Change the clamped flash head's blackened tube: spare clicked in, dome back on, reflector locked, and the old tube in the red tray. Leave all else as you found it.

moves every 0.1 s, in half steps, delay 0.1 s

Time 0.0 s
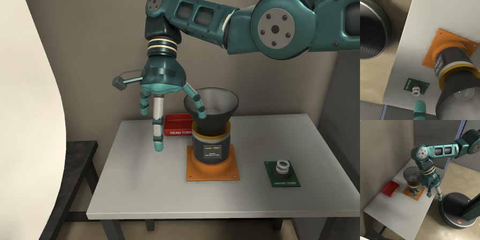C535 R489587374500600500519500598148t500416653i573542653m427542653e540527345

hold
R500494500
R500480500e500482500
R500462500e500466500
R500452500e500456500
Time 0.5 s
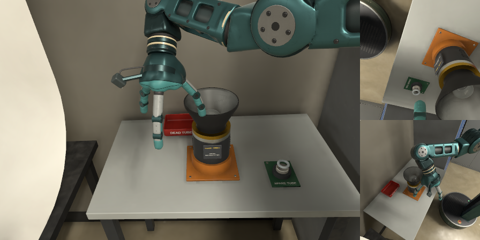C535 R489583374500600500519500598148t500416653i573542653m427542653e540523345

R501452498e500460500
R503460499e500460500
R502476501e500466500
R502494501e500482500
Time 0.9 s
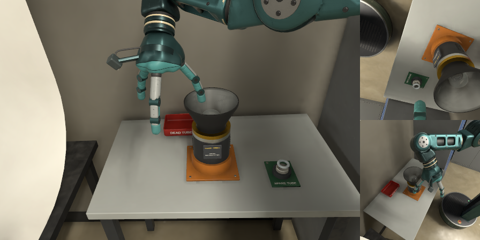C535 R489574374500600500519500598148t500416653i573542653m427542653e540515345

hold
hold
hold
hold
B502500505
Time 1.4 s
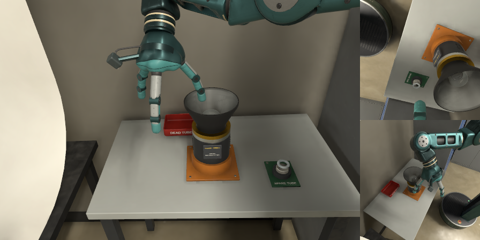C535 R489575374500600500519500598148t500416653i573542653m427542653e540515345

B507500518
R498500499 B514500536
B520501553
R496502502 B525501564
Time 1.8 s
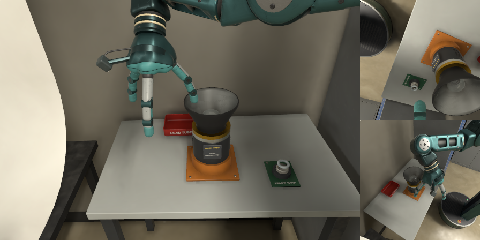C535 R481574368500600500511500599148t500416653i573542653m427542653e534515344

B527502570
B527502570
R500500497 B525502565
B521501553
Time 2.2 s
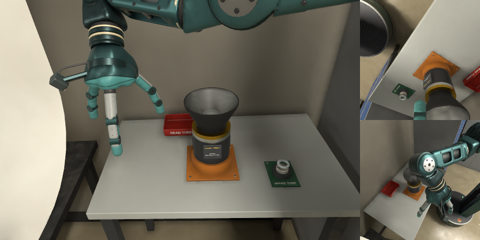C535 R466575357500600500493500600148t500416653i573542653m427542653e524514342

B515501538
R503498500 B508500520
R504498502
R504498502
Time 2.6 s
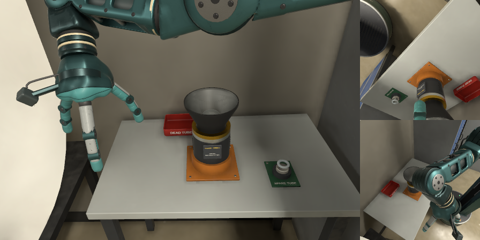C535 R459575350500600500484500599148t500416653i573542653m427542653e516515340

hold
hold
hold
hold
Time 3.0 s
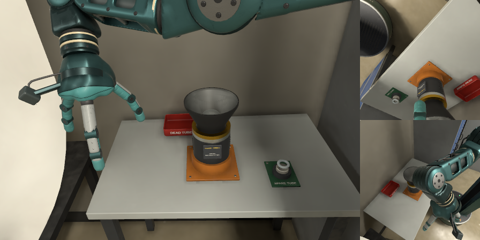C535 R459575350500600500484500599148t500416653i573542653m427542653e517515341

Rt500498499i502501499m498501499
Rt500491495i508505495m492505495
Rt500483489i515509490m485509490
Rt500480485i519511487m481511487
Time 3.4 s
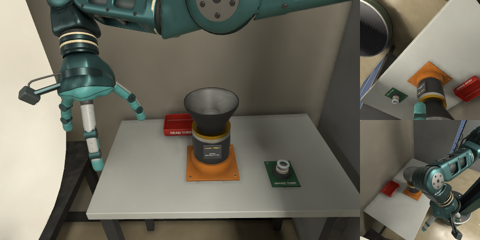C535 R459575350500600500484500599148t500407648i580546649m420546649e517515341

Rt500484488i515509489m485509489
hold
Rt500497497
hold
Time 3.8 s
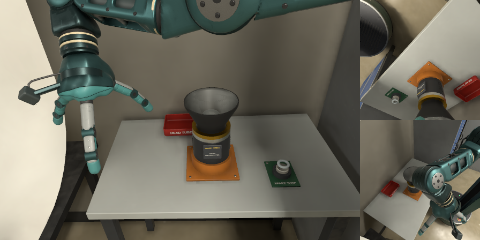C535 R459575350500600500484500599148t500392636i594554638m406554638e517515340

hold
R496500511504496505500
R488502526508490512500
R483504544513486518500
R479504555517482522500
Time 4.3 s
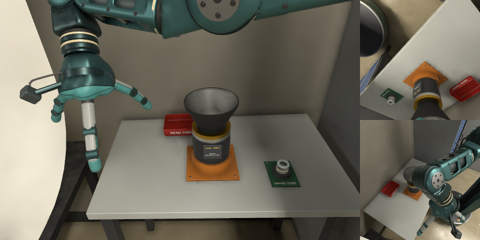C535 R458575352496600502481497598148t500392635i594554638m406554638e517515341

R480504560520478525500
R482502561521474524500
R485498561523474523500
R487496562523474520500
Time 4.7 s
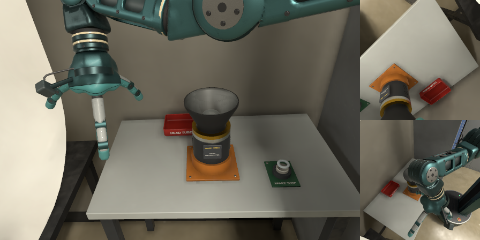C535 R453575366477596515466478592148t500392635i594555638m406555638e520519344

R492498558523472517500
R495496558523470514500
R498496555522470513500
R501494555523470511500
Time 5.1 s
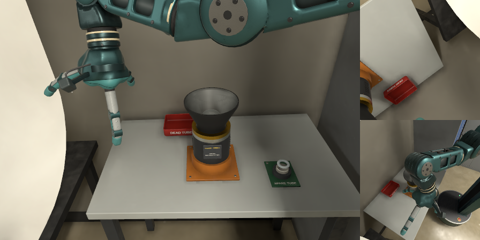C535 R451575377463590522454462580148t500392635i594555638m406555638e522521346

R505496551524470509500
R508498549524468506500
R514498546522468504500
R517498546523466501500
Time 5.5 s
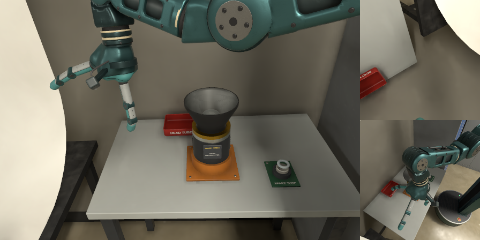C535 R452574389451583527440445558148t500392635i594555638m406555638e526525349

R521502543521466497500
R524502540520466496500
R530504537519468494500
R534506536519468491500
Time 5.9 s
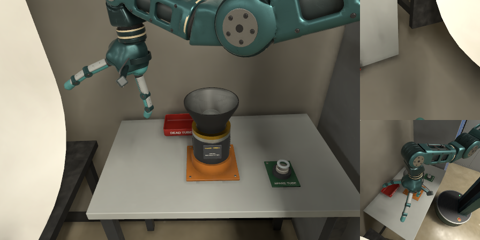C535 R455574397446580526429440537148t500392635i594555638m406555638e528527351

R539510535518466487500
R542510533517466486500
R546512529515468484500
R551514527513468481500
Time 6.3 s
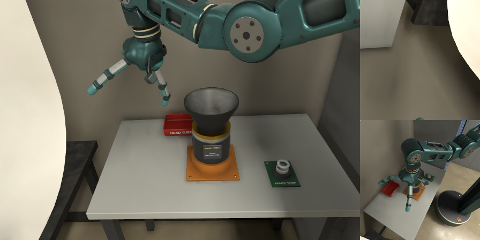C535 R463575404446581523419443511148t500392635i594555638m406555638e531531353

R554516525511468479500
R558518524510468478500
R562518520506470476500
R567518519505472475500
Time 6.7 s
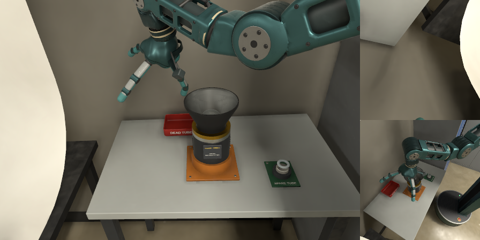C535 R476579410454587518411457484148t500392635i594555638m406555638e536535355

R571518517503472473500
R573518513502472472500
R576516511499474469500
R579516508496474469500
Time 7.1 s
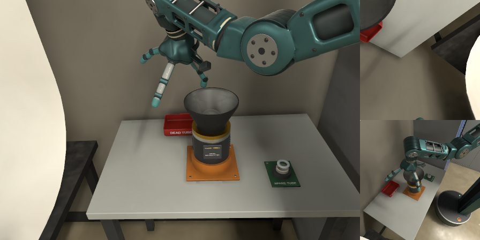C535 R489583412467593512410472468148t500392635i594555638m406555638e539538356

R582514505495476467500
R585514503494478468500
R577510499492480470500
R570510498492484473500
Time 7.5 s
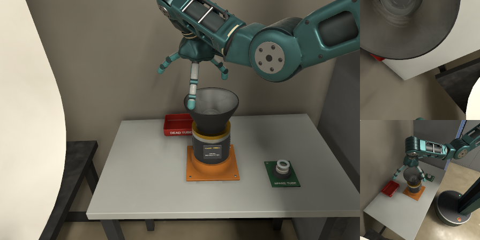C535 R506586414487599505412491453148t500392635i594555638m406555638e543542356

R546504497494490481500
R520502498
R503500500
hold
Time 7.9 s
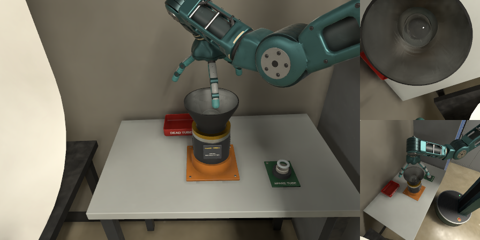C535 R517587413500600500416500446148t500392635i594555638m406555638e546544356

Rt500501501
R501508502500506500500t500505505i495497502m505497502
R504520502500516500500t500506505
R505532503500524500500t500510508i491495506m509495506
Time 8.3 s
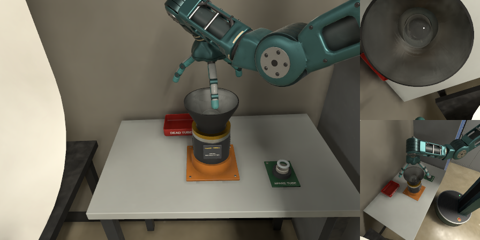C535 R517589413500600500413500450148t500396639i590552640m410552640e546543357

R505540503500526500500t500512509i490494508m510494508
R504544502500522500500t500501500i496498502m504498502
R501546502501516502500t500511504i482490508m518490508
R501536502501508502500t500501501i497498503m503498503
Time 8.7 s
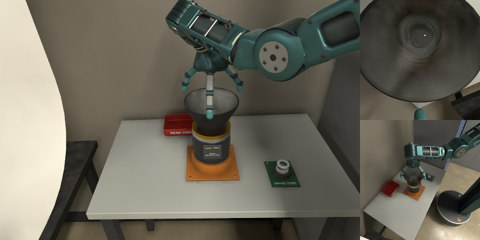C535 R518597414500600500407500463148t500403644i583548645m417548645e545542358

Rt500500501i500500501m500500501
R500504500t500498500i504502499m496502499
Rt500504502i494497503m506497503
Rt500513505i482489507m518489507
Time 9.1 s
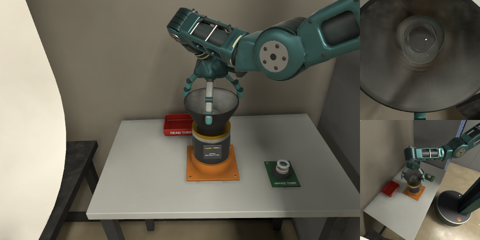C535 R518600414500600500406500465148t500406646i580546648m420546648e546542358

Rt500504503i498499502m502499502
Rt500506504i505503498m495503498
Rt500504502i482490506m518490506
Rt500518505i463479507m537479507
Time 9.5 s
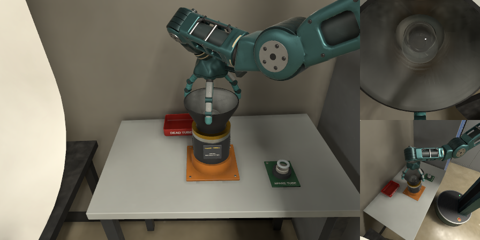C535 R518600414500600500406500465148t500413651i575543650m424544650e546542358

Rt500531505i448470503m552470503
Rt500532505
Rm549471502
Rm549471502
Rm549471502
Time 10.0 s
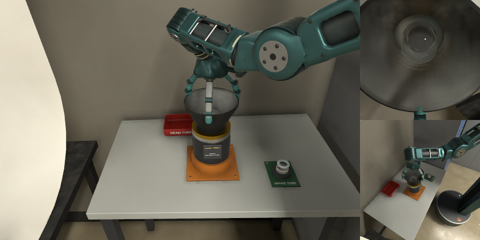C535 R518600414500600500406500465148t500414650i572541651m427542651e546542358

hold
R501500502500494500500t500530506i453471502m549470502
R501500502500484500500i453471502m549470502
R501500502500468500500t500531506i453471502m548470502
R501500502500454500500i453471503m548470503
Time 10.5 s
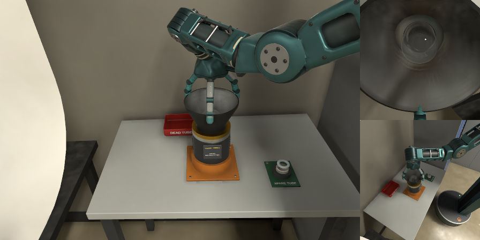C535 R518600414499600500410499456148t500414650i572541651m427542651e547544357

R501498502500446500500i453471503m548470503
R501498502502442499500i453471502m548469502
R501498502502440499500i454471502m548469502
R500498500500438500500i454470503m548469503
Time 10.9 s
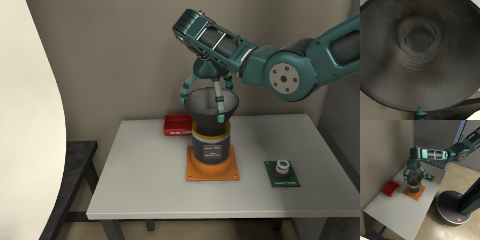C535 R518600414500600500430500428148t500414650i572541651m427542651e549549353

R500498500500440500500i454470503m547469503
R500496500500440500500i454470502m547468502
R500496500502442499500i455470502m547468502
R500496500502442499500i455470502m547468502
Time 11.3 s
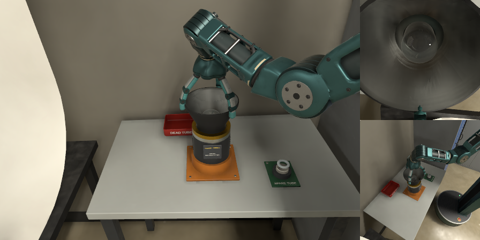C535 R518600414500600500472500404148t500414650i572541651m427542651e555557349

R500496500500440500500i455470503m547468503
R500496500500440500500t500532506i455470503m547468503
R500494500500442500500i455470502m546467502
R500494500500446500500i456469502m546467502
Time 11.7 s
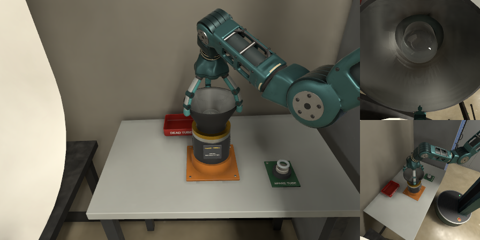C535 R518599414500600500508500400148t500414650i571541651m427542651e559560347

R500494500501454502500i456469502m546467502
R500494500503464500500i456469502m546467502
R500494500500478500500i456469503m546466503
R500496500500490500500i456469503m546466503
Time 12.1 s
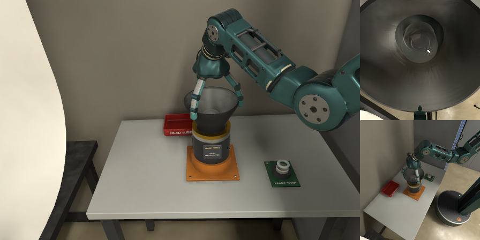C535 R518599414500600500538500407148t500414650i571541651m427542651e562561347

Ri457469503m545466503
Ri457469503m545466503
R500496500t500533506i457469503m545466503
R502488499i457469503m545466503
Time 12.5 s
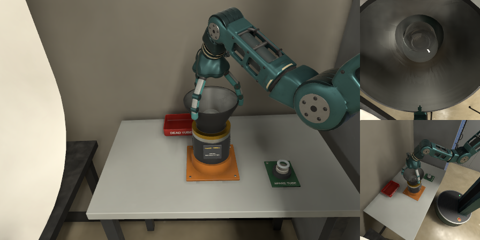C535 R518599414500600500540500408148t500414650i571541651m427542651e562561347

R502488499i458469503m545466503
Ri458469503m545466503
R500498500i458469503m545466503
Ri458469503m544466503
R500498500i459469503m544466503
R500484500i459469503m544466503
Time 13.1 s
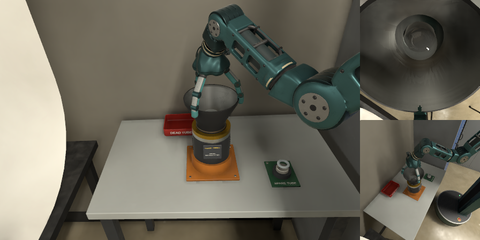C535 R518597414500600500540500408148t500414650i571541651m427542651e562561347

R502464499i459469503m544465503
R500446500i459469503m544465503
R500440500i460469503m544465503
R497428500t499534506i460469503m543465503
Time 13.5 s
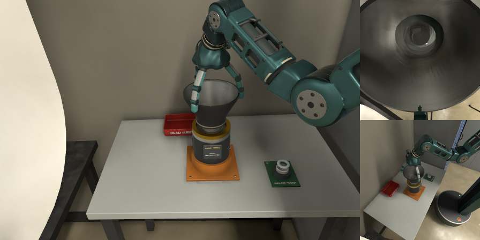C535 R518591414500600500540500408148t500414650i571541651m427542651e561560349

R493416495i460470503m543465503
R473424481500498500500i460470503m543465503
R443450462500496500500i461470503m543465503
R420478445499492498500i461470503m543465503
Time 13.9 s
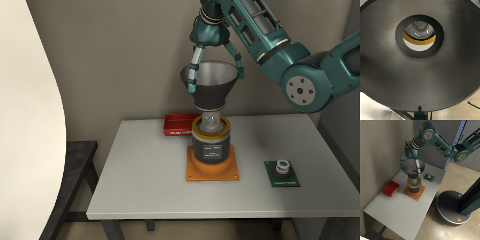C535 R516576413500600501540501408148t500414650i571541651m427542651e557555353

R410494440499492498500i461470503m543465503
R409502439500492500500i461470503m543465503
R409504442500492500500i462470503m542465503
R412502442500492500500i462470503m542465503
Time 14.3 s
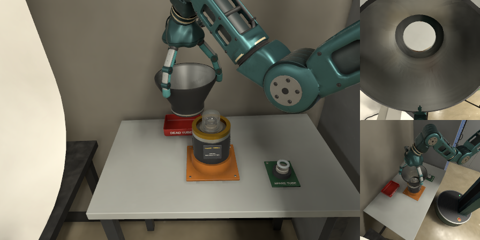C535 R496574400500600500546500411148t500414650i572541651m427542651e545551346

R412502442498492501500i462470503m542465503
R419502446500492503500t499535506i462470504m542465503
R432502456501492502500t499535506i463470504m542464503
R457500472t499535506i463470504m542464503
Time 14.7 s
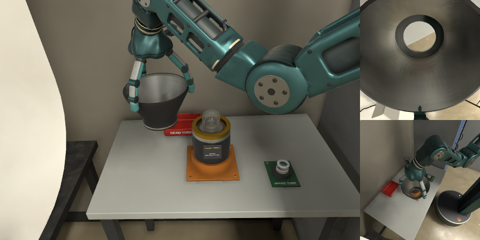C535 R480574389500600500550500413148t500414650i572541651m427542651e538548342

R482498489t499535506i463470504m542464503
R497498497498500501500t499535506i463470504m541464503
Rt499535506i463470504m541464503
Rt499535506i464470504m541464503
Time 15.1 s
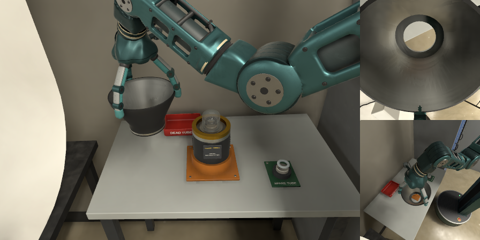C535 R474575386500600500552500414148t500414650i572541651m427542651e535546340

R503502500t499535506i464470504m541464503
R500508500t499535506i464470504m541464503e500510500
R500518500t499535506i464470504m541464503e500520500
R500528500t499535506i465470504m541464503e500532500
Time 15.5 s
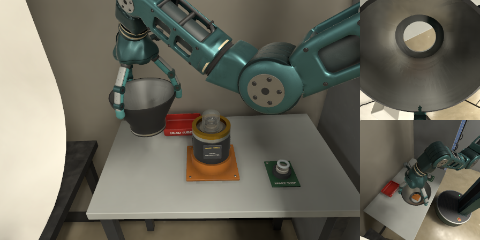C535 R475576386500600500552500414148t500414650i572541651m427542651e535548341

R503538500t499535506i465470504m540464503e500540500
R502546499t499536506i465470504m540464503e502546499
R500554500t499536506i465470504m540464503e503548497
R500552500t499536506i466470504m540463503e502546499
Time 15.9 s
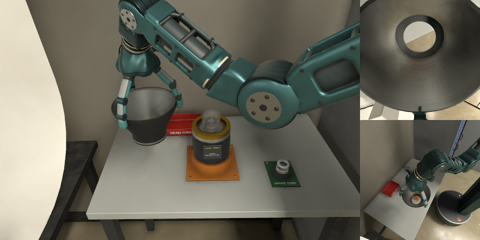C535 R475583386500600500552500414148t500414650i572541651m427542651e535554340

R500546500t499536506i466470504m540463503e502544499
R500540500t499536506i466470504m540463503e500542500
R500538500t499536506i466470504m540463503e500542500
R500540500t499536506i466470504m540463503e500542500
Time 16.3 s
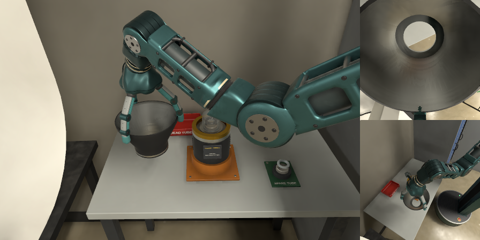C535 R475595386500600500552500414148t500414650i572541651m427542651e535566340

R500538500t499536506i467470504m539463503e500542500
R500542500t499536506i467470504m539463503e500544500
R500544500t499536506i467470504m539463503e500546500
R500546500t499536506i467470504m539463503e500546500
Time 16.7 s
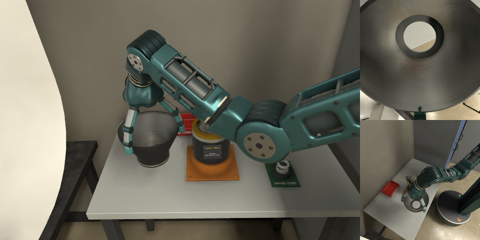C535 R475602386500600500552500414148t500415650i572541651m427542651e535572340

R502542499t499536506i467470504m539463503e500544500
R502538499t499536506i467470504m539463503e500542500
R500540500t499536506i468470504m539463503e500542500
R500542500t499536506i468470504m539463503e500544500
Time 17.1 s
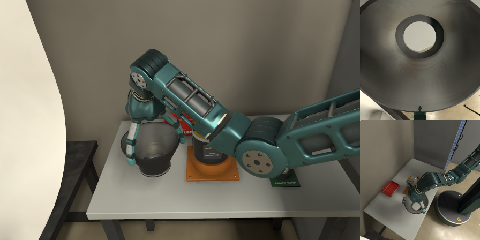C535 R475611386500600500552500414148t500415650i572541651m427542651e535582340

R500542500t499536506i468470504m539463503e500544500
R501542502t499536506i468470504m538463503e500544500
R501542502t499537506i469470504m538463503e500544500
R500542500t499537506i469470504m538462503e500544500
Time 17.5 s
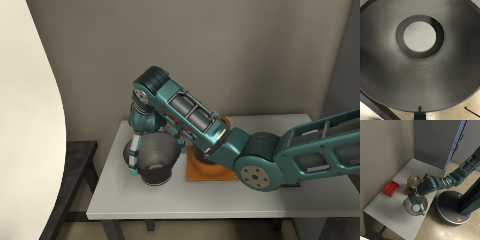C535 R475622386500600500552500414148t500415650i572541651m427542650e535593340

R502542499t499537506i469471504m538462503e500544500
R502542499t499537506i469471504m538462503e500544500
R500542500t499537506i469471504m538462503e500544500
R500536500t499537506i469471505m538462503e498542501
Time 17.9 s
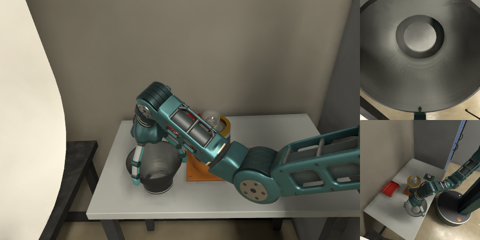C535 R475631386500600500552500414148t500415650i572541651m427542650e535602340

R500526500t499537506i470471505m538462503e496536501
R500516500t499537506i470471505m538462503e498524501
Rt499537506i470471505m537462503
Rt499537506i470471505m537462503
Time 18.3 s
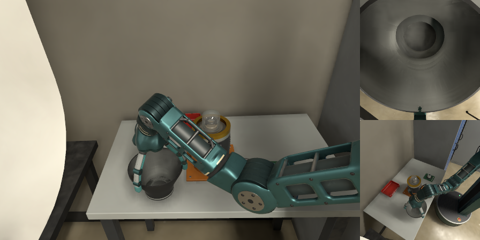C535 R475636386500600500552500414148t500415650i572542651m427542650e535607341

Rt499537506i470471505m537462503
R502502499t499537506i470471505m537462504
Rt499537506i471471505m537462504
Rt499534506i475473505m533464504
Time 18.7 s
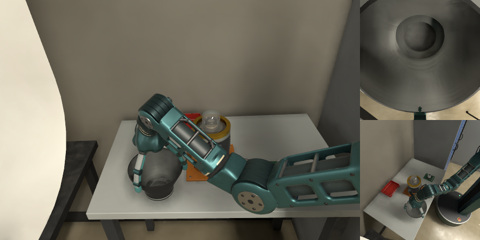C535 R475636386500600500552500414148t500415650i572542651m427542650e535607341

R500506500t499526506i480476505m528470505
R500512500t499518505i485484505m522483506
R502512499t500506502i495494502m507493503
Rt500500501i500500501m500500501
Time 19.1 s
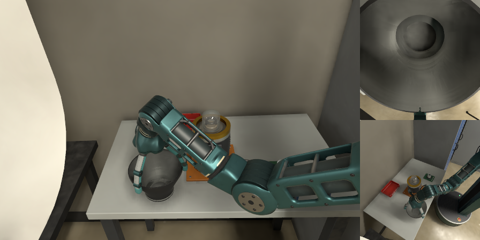C535 R475637386500600500552500414148t500414650i572542651m427542650e535607340

Rt500499500i501500500m499500500
Ri501500501m499500501
Rt500499500i501500500m500500501
Rt500496499i504502500m497502500
Rt500492496i508504496m494503496
Rt500495496i506503496
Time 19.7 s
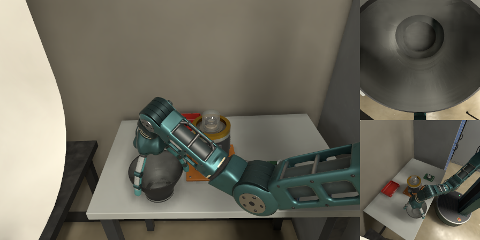C535 R475638386500600500552500414148t500409649i577545650m422545650e535608340

Rt500499499i502501498m498501498
hold
hold
R500496500
R500478500t500501500
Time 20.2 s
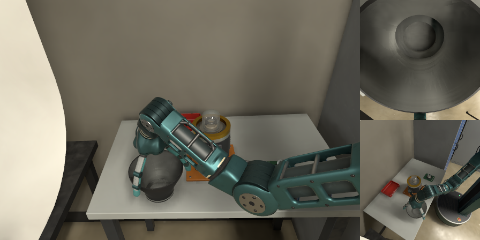C535 R475638386500600500552500414148t500406647i581547647m419547647e535608340

R501456502t500505503i497498502m503499502
R509444508t500510505i493496505m507496505
R520442514t500512505i490494505m511494505
R530442519i490494504m511494504
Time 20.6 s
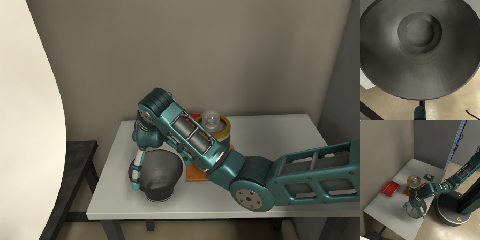C535 R476629386500600500552500414148t500413651i577544650m423545650e534604343

R535444522t500506501i490494502m510494502
R539446527t500503500i490494500m510494500
R543448528t500503500i490494500m510494500
R546454531500502500500t500506500i491495500m510494500
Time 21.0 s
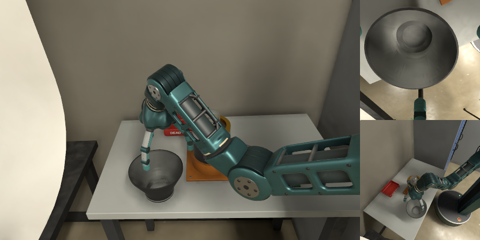C535 R482619390500600500552500414137t500421653i565538653m435538653e534602346

R549458532500504500500t500509500i490494500m510494500
R550464533500506500500t500509500i490494500m510494500
R554470535499510498500t500509500i491495500m510494500
R557474538499512498500t500508500i490494500m510494500
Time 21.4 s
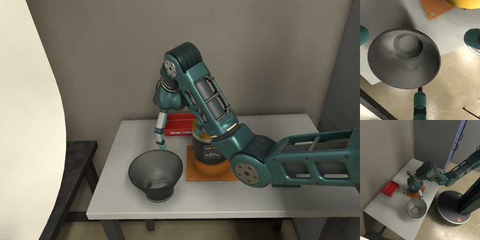C535 R492610397499600500550500413112t500431653i553531653m447531652e537600352

R557478538500514500500t500508500i490494500m510494500
R557482538500512500500t500509500i490494500m510494500
R559486536502512499500t500509500i491495500m504498500
R560488538502512499500t500510500i496497500m504497500
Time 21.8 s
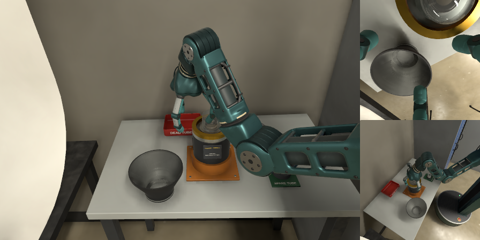C535 R504605405499600500542500409087t500441653i542524653m459524653e541598358

R557492538500512500500t500509500i496498500m504498500
R550504533500510500500t500511500
R538520525500508500500t500502499i495497499m504498499
R522536513t500505499i491495498m509495498
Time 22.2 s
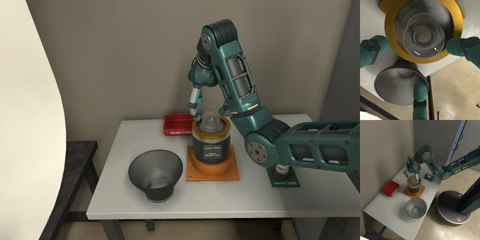C535 R516605413499600500534500406070t500455653i536521653m464521653e548599364

R507544505t500504500i501500500m500500501
R500548500t500506499i497499499m503498499
R500544500t500502500i505503501m496502501
R500526500
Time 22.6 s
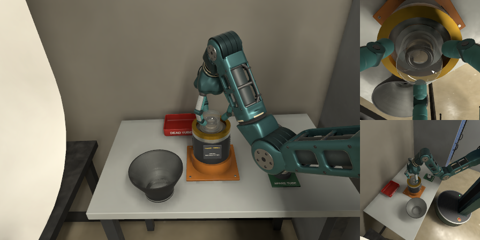C535 R518613414500600500533500405061t500459652i532519652m468519652e551605361

R500510500
hold
Rt500502500i497498500m503499500
Rt500508500i492495500m508496500
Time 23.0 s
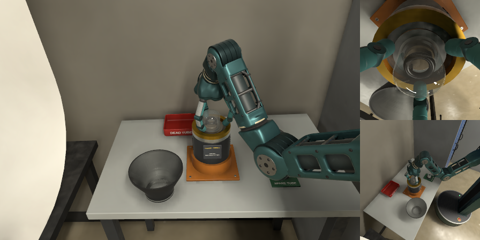C535 R518616414500600500533500405065t500459652i535520653m465520653e551606361

Rt500512500i489494500m511494500
Rt500512500i489494500m511494500
Rt500503500i496498500m501499500
Rt500504498i494497497m507496497
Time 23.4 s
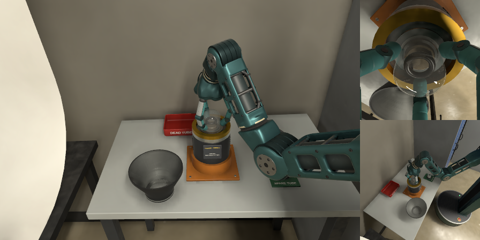C535 R518616414499600500533501405051t500466653i529517654m471517654e551606361

Rt500508496i489494494m512493494
Rt500511496i486492494m516491494
hold
Rm514492495
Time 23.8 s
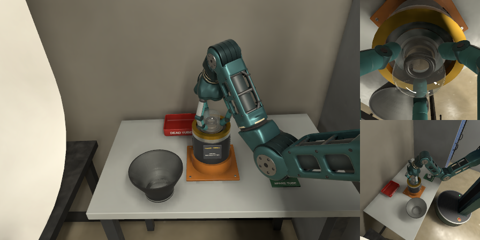C535 R518616414500600500533500405049t500466652i528516652m472516652e551606361

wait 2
R500482500
R501462502
R512442508500504500500
R527438519499508498500
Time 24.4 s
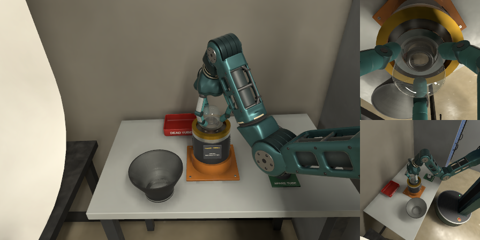C535 R518609414500600500532501405049t500466652i528516652m472516652e550602363

R551458537499512498500
R573486553500516500500
R585504564500520500500
R588506567500522500500
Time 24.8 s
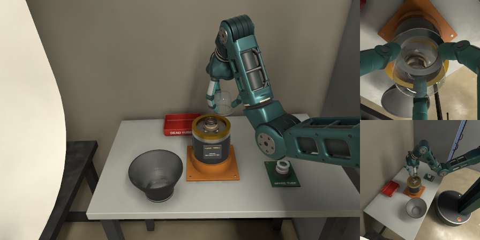C535 R529604422500600500523500403049t500466652i528516652m472516652e554598369

R586508565500522500500
R584514562500522500500
R569538551500518500500
R553566539502514499500
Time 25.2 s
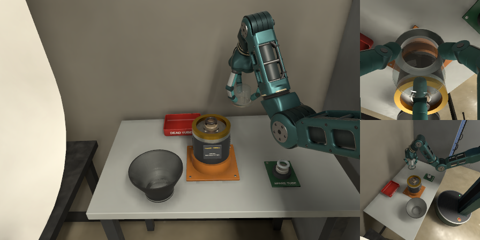C535 R547607436500600499508499400049t500466652i528516652m472516652e564596375

R528592520
R511602506
R500608500
R500606500
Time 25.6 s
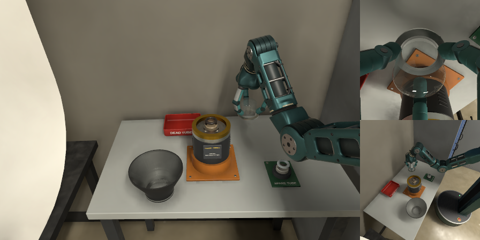C535 R552626439500600500503500400049t500466652i528516652m472516652e570604372

R500602500
R500594500501500502500m514491495
R500572500m514491495
R500550500m514491495
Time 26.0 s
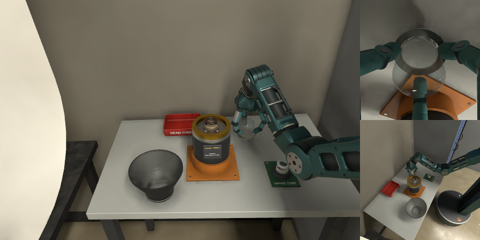C535 R552648440500600500503500400049t500466652i528516652m472516652e573614364

R500536500m514491495
R499530498t500508497i491494497m510493496
R499518498t500503499i497498499m504498499
R500506500t500499500i501500500m499500500
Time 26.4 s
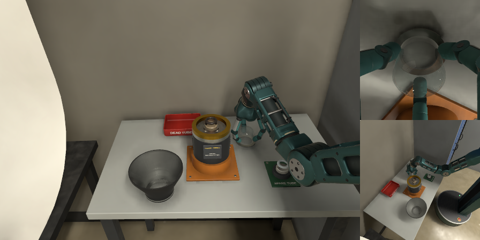C535 R552654439500600500503500400050t500466652i528516652m471516652e573615362

Rt500499500m499501500
Rt500498500i501501500m499501500
Rt500498500i502501500m498501500
Rt500494500i506503500m495503500
Rt500495500
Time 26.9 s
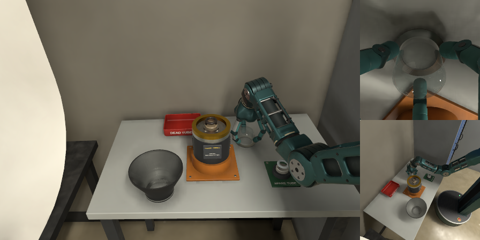C535 R552654440500600500503500400054t500464652i530517652m469518653e573616362

Rt500497500
hold
hold
hold
R500472500
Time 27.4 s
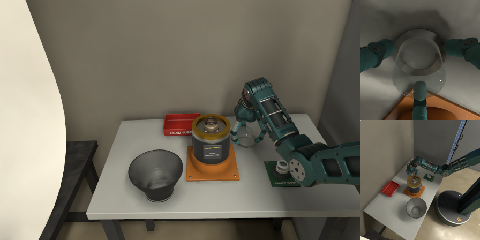C535 R552654440500600500503500400065t500459652i535520652m465520653e573616362

R500440500t500502500i498499500m503498500
R500414500t500505500i496498500m505497500
R500404500
R500394500t500504500i496498500m504498500
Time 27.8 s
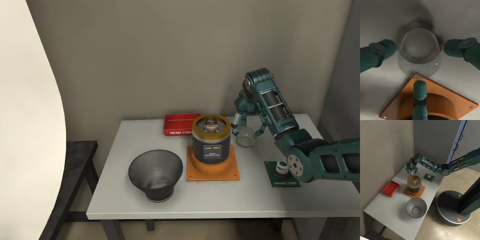C535 R552644440500600500503500400061t500461652i534519652m467519653e572613365

R499386498t500501500m503498499
R489386491t500507498i491495497m509495497
R476394481499498498500t500501500i499499500m502499500
R449420463499488498500t500506499i492495498m508495498
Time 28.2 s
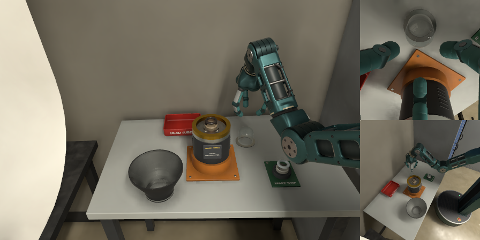C535 R551619438500600501504501400046t500467651i527516651m474515651e568602373

R426446445500478500500t500499501i503501501m496502501
R411474435500474500500t500499501i502501501
R408490432497474500500
R408498432497476500500i502501501
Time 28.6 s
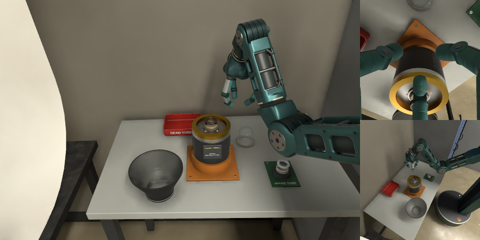C535 R536609427500600501518501402048t500467652i527516652m473516652e558600369

R412500433500476500500
R430512447500482500500m500500501
R453526464498488501500
R478538484498494501500
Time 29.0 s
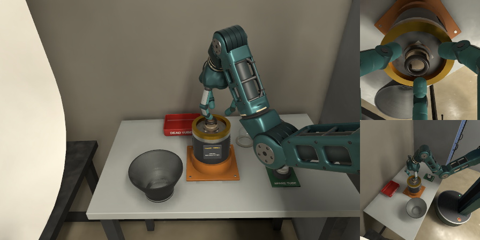C535 R519610415500600500532500405050t500467652i528516652m471517652e550603363

R493544495
R501530502
hold
R500500500
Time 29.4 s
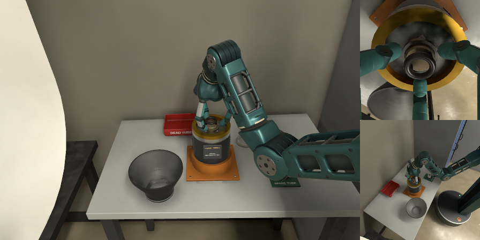C535 R518617414500600500534500406050t500467652i528516652m471517653e552606360

Rt500503500i498499500m503498500
Rt500508500i493496500m508495500
Rt500512500i490494500m511494500
Rt500512500i489494500m511494500
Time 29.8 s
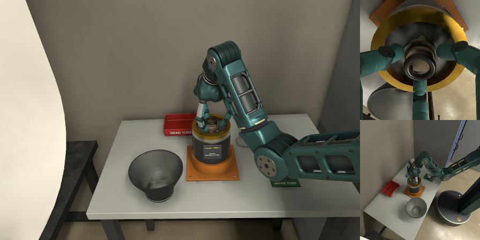C535 R518617414500600500534500406040t500472653i525514653m476514653e552606360

Rt500512500i489494500m511494500
Rt500503498i496497498m506497497
Rt500506496i492495495m509495494
hold
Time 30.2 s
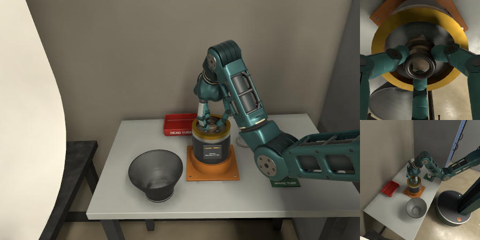C535 R518616414500600500534500406031t500476654i521512654m480512654e552606360

Rm509495495
Rt500508497i490494496m510494496
Ri489494495m510494496
R500498500t500510496i488493494m511493495
R500494500m512493494
R501488502t500511495i486492493m513492493
R501482502t500512495m514492493
R500474500i484491491m515491492
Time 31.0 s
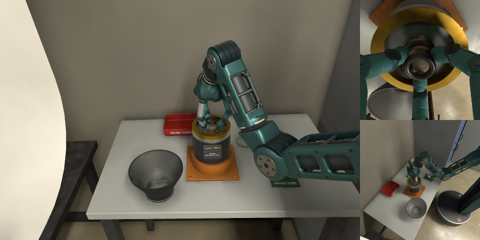C535 R518617414500600499534499406029t500477652i520512653m481511652e552606360

R500462500t500513494i483490491m516490491
R501466502t500514494i483490491m517490491
R495470518501500502500t500515493i482489490m518490490
R486474536504500505500i481488489m519489490
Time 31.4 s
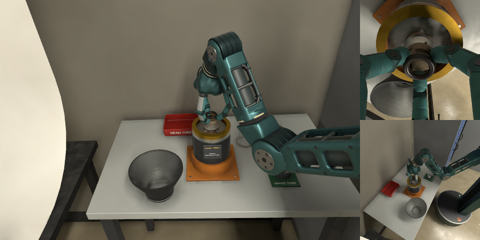C535 R518611414500600500534500406028t500478652i520511652m481511652e550603362

R476484564509500511500t500516493i481488489
R469496586513500515500
R465506600517500517500
R463512604517500517500
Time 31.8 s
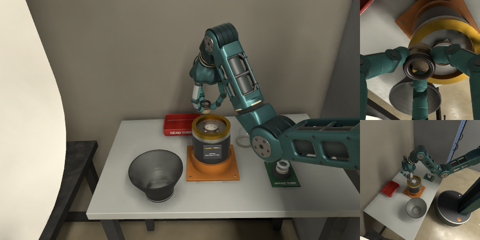C535 R512607428492599507534509406028t500478652i520511652m481511652e550595368

R464526598519500518500
R465538594518500521500
R470560582518500521500
R474572571519502518500
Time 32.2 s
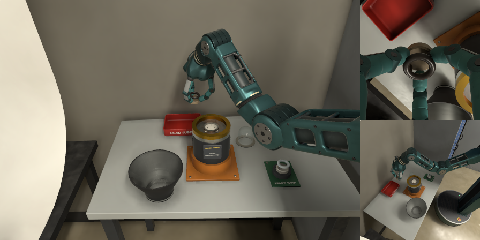C535 R505612446482597517532522408028t500478652i520511652m481511652e552592371

R481576554516502515500
R486564536513500512500
R493540517
R498516504504500505500
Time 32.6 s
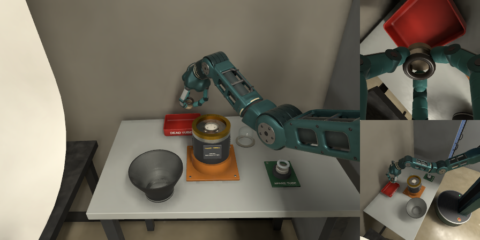C535 R501627459471592527528535411028t500478652i520511652m481511652e555595372

Ri481488489
Ri481488489
R500502500i481488489
R500512500i481487489e500510500
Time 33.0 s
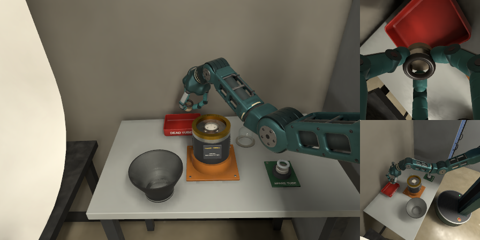C535 R501627459470591528528536411028t500478652i520511652m481511652e555595371

R500526500i481487489e500526500
R500540500i481487489e500540500
R500540500i481487489m518489490e498542501
R500530500i481487489m518489490e498532501
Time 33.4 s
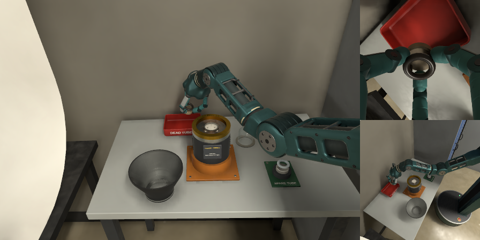C535 R501633459470591528528536411028t500478652i520511652m481511652e555602371

Ri481487489m518489490
Ri481487489m518489490
Ri481487489m518489490
Ri481487489m518489490
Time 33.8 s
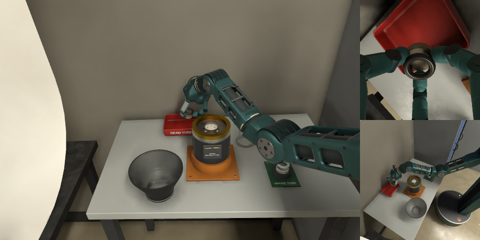C535 R501636459470591528528536411028t500478652i520511652m481511652e555604371

Ri481487489m518489490
R498506501i481487489m518489490
R494526502i481487489m518489490
R490544506i482487489m518489490
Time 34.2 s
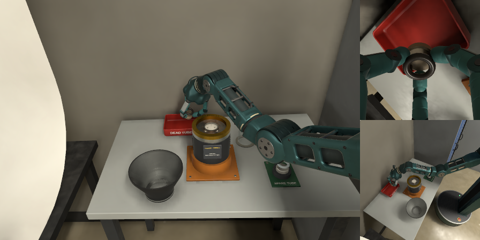C535 R500638459470591528528536411028t500478652i520511652m481511652e555604371

R485554510i482487489m518489490
R483550514i482487489m518489490
R486542512i482487489m518489490
R491528508t500512495i487490493m513492494
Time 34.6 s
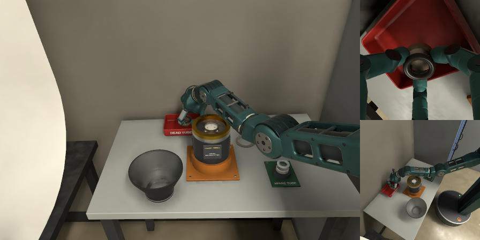C535 R497648462470591528528536411028t500478652i520511652m481511652e553599373

R495514504t500503499i496497499m504498499
Rt500499500i501500500m499500500
Rt500499500i501501500m499501500
Rt500498500m498501500
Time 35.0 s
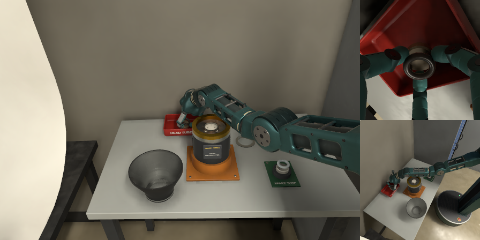C535 R497650462470591528528536411031t500476652i521512653m480511652e552597374

Rt500498500i501501500m498501500
Rt500495500i505503500m495503500
Rt500494500m495503500
Rt500496500i503502500
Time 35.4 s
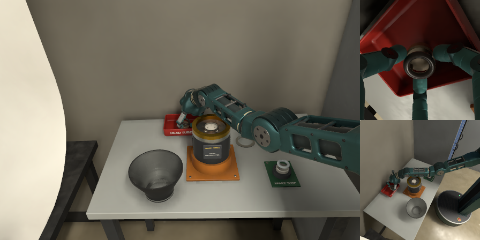C535 R497650462470591528528536411041t500471653i525514652m476514653e552597374

hold
hold
hold
R506480495
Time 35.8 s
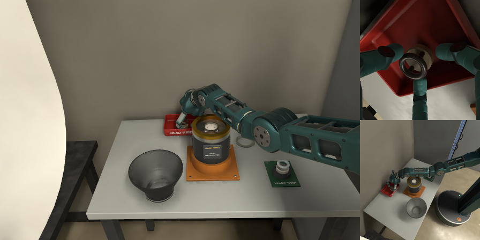C535 R497650462470591528528536411044t500469653i526515652m474515653e552597374

R514460488
R518450484
R515452484
R509470489
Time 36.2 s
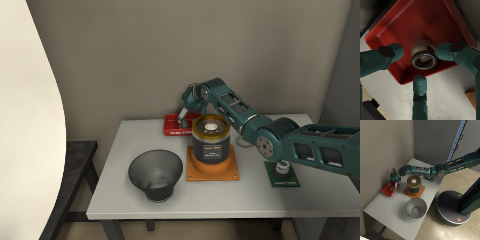C535 R499642460470591528528537411044t500469653i526515652m474515653e554603372

R503488497499500498500
hold
hold
hold
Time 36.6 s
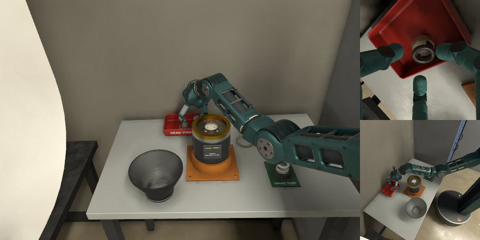C535 R500640459471592528528536411044t500469653i526515652m474515653e555604371

R500488500e502492499
R500474500e502478499
R500460500e500464500
R502460499e502460499
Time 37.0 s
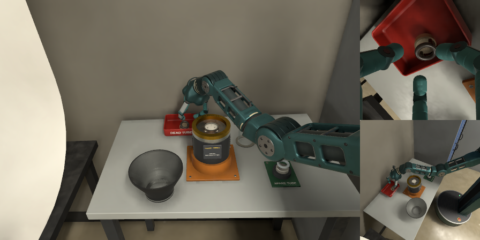C535 R500635459471591528528536411044t500469653i526515652m474515653e555600371

R502468499e502468499
R500486500e502482499
hold
hold
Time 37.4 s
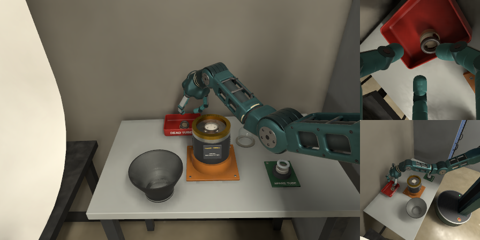C535 R500631459471591528528536411044t500469653i526515652m474515653e555596371

hold
hold
R514476488t500497500i503502500m497502500
R529452475t500495500i505503500m496503500
R545436460
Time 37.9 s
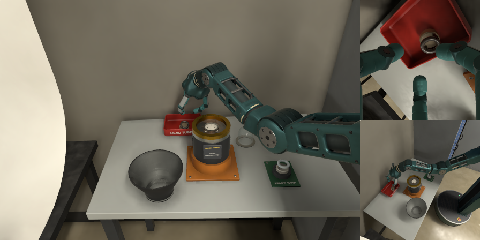C535 R501630458471591528528536411045t500469653i526515653m473515653e555597371

R556430451
R566438442493506495500
R572452437486514491500
R578470434482518486500
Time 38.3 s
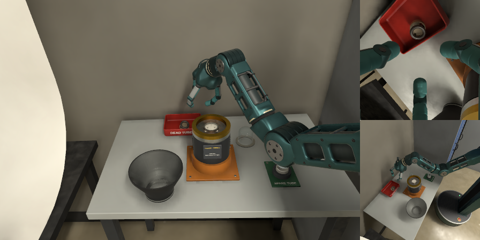C535 R513615447473592527526534410054t500465653i531518653m470517653e560605367

R582484433480520486500
R587494435478522484500
R589498438478522484500
R593504442480520486500
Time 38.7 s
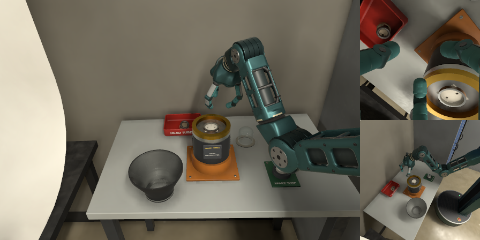C535 R530612434484597518515520403054t500465653i531518653m470518653e563608366

R597510447481518487500
R601516454484516488500
R599520458485514489500
R595528457485514489500
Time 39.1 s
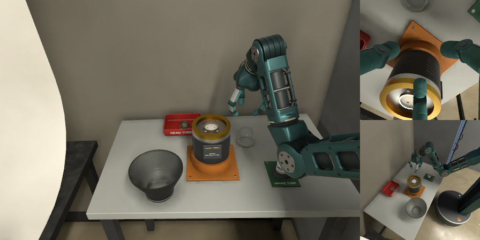C535 R547614424493599509505510401054t500465653i531518653m470518653e568611365

R588538452485514489500
R570554444489510491500
R554566437
R536576432
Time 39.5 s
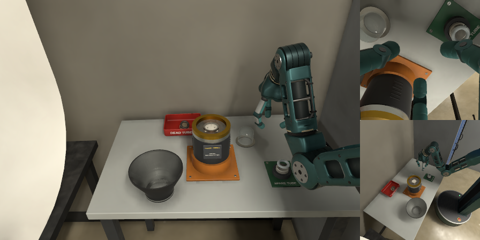C535 R567624412500600501496501400054t500465653i531518653m470518653e578622356

R523578432
R512568441
R509554455
R505530475
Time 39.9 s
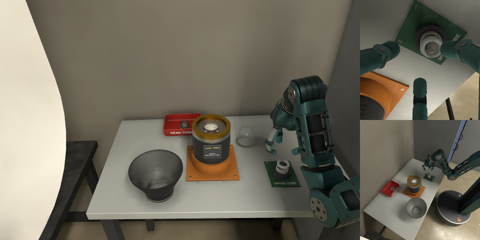C535 R571638399500600501496501400054t500465653i531518653m470518653e583632339

R502512490
hold
hold
R501518502
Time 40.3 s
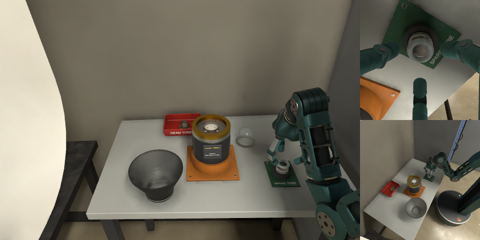C535 R572641397500600500496500400054t500465653i531518653m470518653e583633337

R503536500
R502544499
R502540499
R500526500
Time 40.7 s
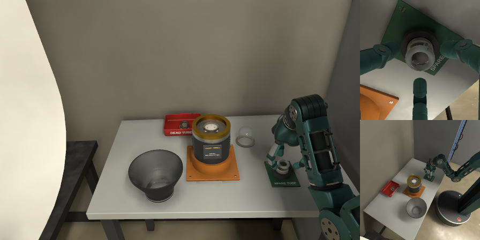C535 R572647397500600500496500400054t500465653i531518653m470518653e584634333

hold
hold
R500500500t500503500i497499500m503498500
Rt500509500i493496500m508496500
Rt500512500i489494500m511494500
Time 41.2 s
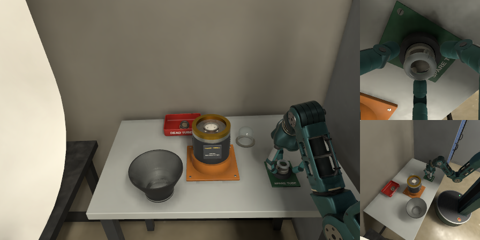C535 R572650397500600500496500400052t500466653i530517653m471517653e585635331

Rt500512500i489494500m511494500
Rt500512500i489494500m511494500
Rt500504500i492495500m503498500
Rt500506496i492495495m509495495
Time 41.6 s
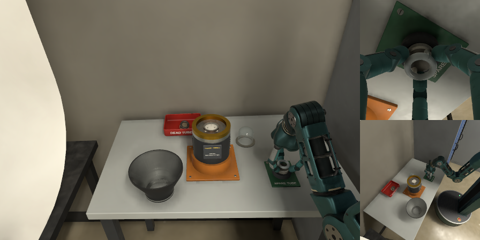C535 R572650397500600500496500400031t500477654i521512653m479512654e585635331

Rt500512493i485491491m517490490
R500500500t500517491i480488487m522487487
R500490500t500511495i487492493m514492493
R500480500
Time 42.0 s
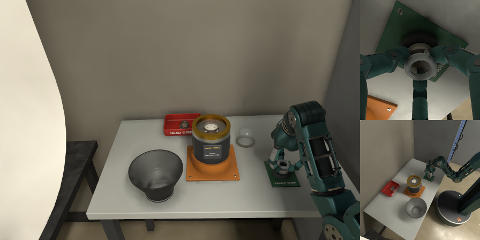C535 R572650397500600500496500400027t500478652i519511652m481511652e585635331

R500472500
R500472500
R500482500
hold
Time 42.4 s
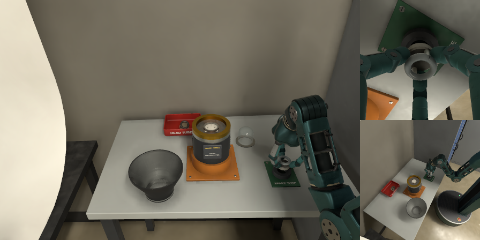C535 R572645397500600500496500400028t500478652i519511652m481511652e584634335

hold
hold
R483480514
R464460529
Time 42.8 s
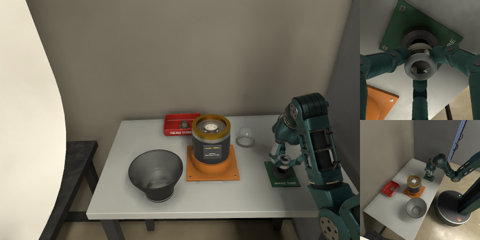C535 R571643398500600500496500400028t500478652i519511652m481511652e583633336

R445438543t500512495i486492493m514491492
R437430550m514491492
R433422554m514491492
R433422551m514491492
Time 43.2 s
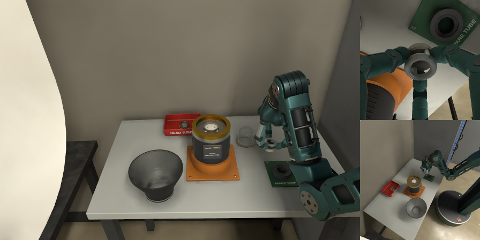C535 R561632406501600500496500400028t500478652i519511652m481511652e576627348

R431420552
R430422551501500502500t500511495i487492493m513491493
R423426543
R414436533
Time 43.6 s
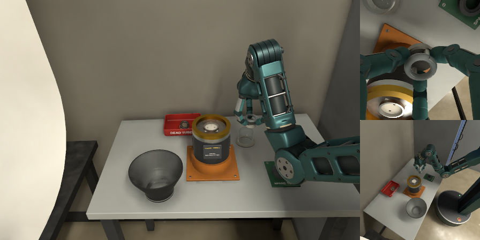C535 R544614418500600500496500400028t500478652i519511652m481511652e562609365

R402454509
R396476485t500511496i488492493m513491493
R403494471i488492493m513491493
R418508470i488492493m513491493
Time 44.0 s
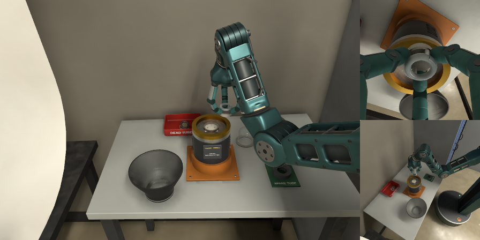C535 R524607416500600500496500400028t500478652i519511652m481511652e549600364

R450522480i488492493m513491493
R478532490i488492493m513491493
R496524498i488492494m513491493
Ri488492494m513491493
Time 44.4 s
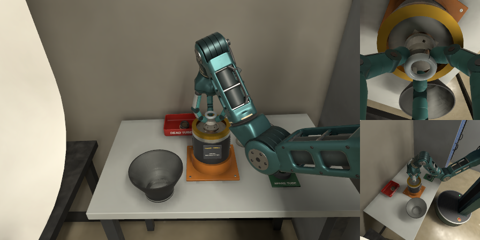C535 R517612414500600500496500400028t500478652i519511652m481511652e546602360

Ri488492494m513491493
Ri488492494m513491493
R502500499i488492494m512491493
R503506500i488492494m512491493
R501510502i488491494m512491493
R500510500i488491494m512490493
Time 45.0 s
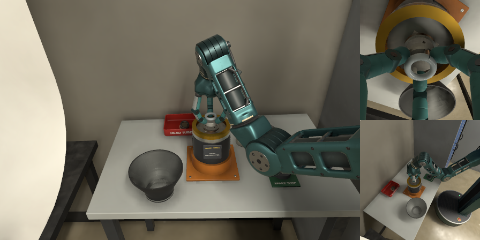C535 R517613414500600501496501400028t500478652i519511652m481511652e547602360

R500508500i488491494m512490493
R500508500i488491494m512490493
R500506500t500511495i488491494m512490493
R500504500i488491494m512490493
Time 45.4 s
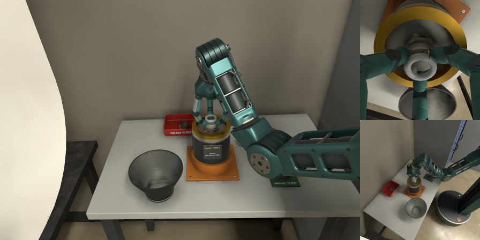C535 R517615414500600501496501400028t500478652i519511652m481511652e547604360

Ri488491494m512490493
Ri488491494m512490493
Ri488491494m512490493
R500500500i488491494m512490493
R500506500i488491494m512490493
R500514500i488491494m512490493
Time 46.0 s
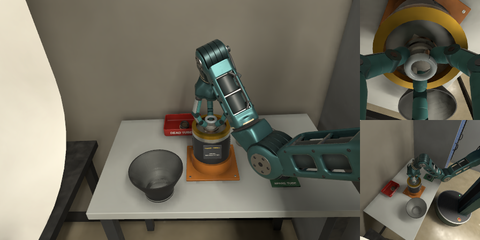C535 R517615414500600501496501400028t500478652i519511652m481511652e547604360

R500518500i488491494m512490493
R500518500i488491494m512490493
R500524500t500513495i486490493m514489493
R500530500t500513494i486489492m515488492
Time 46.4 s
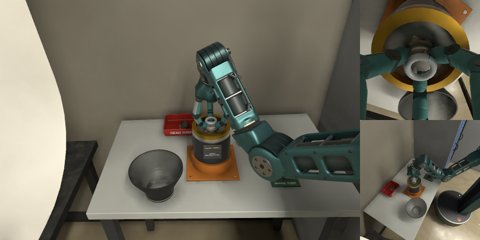C535 R517617414499600501496501400028t500478652i519511651m481511651e548605359

Rt500509497i489494496m511494496
R500526500496500498500t500505498i495497498m506497498
R500520500i495497499
R500510500
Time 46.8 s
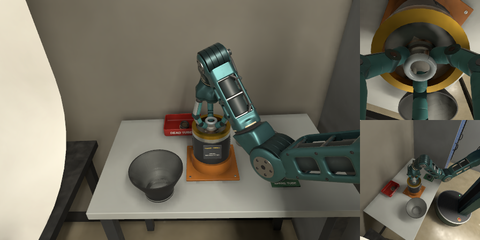C535 R518617414499600501496501400028t500477652i519511651m481511651e548605359

R500502500
R500494500
R500492500i493496498m507496498
Rt500507498i492495497m508495497
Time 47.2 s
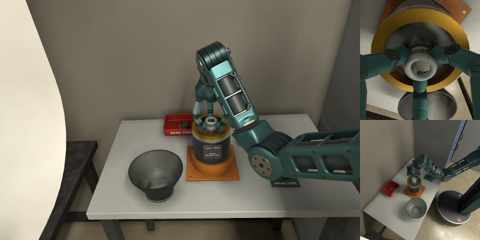C535 R518617414500600500496500400029t500477652i520511652m481511652e548604360

Rt500508497i491495496m510495496
Rt500509497i490494495m511494495
Rt500509496i489493494m512493494
R499498498t500510496i488493494m513493494
R499500498t500508497i490494496m510494496
Rt500503499i497498499m503498499
R500500500t500499500i501500500m499500500
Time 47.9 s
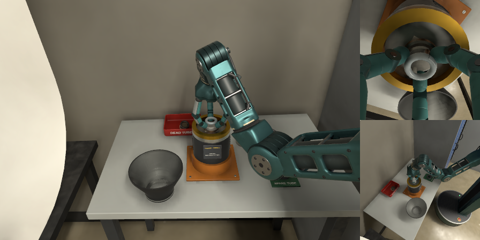C535 R517617414500600500496500400028t500477652i519511652m481511652e548604359

Rt500499500i501501500m499501500
Rt500498500i502501500m498501500
Rt500498500i502501500m498501500
Rt500494500i505503500m494503500
Rt500494500i507504500m494504500
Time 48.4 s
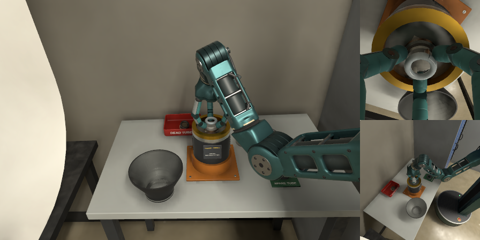C535 R517617414500600500496500400036t500473653i523513652m478513652e548604359

Ri504503500
hold
R500496500t500498500i502501500m498501500
R500478500t500493500i506504500m493504500
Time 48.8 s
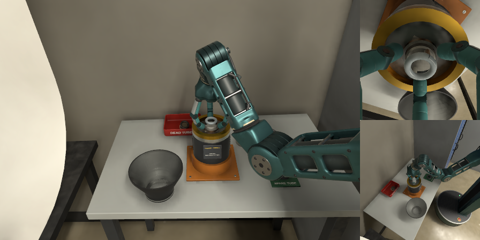C535 R517617414500600500496500400047t500468653i527516652m473516652e548604359

R504460502t500490500i508505500m491505500
R519458513
R537468527500498500500
R558486545500496500500
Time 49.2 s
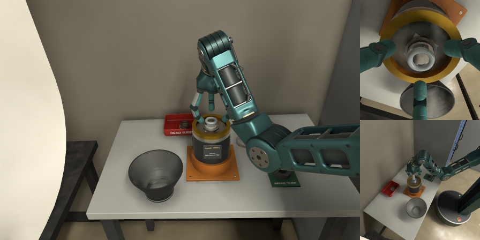C535 R520610415500600500496500400065t500459653i535520652m465520652e547601362

R574500557500496500500
R584508562500496500500
R584510562500494500500
R582516561500494500500
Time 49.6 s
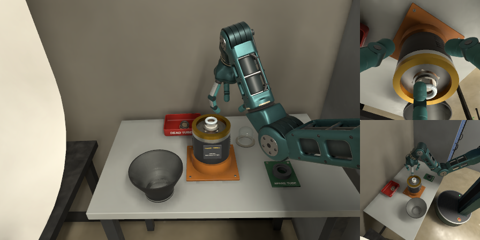C535 R537610428500600500500500400066t500459653i535520652m464521652e558600370

R577526558500496500500
R563550548500496500500
R549574537
R528592520
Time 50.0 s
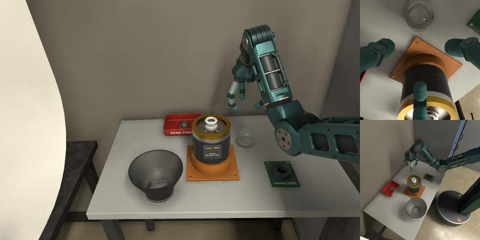C535 R550619439500600499503499400066t500458653i535520652m464521652e568602373

R512596508
R501584502
R500564500
R500536500
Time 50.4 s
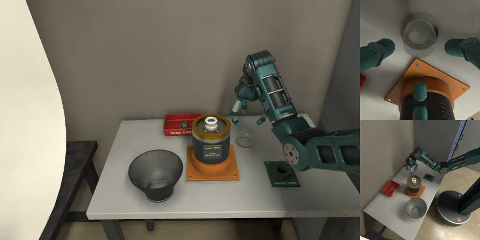C535 R552635440500600499503499400066t500458653i535520652m464521652e571609368

hold
R500500500
hold
R500502500
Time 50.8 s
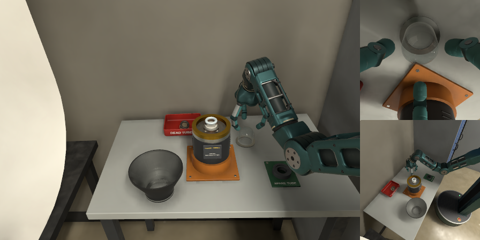C535 R552638440500600500503500400066t500458653i535520652m464521652e571611367

R500518500
R500536500
R502548499
R500550500
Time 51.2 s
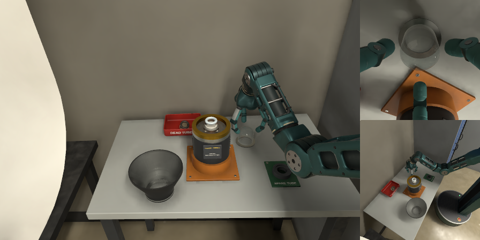C535 R552644440500600499503499400066t500458653i535520652m464521652e572613365

R500550500
R500544500
R500526500
R500510500
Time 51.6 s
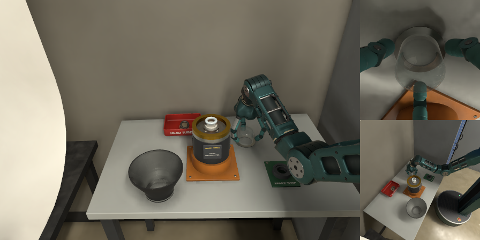C535 R552653440500600499503499400066t500458653i535520652m464521652e573615363

hold
Rt500503500i498499500m502499500
Rt500509500i493496500m507496500
Rt500513500i490494500m510494500
Rt500513500i490494500m510494500
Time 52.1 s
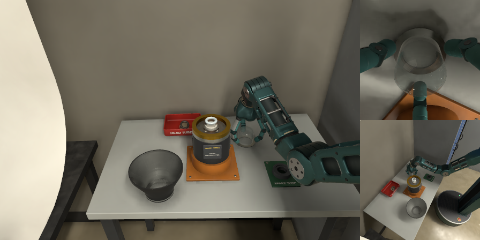C535 R552653440500600500503500400057t500464653i532518652m468519652e573615363

Rt500500499i496498500
Rt500505498i495497498m505497498
Rt500509496i489494496m510494496
Rt500514495i486492494m514492494
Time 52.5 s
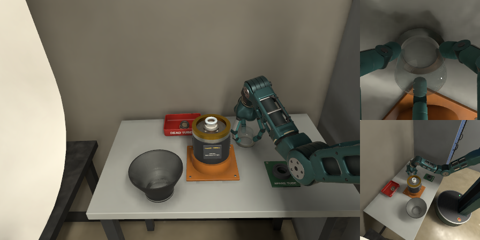C535 R552653440500600500503500400050t500467653i529517653m471517653e573615363

R500498500t500513496
R500488500t500512496
R500478500
R501472502
R500472500
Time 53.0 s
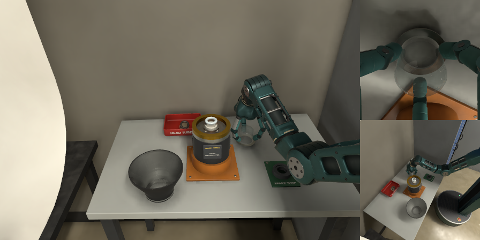C535 R552651440500600500503500400049t500468652i529517652m471517652e573615363

R500480500
hold
hold
hold
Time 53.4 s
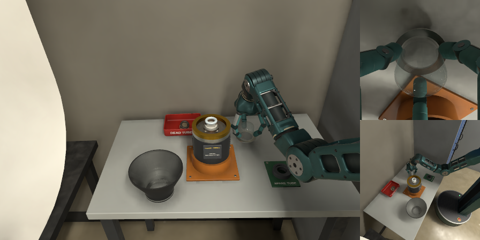C535 R552647440500600500503500400049t500468652i529517652m471517652e572614364

R500476500
R500448500
R501418502
R500404500
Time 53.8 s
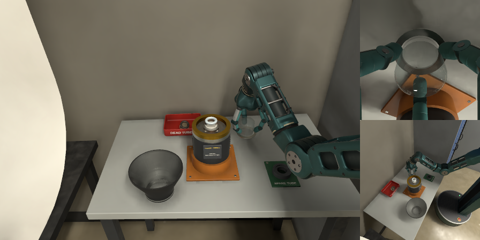C535 R552638440500600500503500400049t500468652i529517652m471517652e572611367

R500394500
R499394498
R492394494
R480400486500498500500
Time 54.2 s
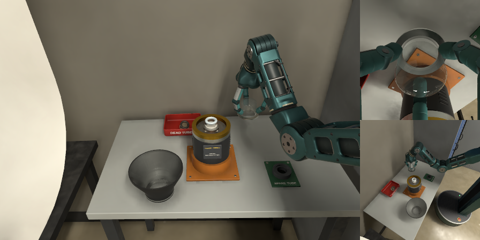C535 R551617439500600500503500400049t500468652i529517652m471517652e569601374

R457420469500490500500
R437444452500482500500
R423470442499478498500
R418488439499478498500
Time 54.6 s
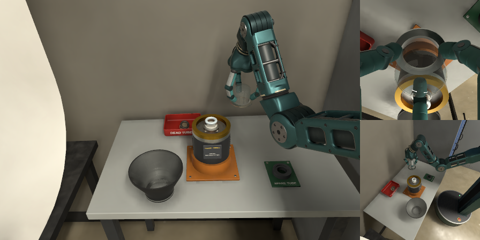C535 R540604431500600500514500401049t500468652i529517652m471517652e561596374

R415498436500480500500
R418500436500480500500
R423500442498480501500
R434506452498482501500
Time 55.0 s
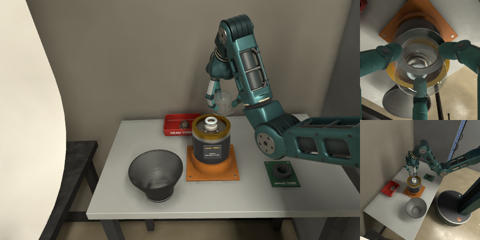C535 R525604420500600500526500403049t500468652i529517652m471517652e553598369

R460520469
R482534486500496500500
R497540497
R500538500
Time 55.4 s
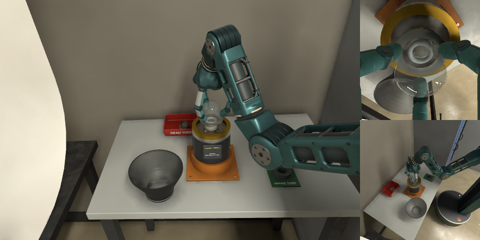C535 R518609414500600500532500405049t500468652i529517652m471517652e549601364

R500524500
R500510500
hold
hold
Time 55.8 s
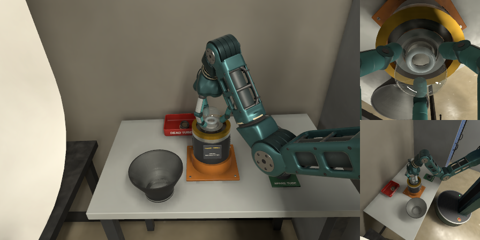C535 R518613414500600500532500405049t500468652i529517652m471517652e550604362

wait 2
R500504500
R500512500
R500516500
R502514499
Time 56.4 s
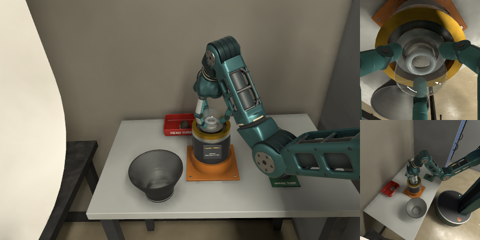C535 R517615414500600500532500405049t500468652i529517652m471517652e551604361

hold
R500502500
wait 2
Rt500506499i493496498m507496498
Rt500499500i499500500m500500501
Ri501500500m499500500
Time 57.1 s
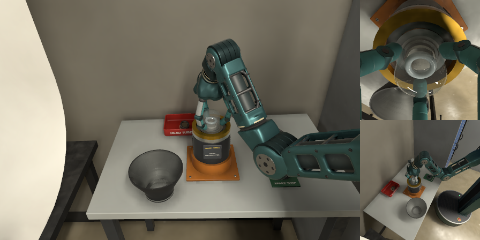C535 R518616414500600500532500405052t500466653i529517652m470517653e551605361

Rt500499500i501501500m499501500
Rt500498500i502501500m498501500
Ri502501500m498501500
Rt500498500i502501500
Rt500498500
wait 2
R500490500t500495500i504502500m496502500
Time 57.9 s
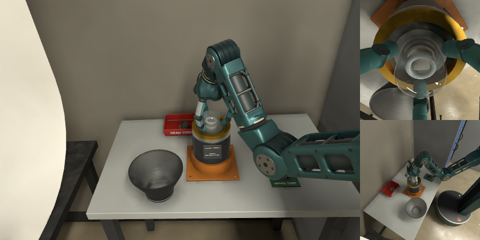C535 R518616414500600500532500405058t500463653i532519652m468519653e551606361

R500474500t500490500i509505500m491505500
R500460500t500485500i513507500m487507500
R502452499t500483500i515509500m485509500
R495450497t500482500i516509500m484509500
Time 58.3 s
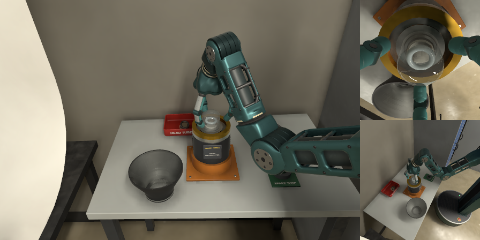C535 R518610414500600500532500405081t500451653i542524653m458524653e550603362

R485452489t500482500i516509500m484509500
R473468481500498500500t500482499i516509499m484509499
R459486475500496500500t500482499i516509499m484509499
R452500470500496500500t500483498i516509498m484509498
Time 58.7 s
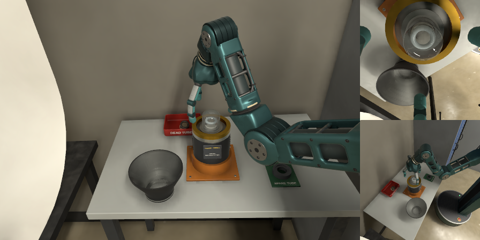C535 R513602411500600500534500406132t500425653i564537652m436537653e545597363

R450502467500496500500t500485496i516509495m484509495
R451504468500496500500t500485494i514508494m486508494
R451502468500496500500t500489495m491505495
R451504468500494500500i505503497
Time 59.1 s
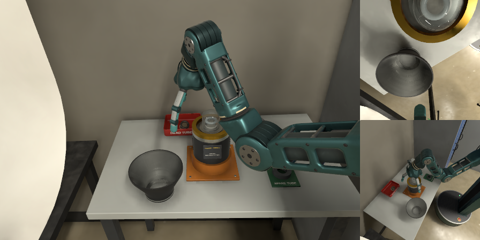C535 R504603405500600500536500407148t500408648i579546648m421546648e540596360

R451504468t500499499
R454506469500496500500
R454510469500496500500
R452514470498494501500
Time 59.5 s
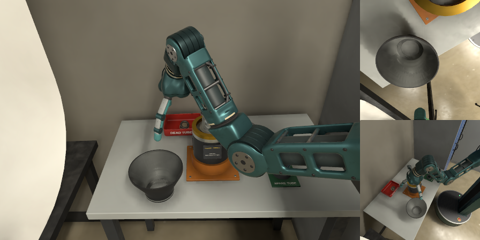C535 R494604399500600500539500408148t500405646i582548646m418547646e535595355

R454520471498494501500
R458526473500494500500
R461532473500494500500
R465536475500492500500
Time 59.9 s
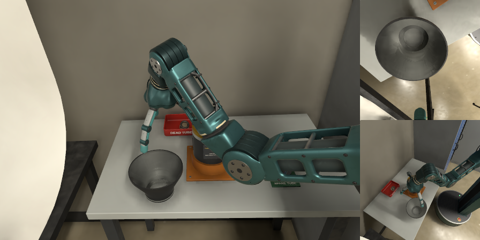C535 R484609392500600500543500410148t500405646i582548646m418547646e531596349

R467542478501492502500
R470546481501492502500
R474548483500492500500
R477550486500492500500
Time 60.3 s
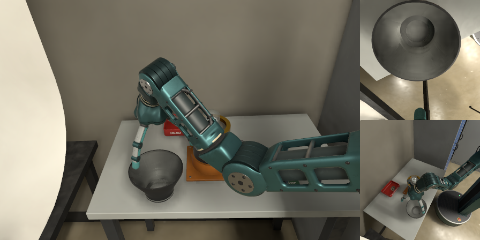C535 R478617388500600500548500412148t500405646i582548646m418547646e531599345

R481550487500494500500
R485538489498496501500
R492518494
R499504498501498502500
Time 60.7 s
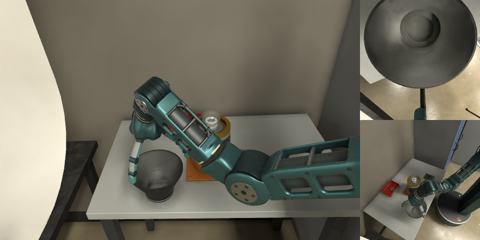C535 R474626386500600500551500414148t500405646i582548646m418547646e532602342

hold
hold
R500514500
R502528499
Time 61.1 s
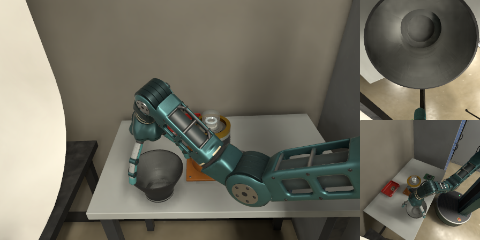C535 R474626386500600500552500414148t500405646i583548646m418547646e532603342

R504538499
R503536500
R500536500
R500532500
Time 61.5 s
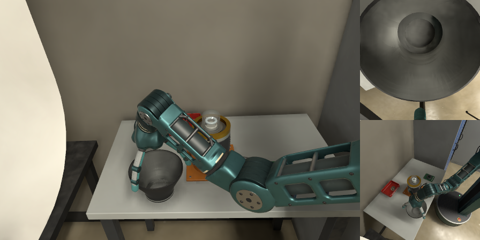C535 R475633386500600500552500414148t500405646i583548646m418547646e534606341

R500522500
hold
R500500500
Rt500504503i497498502m503498502
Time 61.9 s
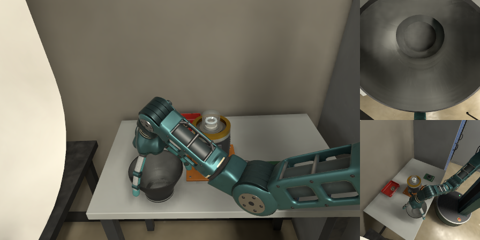C535 R475637386500600500552500414148t500405646i583548646m418547646e535608340

Rt500510506i492496506m508495506
Rt500513506i490494506m511494506
Rt500511504i489494505m511494505
Rt500498498i489494502m502499500
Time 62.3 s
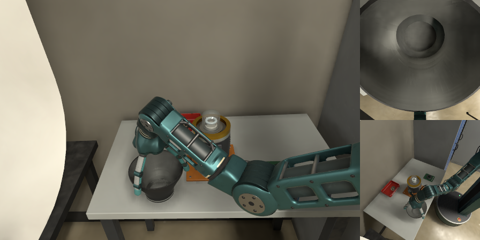C535 R475637386500600500552500414148t500414651i576544651m424544651e535608340

Rt500503500i490494504m511494504
Rt500513504i480488507m524486507
Rt500524506i471483507m535479508
hold
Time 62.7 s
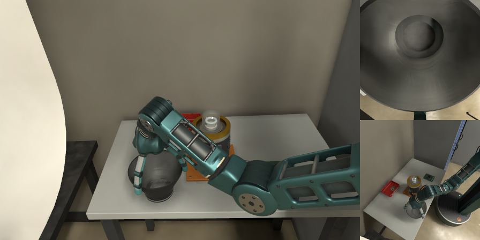C535 R475637386500600500552500414148t500413650i572542652m426543651e535608340

Rm533480507
Rm532480507
Ri472483506m532479507
Ri472483506m532479507
Ri473483506m532479507
R500496500i473483506m532479507
R500486500i473483506m532478507e500486500
R500474500i473483506m532478507e500474500
R500462500t499522505i473483506m531478507e500462500
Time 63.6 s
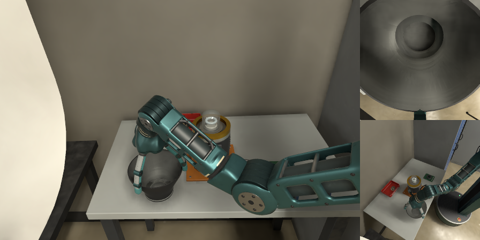C535 R474635386500600500552500414148t500414650i572541652m426543651e535607340

R502456499t499522505i473483506m531478507e500458500
R500446500i474483506m531477507e498452501
R500444500t499522506i474483506m531477507e497450503
R500446500t499522506i474483506m531477507e497450503
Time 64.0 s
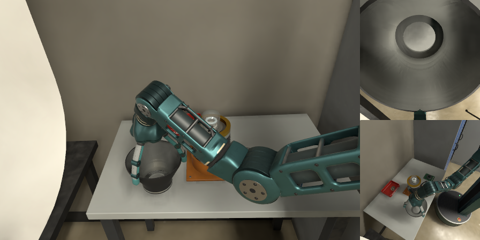C535 R474624386500600500552500414148t500414650i572541652m426543651e535596340

R502452499t499523506i474483506m531477507e498452501
R502452499t499524506i474483506m530476507e498452501
R500452500t499524506i475483506m530476507e498452501
R500450500t499523505i475483506m530476507e498452501
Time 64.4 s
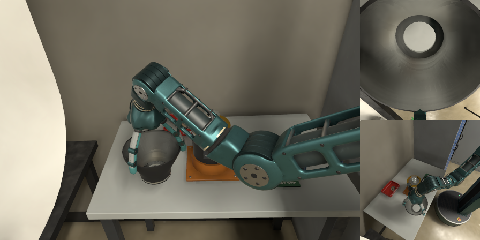C535 R474614386500600500552500414148t500414651i572542652m426543651e535586340

R500456500t499523505i475483506m530475507e500454500
R502456499t499523506i475483506m530475507e500454500
R502454499t499523506i475483506m530475507e500454500
R501450502t499523506i475483506m530475507e498452501
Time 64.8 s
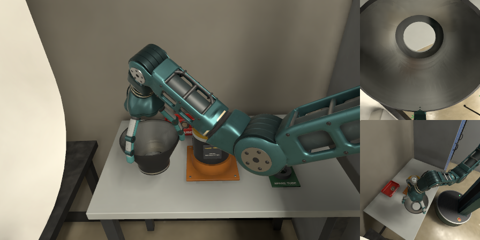C535 R475605385500600500552500414148t500414651i572542652m426543651e535577340

R501450502t499523506i476483506m530475507e498452501
R500452500t499523506i476483506m530475507e498452501
R502454499t499524506i476483506m530474507e500454500
R502452499t499524506i477483506m530474507e498454501
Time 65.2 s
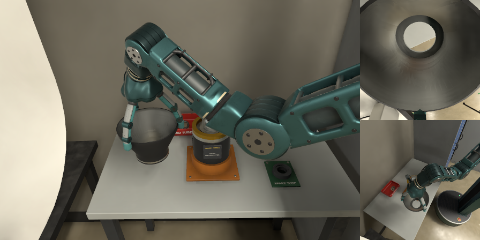C535 R475595386500600500552500414148t500414651i572542652m426543651e535567340

R500454500t499524506i477483506m530474507e498454501
R500454500t499524506i477483506m530474507e498454501
R500456500t499524506i478483506m530474507e500454500
R502454499t499524506i478483506m529474507e500454500
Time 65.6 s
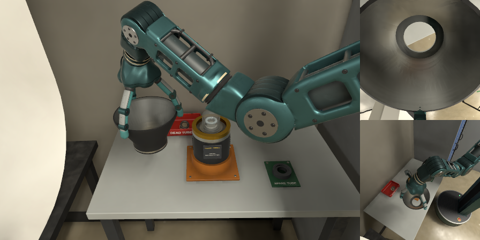C535 R475587386500600500552500414148t500414651i572542652m426543651e535560340

R500452500t499524506i478484506m529473507e498452501
R500456500t499524505i478484505m529473506e500454500
R500464500t499524505i479484505m529473506e502456499
R502476499t499524506i479484506m529473507e504468499
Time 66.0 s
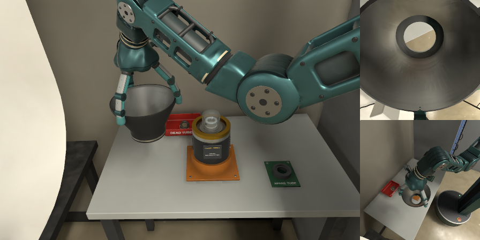C535 R474578386500600500552500414148t500414651i572542652m426543651e535551340

R502484499t499524506i479484506m529473507
Rt499524506i479484506m529473507
Rt499524506i480484506m529473507
Rt499524506i480484506m529473507
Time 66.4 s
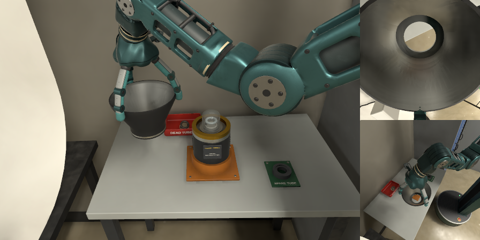C535 R475576385500600500552500414148t500414651i572542652m426542651e535547340

Rt499524506i480484506m529473507
Rt498524505i480484505m529473506
R511498506500502500500t498524505i481484505m529472506
R530500519500504500500t498524505i481484505m529472506
R552502535500506500500t498524506i481484506m529472507
R572502549500510500500t498524506i481484506m528472507
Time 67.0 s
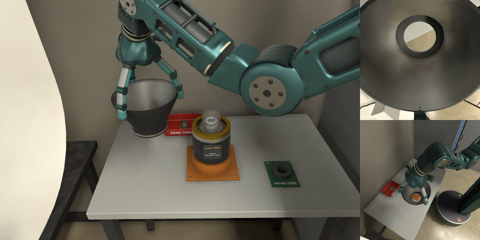C535 R477576387500600500551500414148t500414651i572542652m426542651e537547341

R587502557500512500500t498524506i482484506m528472507
R591500558500512500500t498525506i482484506m528472507
R590502557499510498500t498525505i482484505m528472506
R587502557499510498500t498525505i482484505m528472506
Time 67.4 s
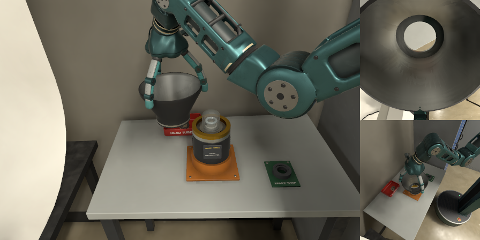C535 R493577398500600500544501410148t500414651i573542652m426542651e545552345

R587504557500512500500t498525505i482484505m528472506
R587504557500512500500t498525506i483485506m528472507
R575516549500508500500t498525506i483485506m528472507
R550538533502500499500t498525506i483485506m528471507
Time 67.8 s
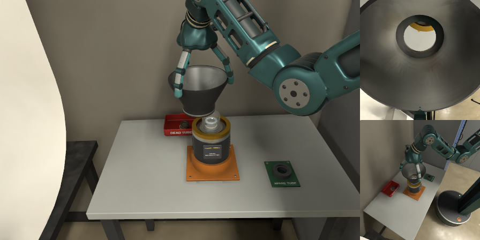C535 R511578409500600500537500407148t500414651i572542651m426542651e554555351

R524558516502496499500t498525505i483485505m528471506
R508560503500494500500t498525505i483485505m528471506
R500554500500494500500t498525505i483485505m528471506
R500544500t498525506i484485505m528471506
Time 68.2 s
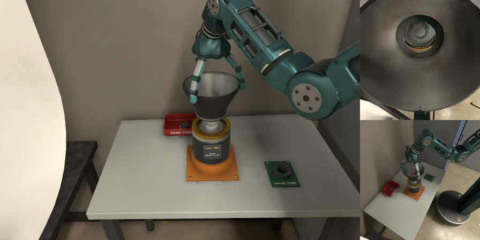C535 R518588414500600500538500408148t500414651i573542652m426542651e560558350

R500532500t498525506i484485505m528471506
R500514500t498525506i484485505m528471506
Rt498525506i484485505m527471506
R500498500t498525506i485485505m527471506
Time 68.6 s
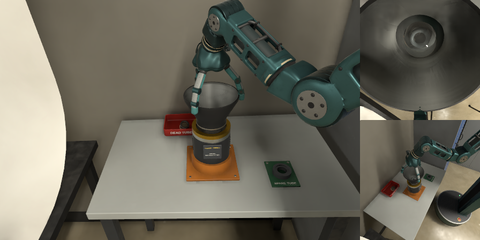C535 R518595414500600500540500408148t500414651i573542651m427542651e561560348

Rt498526506i485485505m527471506
R500502500t498526506i485485505m527471506
R500508500t498526506i485485505m527471506
R502512499t498526506i486485505m527470506
R500514497t498526506i486485505m527470506
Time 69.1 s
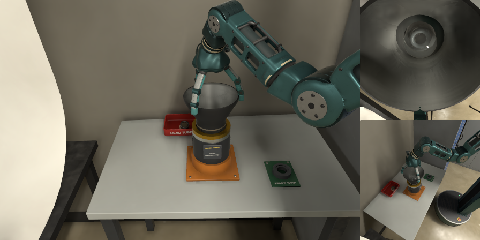C535 R518596414500600500540500408148t500414651i573542651m427542651e562560348

R499514498t498526506i486485505m527470506
R500514500t498526506i486485505m527470506
R500510500t498526506i486485505m527470506
Rt498526506i487485505m527470506
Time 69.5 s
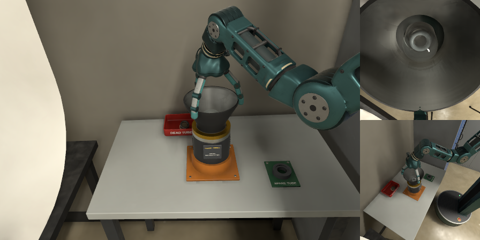C535 R518599414500600500540500408148t500414651i573542651m426542651e562561347

Rt498526506i487485505m527470506
Rt498526506i487485505m527470506
Rt498526506i487485505m527470506
R501502502500504500500t498526506i487485505m527470506
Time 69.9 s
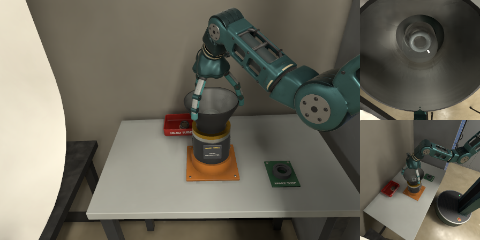C535 R518599414500600501540501408148t500414651i573542651m427542651e562561347

R501502502500514500500t498526506i487485505m527470506
R500502500499528498500t498526506i487485505m527470506
R500502500497542500500t498526506i487485505m527470506
R500502500498552501500t498526506i487485505m527470506
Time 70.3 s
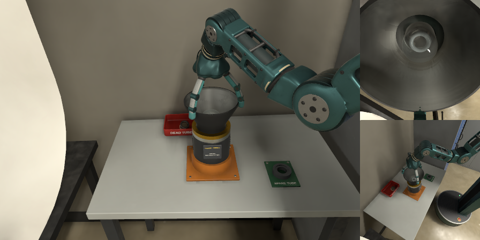C535 R518599414500600500523500403148t500414651i573542651m427542651e561561347

R500502500500558500500t498526506i488485505m526470506
R500502500499560498500t498526506i488485505m526470506
R500502500497560500500t498526506i488485505m527470506
R500502500498560501500t498526506i488485505m526471506
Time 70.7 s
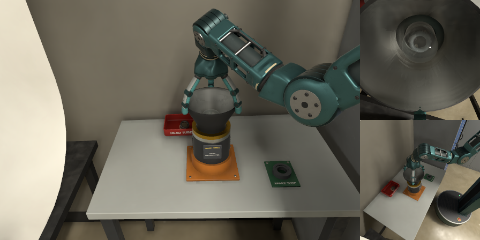C535 R518599414500600500486500401148t500414651i573542651m427542651e558559347

R500502500500558500500t498526506i488485505m526471506
R500502500500558500500t498526506i488485505m526471506
R500502500498560501500t498526506i488485505m526471506
R500502500498560501500t498526506i488485505m526471506
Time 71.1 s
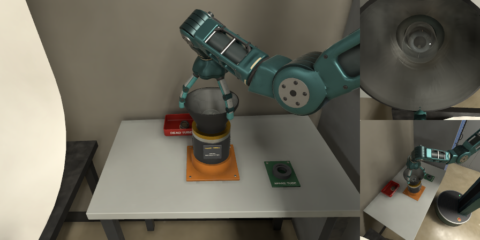C535 R518599414500600501447501415148t500414651i573542651m427542651e553554350

R500502500498558501500t498526506i488485505m526471506
R500502500498558501500t498526506i488485505m526471506
R500502500498558501500t498527506i488485505m526471506
R500502500500550500500t498526506i488485505m526471506
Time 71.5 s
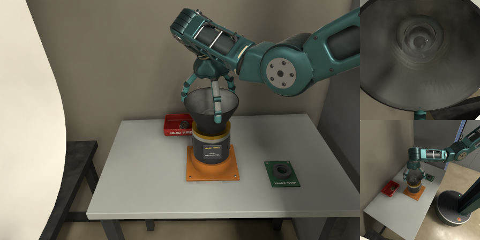C535 R518600414500600500417500444148t500414651i573542651m427542651e548548355

R502502499500540500500t498526506i488485505m526471506
R502498499498526501500t498526506i488485505m526471506
R502492499t498526506i488485505m526471507
R502490499t498526506i488484505m526471506
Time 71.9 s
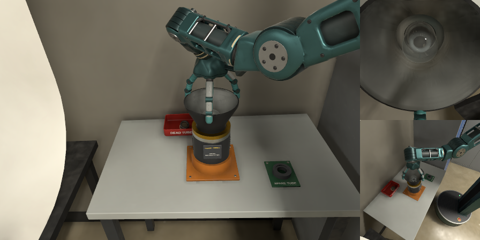C535 R518599414501600500407500464148t500414651i573542651m427542651e545542358

R502490499501508502500t498526506i488484505m526471506
Rt498526506i487484505m525471506
Rt498526506i487484505m525471506
Rt498526506i487484505m525471506
R502492499500506500500t498526506i487484505m525471506
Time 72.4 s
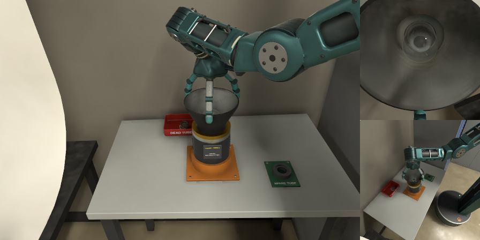C535 R518599414500600500407500463148t500415651i573542651m427542651e545542358

R502496499500502500500t498526506i487484505m525471506
R500500500t499514504i493492503m515487505
R500500500500502500500t500501501i499499501m501499501
Rt500499500i501500500m499500500
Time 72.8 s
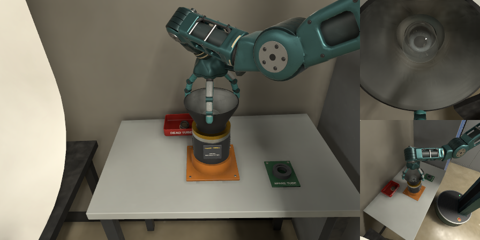C535 R518599414501600500407501463148t500413651i574543651m426543651e545542358

Rt500499500i501501500m499501500
Rt500499500i501501500m499500500
Rt500498500i501501500m499501500
Rt500494497i505503497m495503497
Rt500494496i507504495m494504496
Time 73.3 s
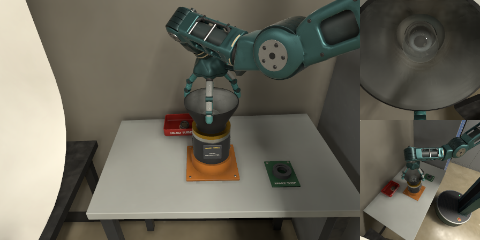C535 R518599414501600500407501463148t500411650i577545650m424544650e545541358

Rt500496497i504502497
Rm498501498
Rt500501500
Rt500501500
R502488499500496500500
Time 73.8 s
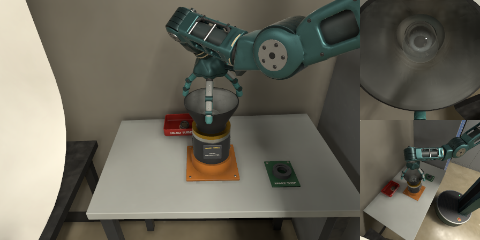C535 R518599414501600500407501463148t500405647i582547647m419547647e545541359

R502464499500490500500
R500442500500482503500
R500428500500474503500
R500424500500468500500
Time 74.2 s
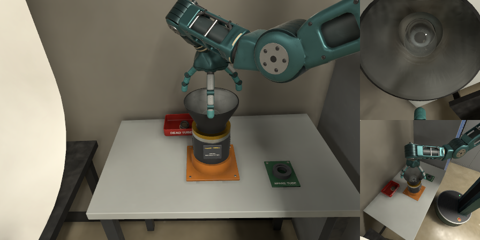C535 R517591414500600500411500455148t500406647i582547647m419547647e546543357

R500422500499464498500
R500428500499464498500
R500436500500468500500
R500454500500476500500
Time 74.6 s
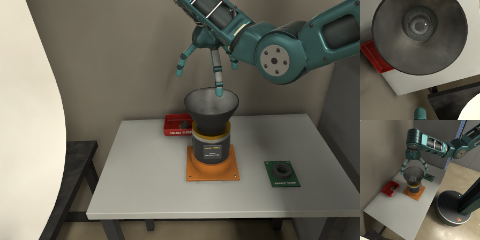C535 R518578414500600500422500437148t500406647i582547647m419547647e546543357

R500476500500488500500
hold
hold
hold
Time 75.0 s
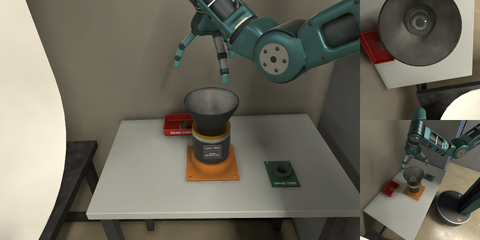C535 R518571414500600500430500429148t500406647i582547647m419547647e545543358

hold
hold
hold
hold
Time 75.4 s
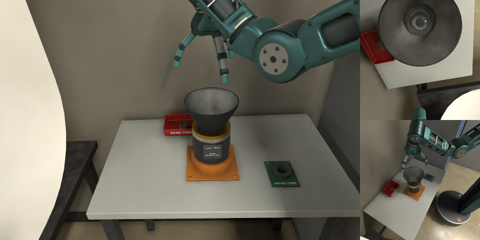C535 R518571414500600500430500429148t500406647i582547647m419547647e545543358

hold
hold
hold
hold
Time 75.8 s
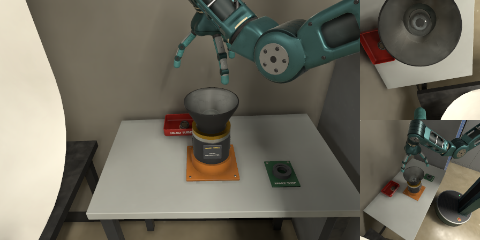C535 R518571414500600500430500429148t500406647i582547647m419547647e545543358

done
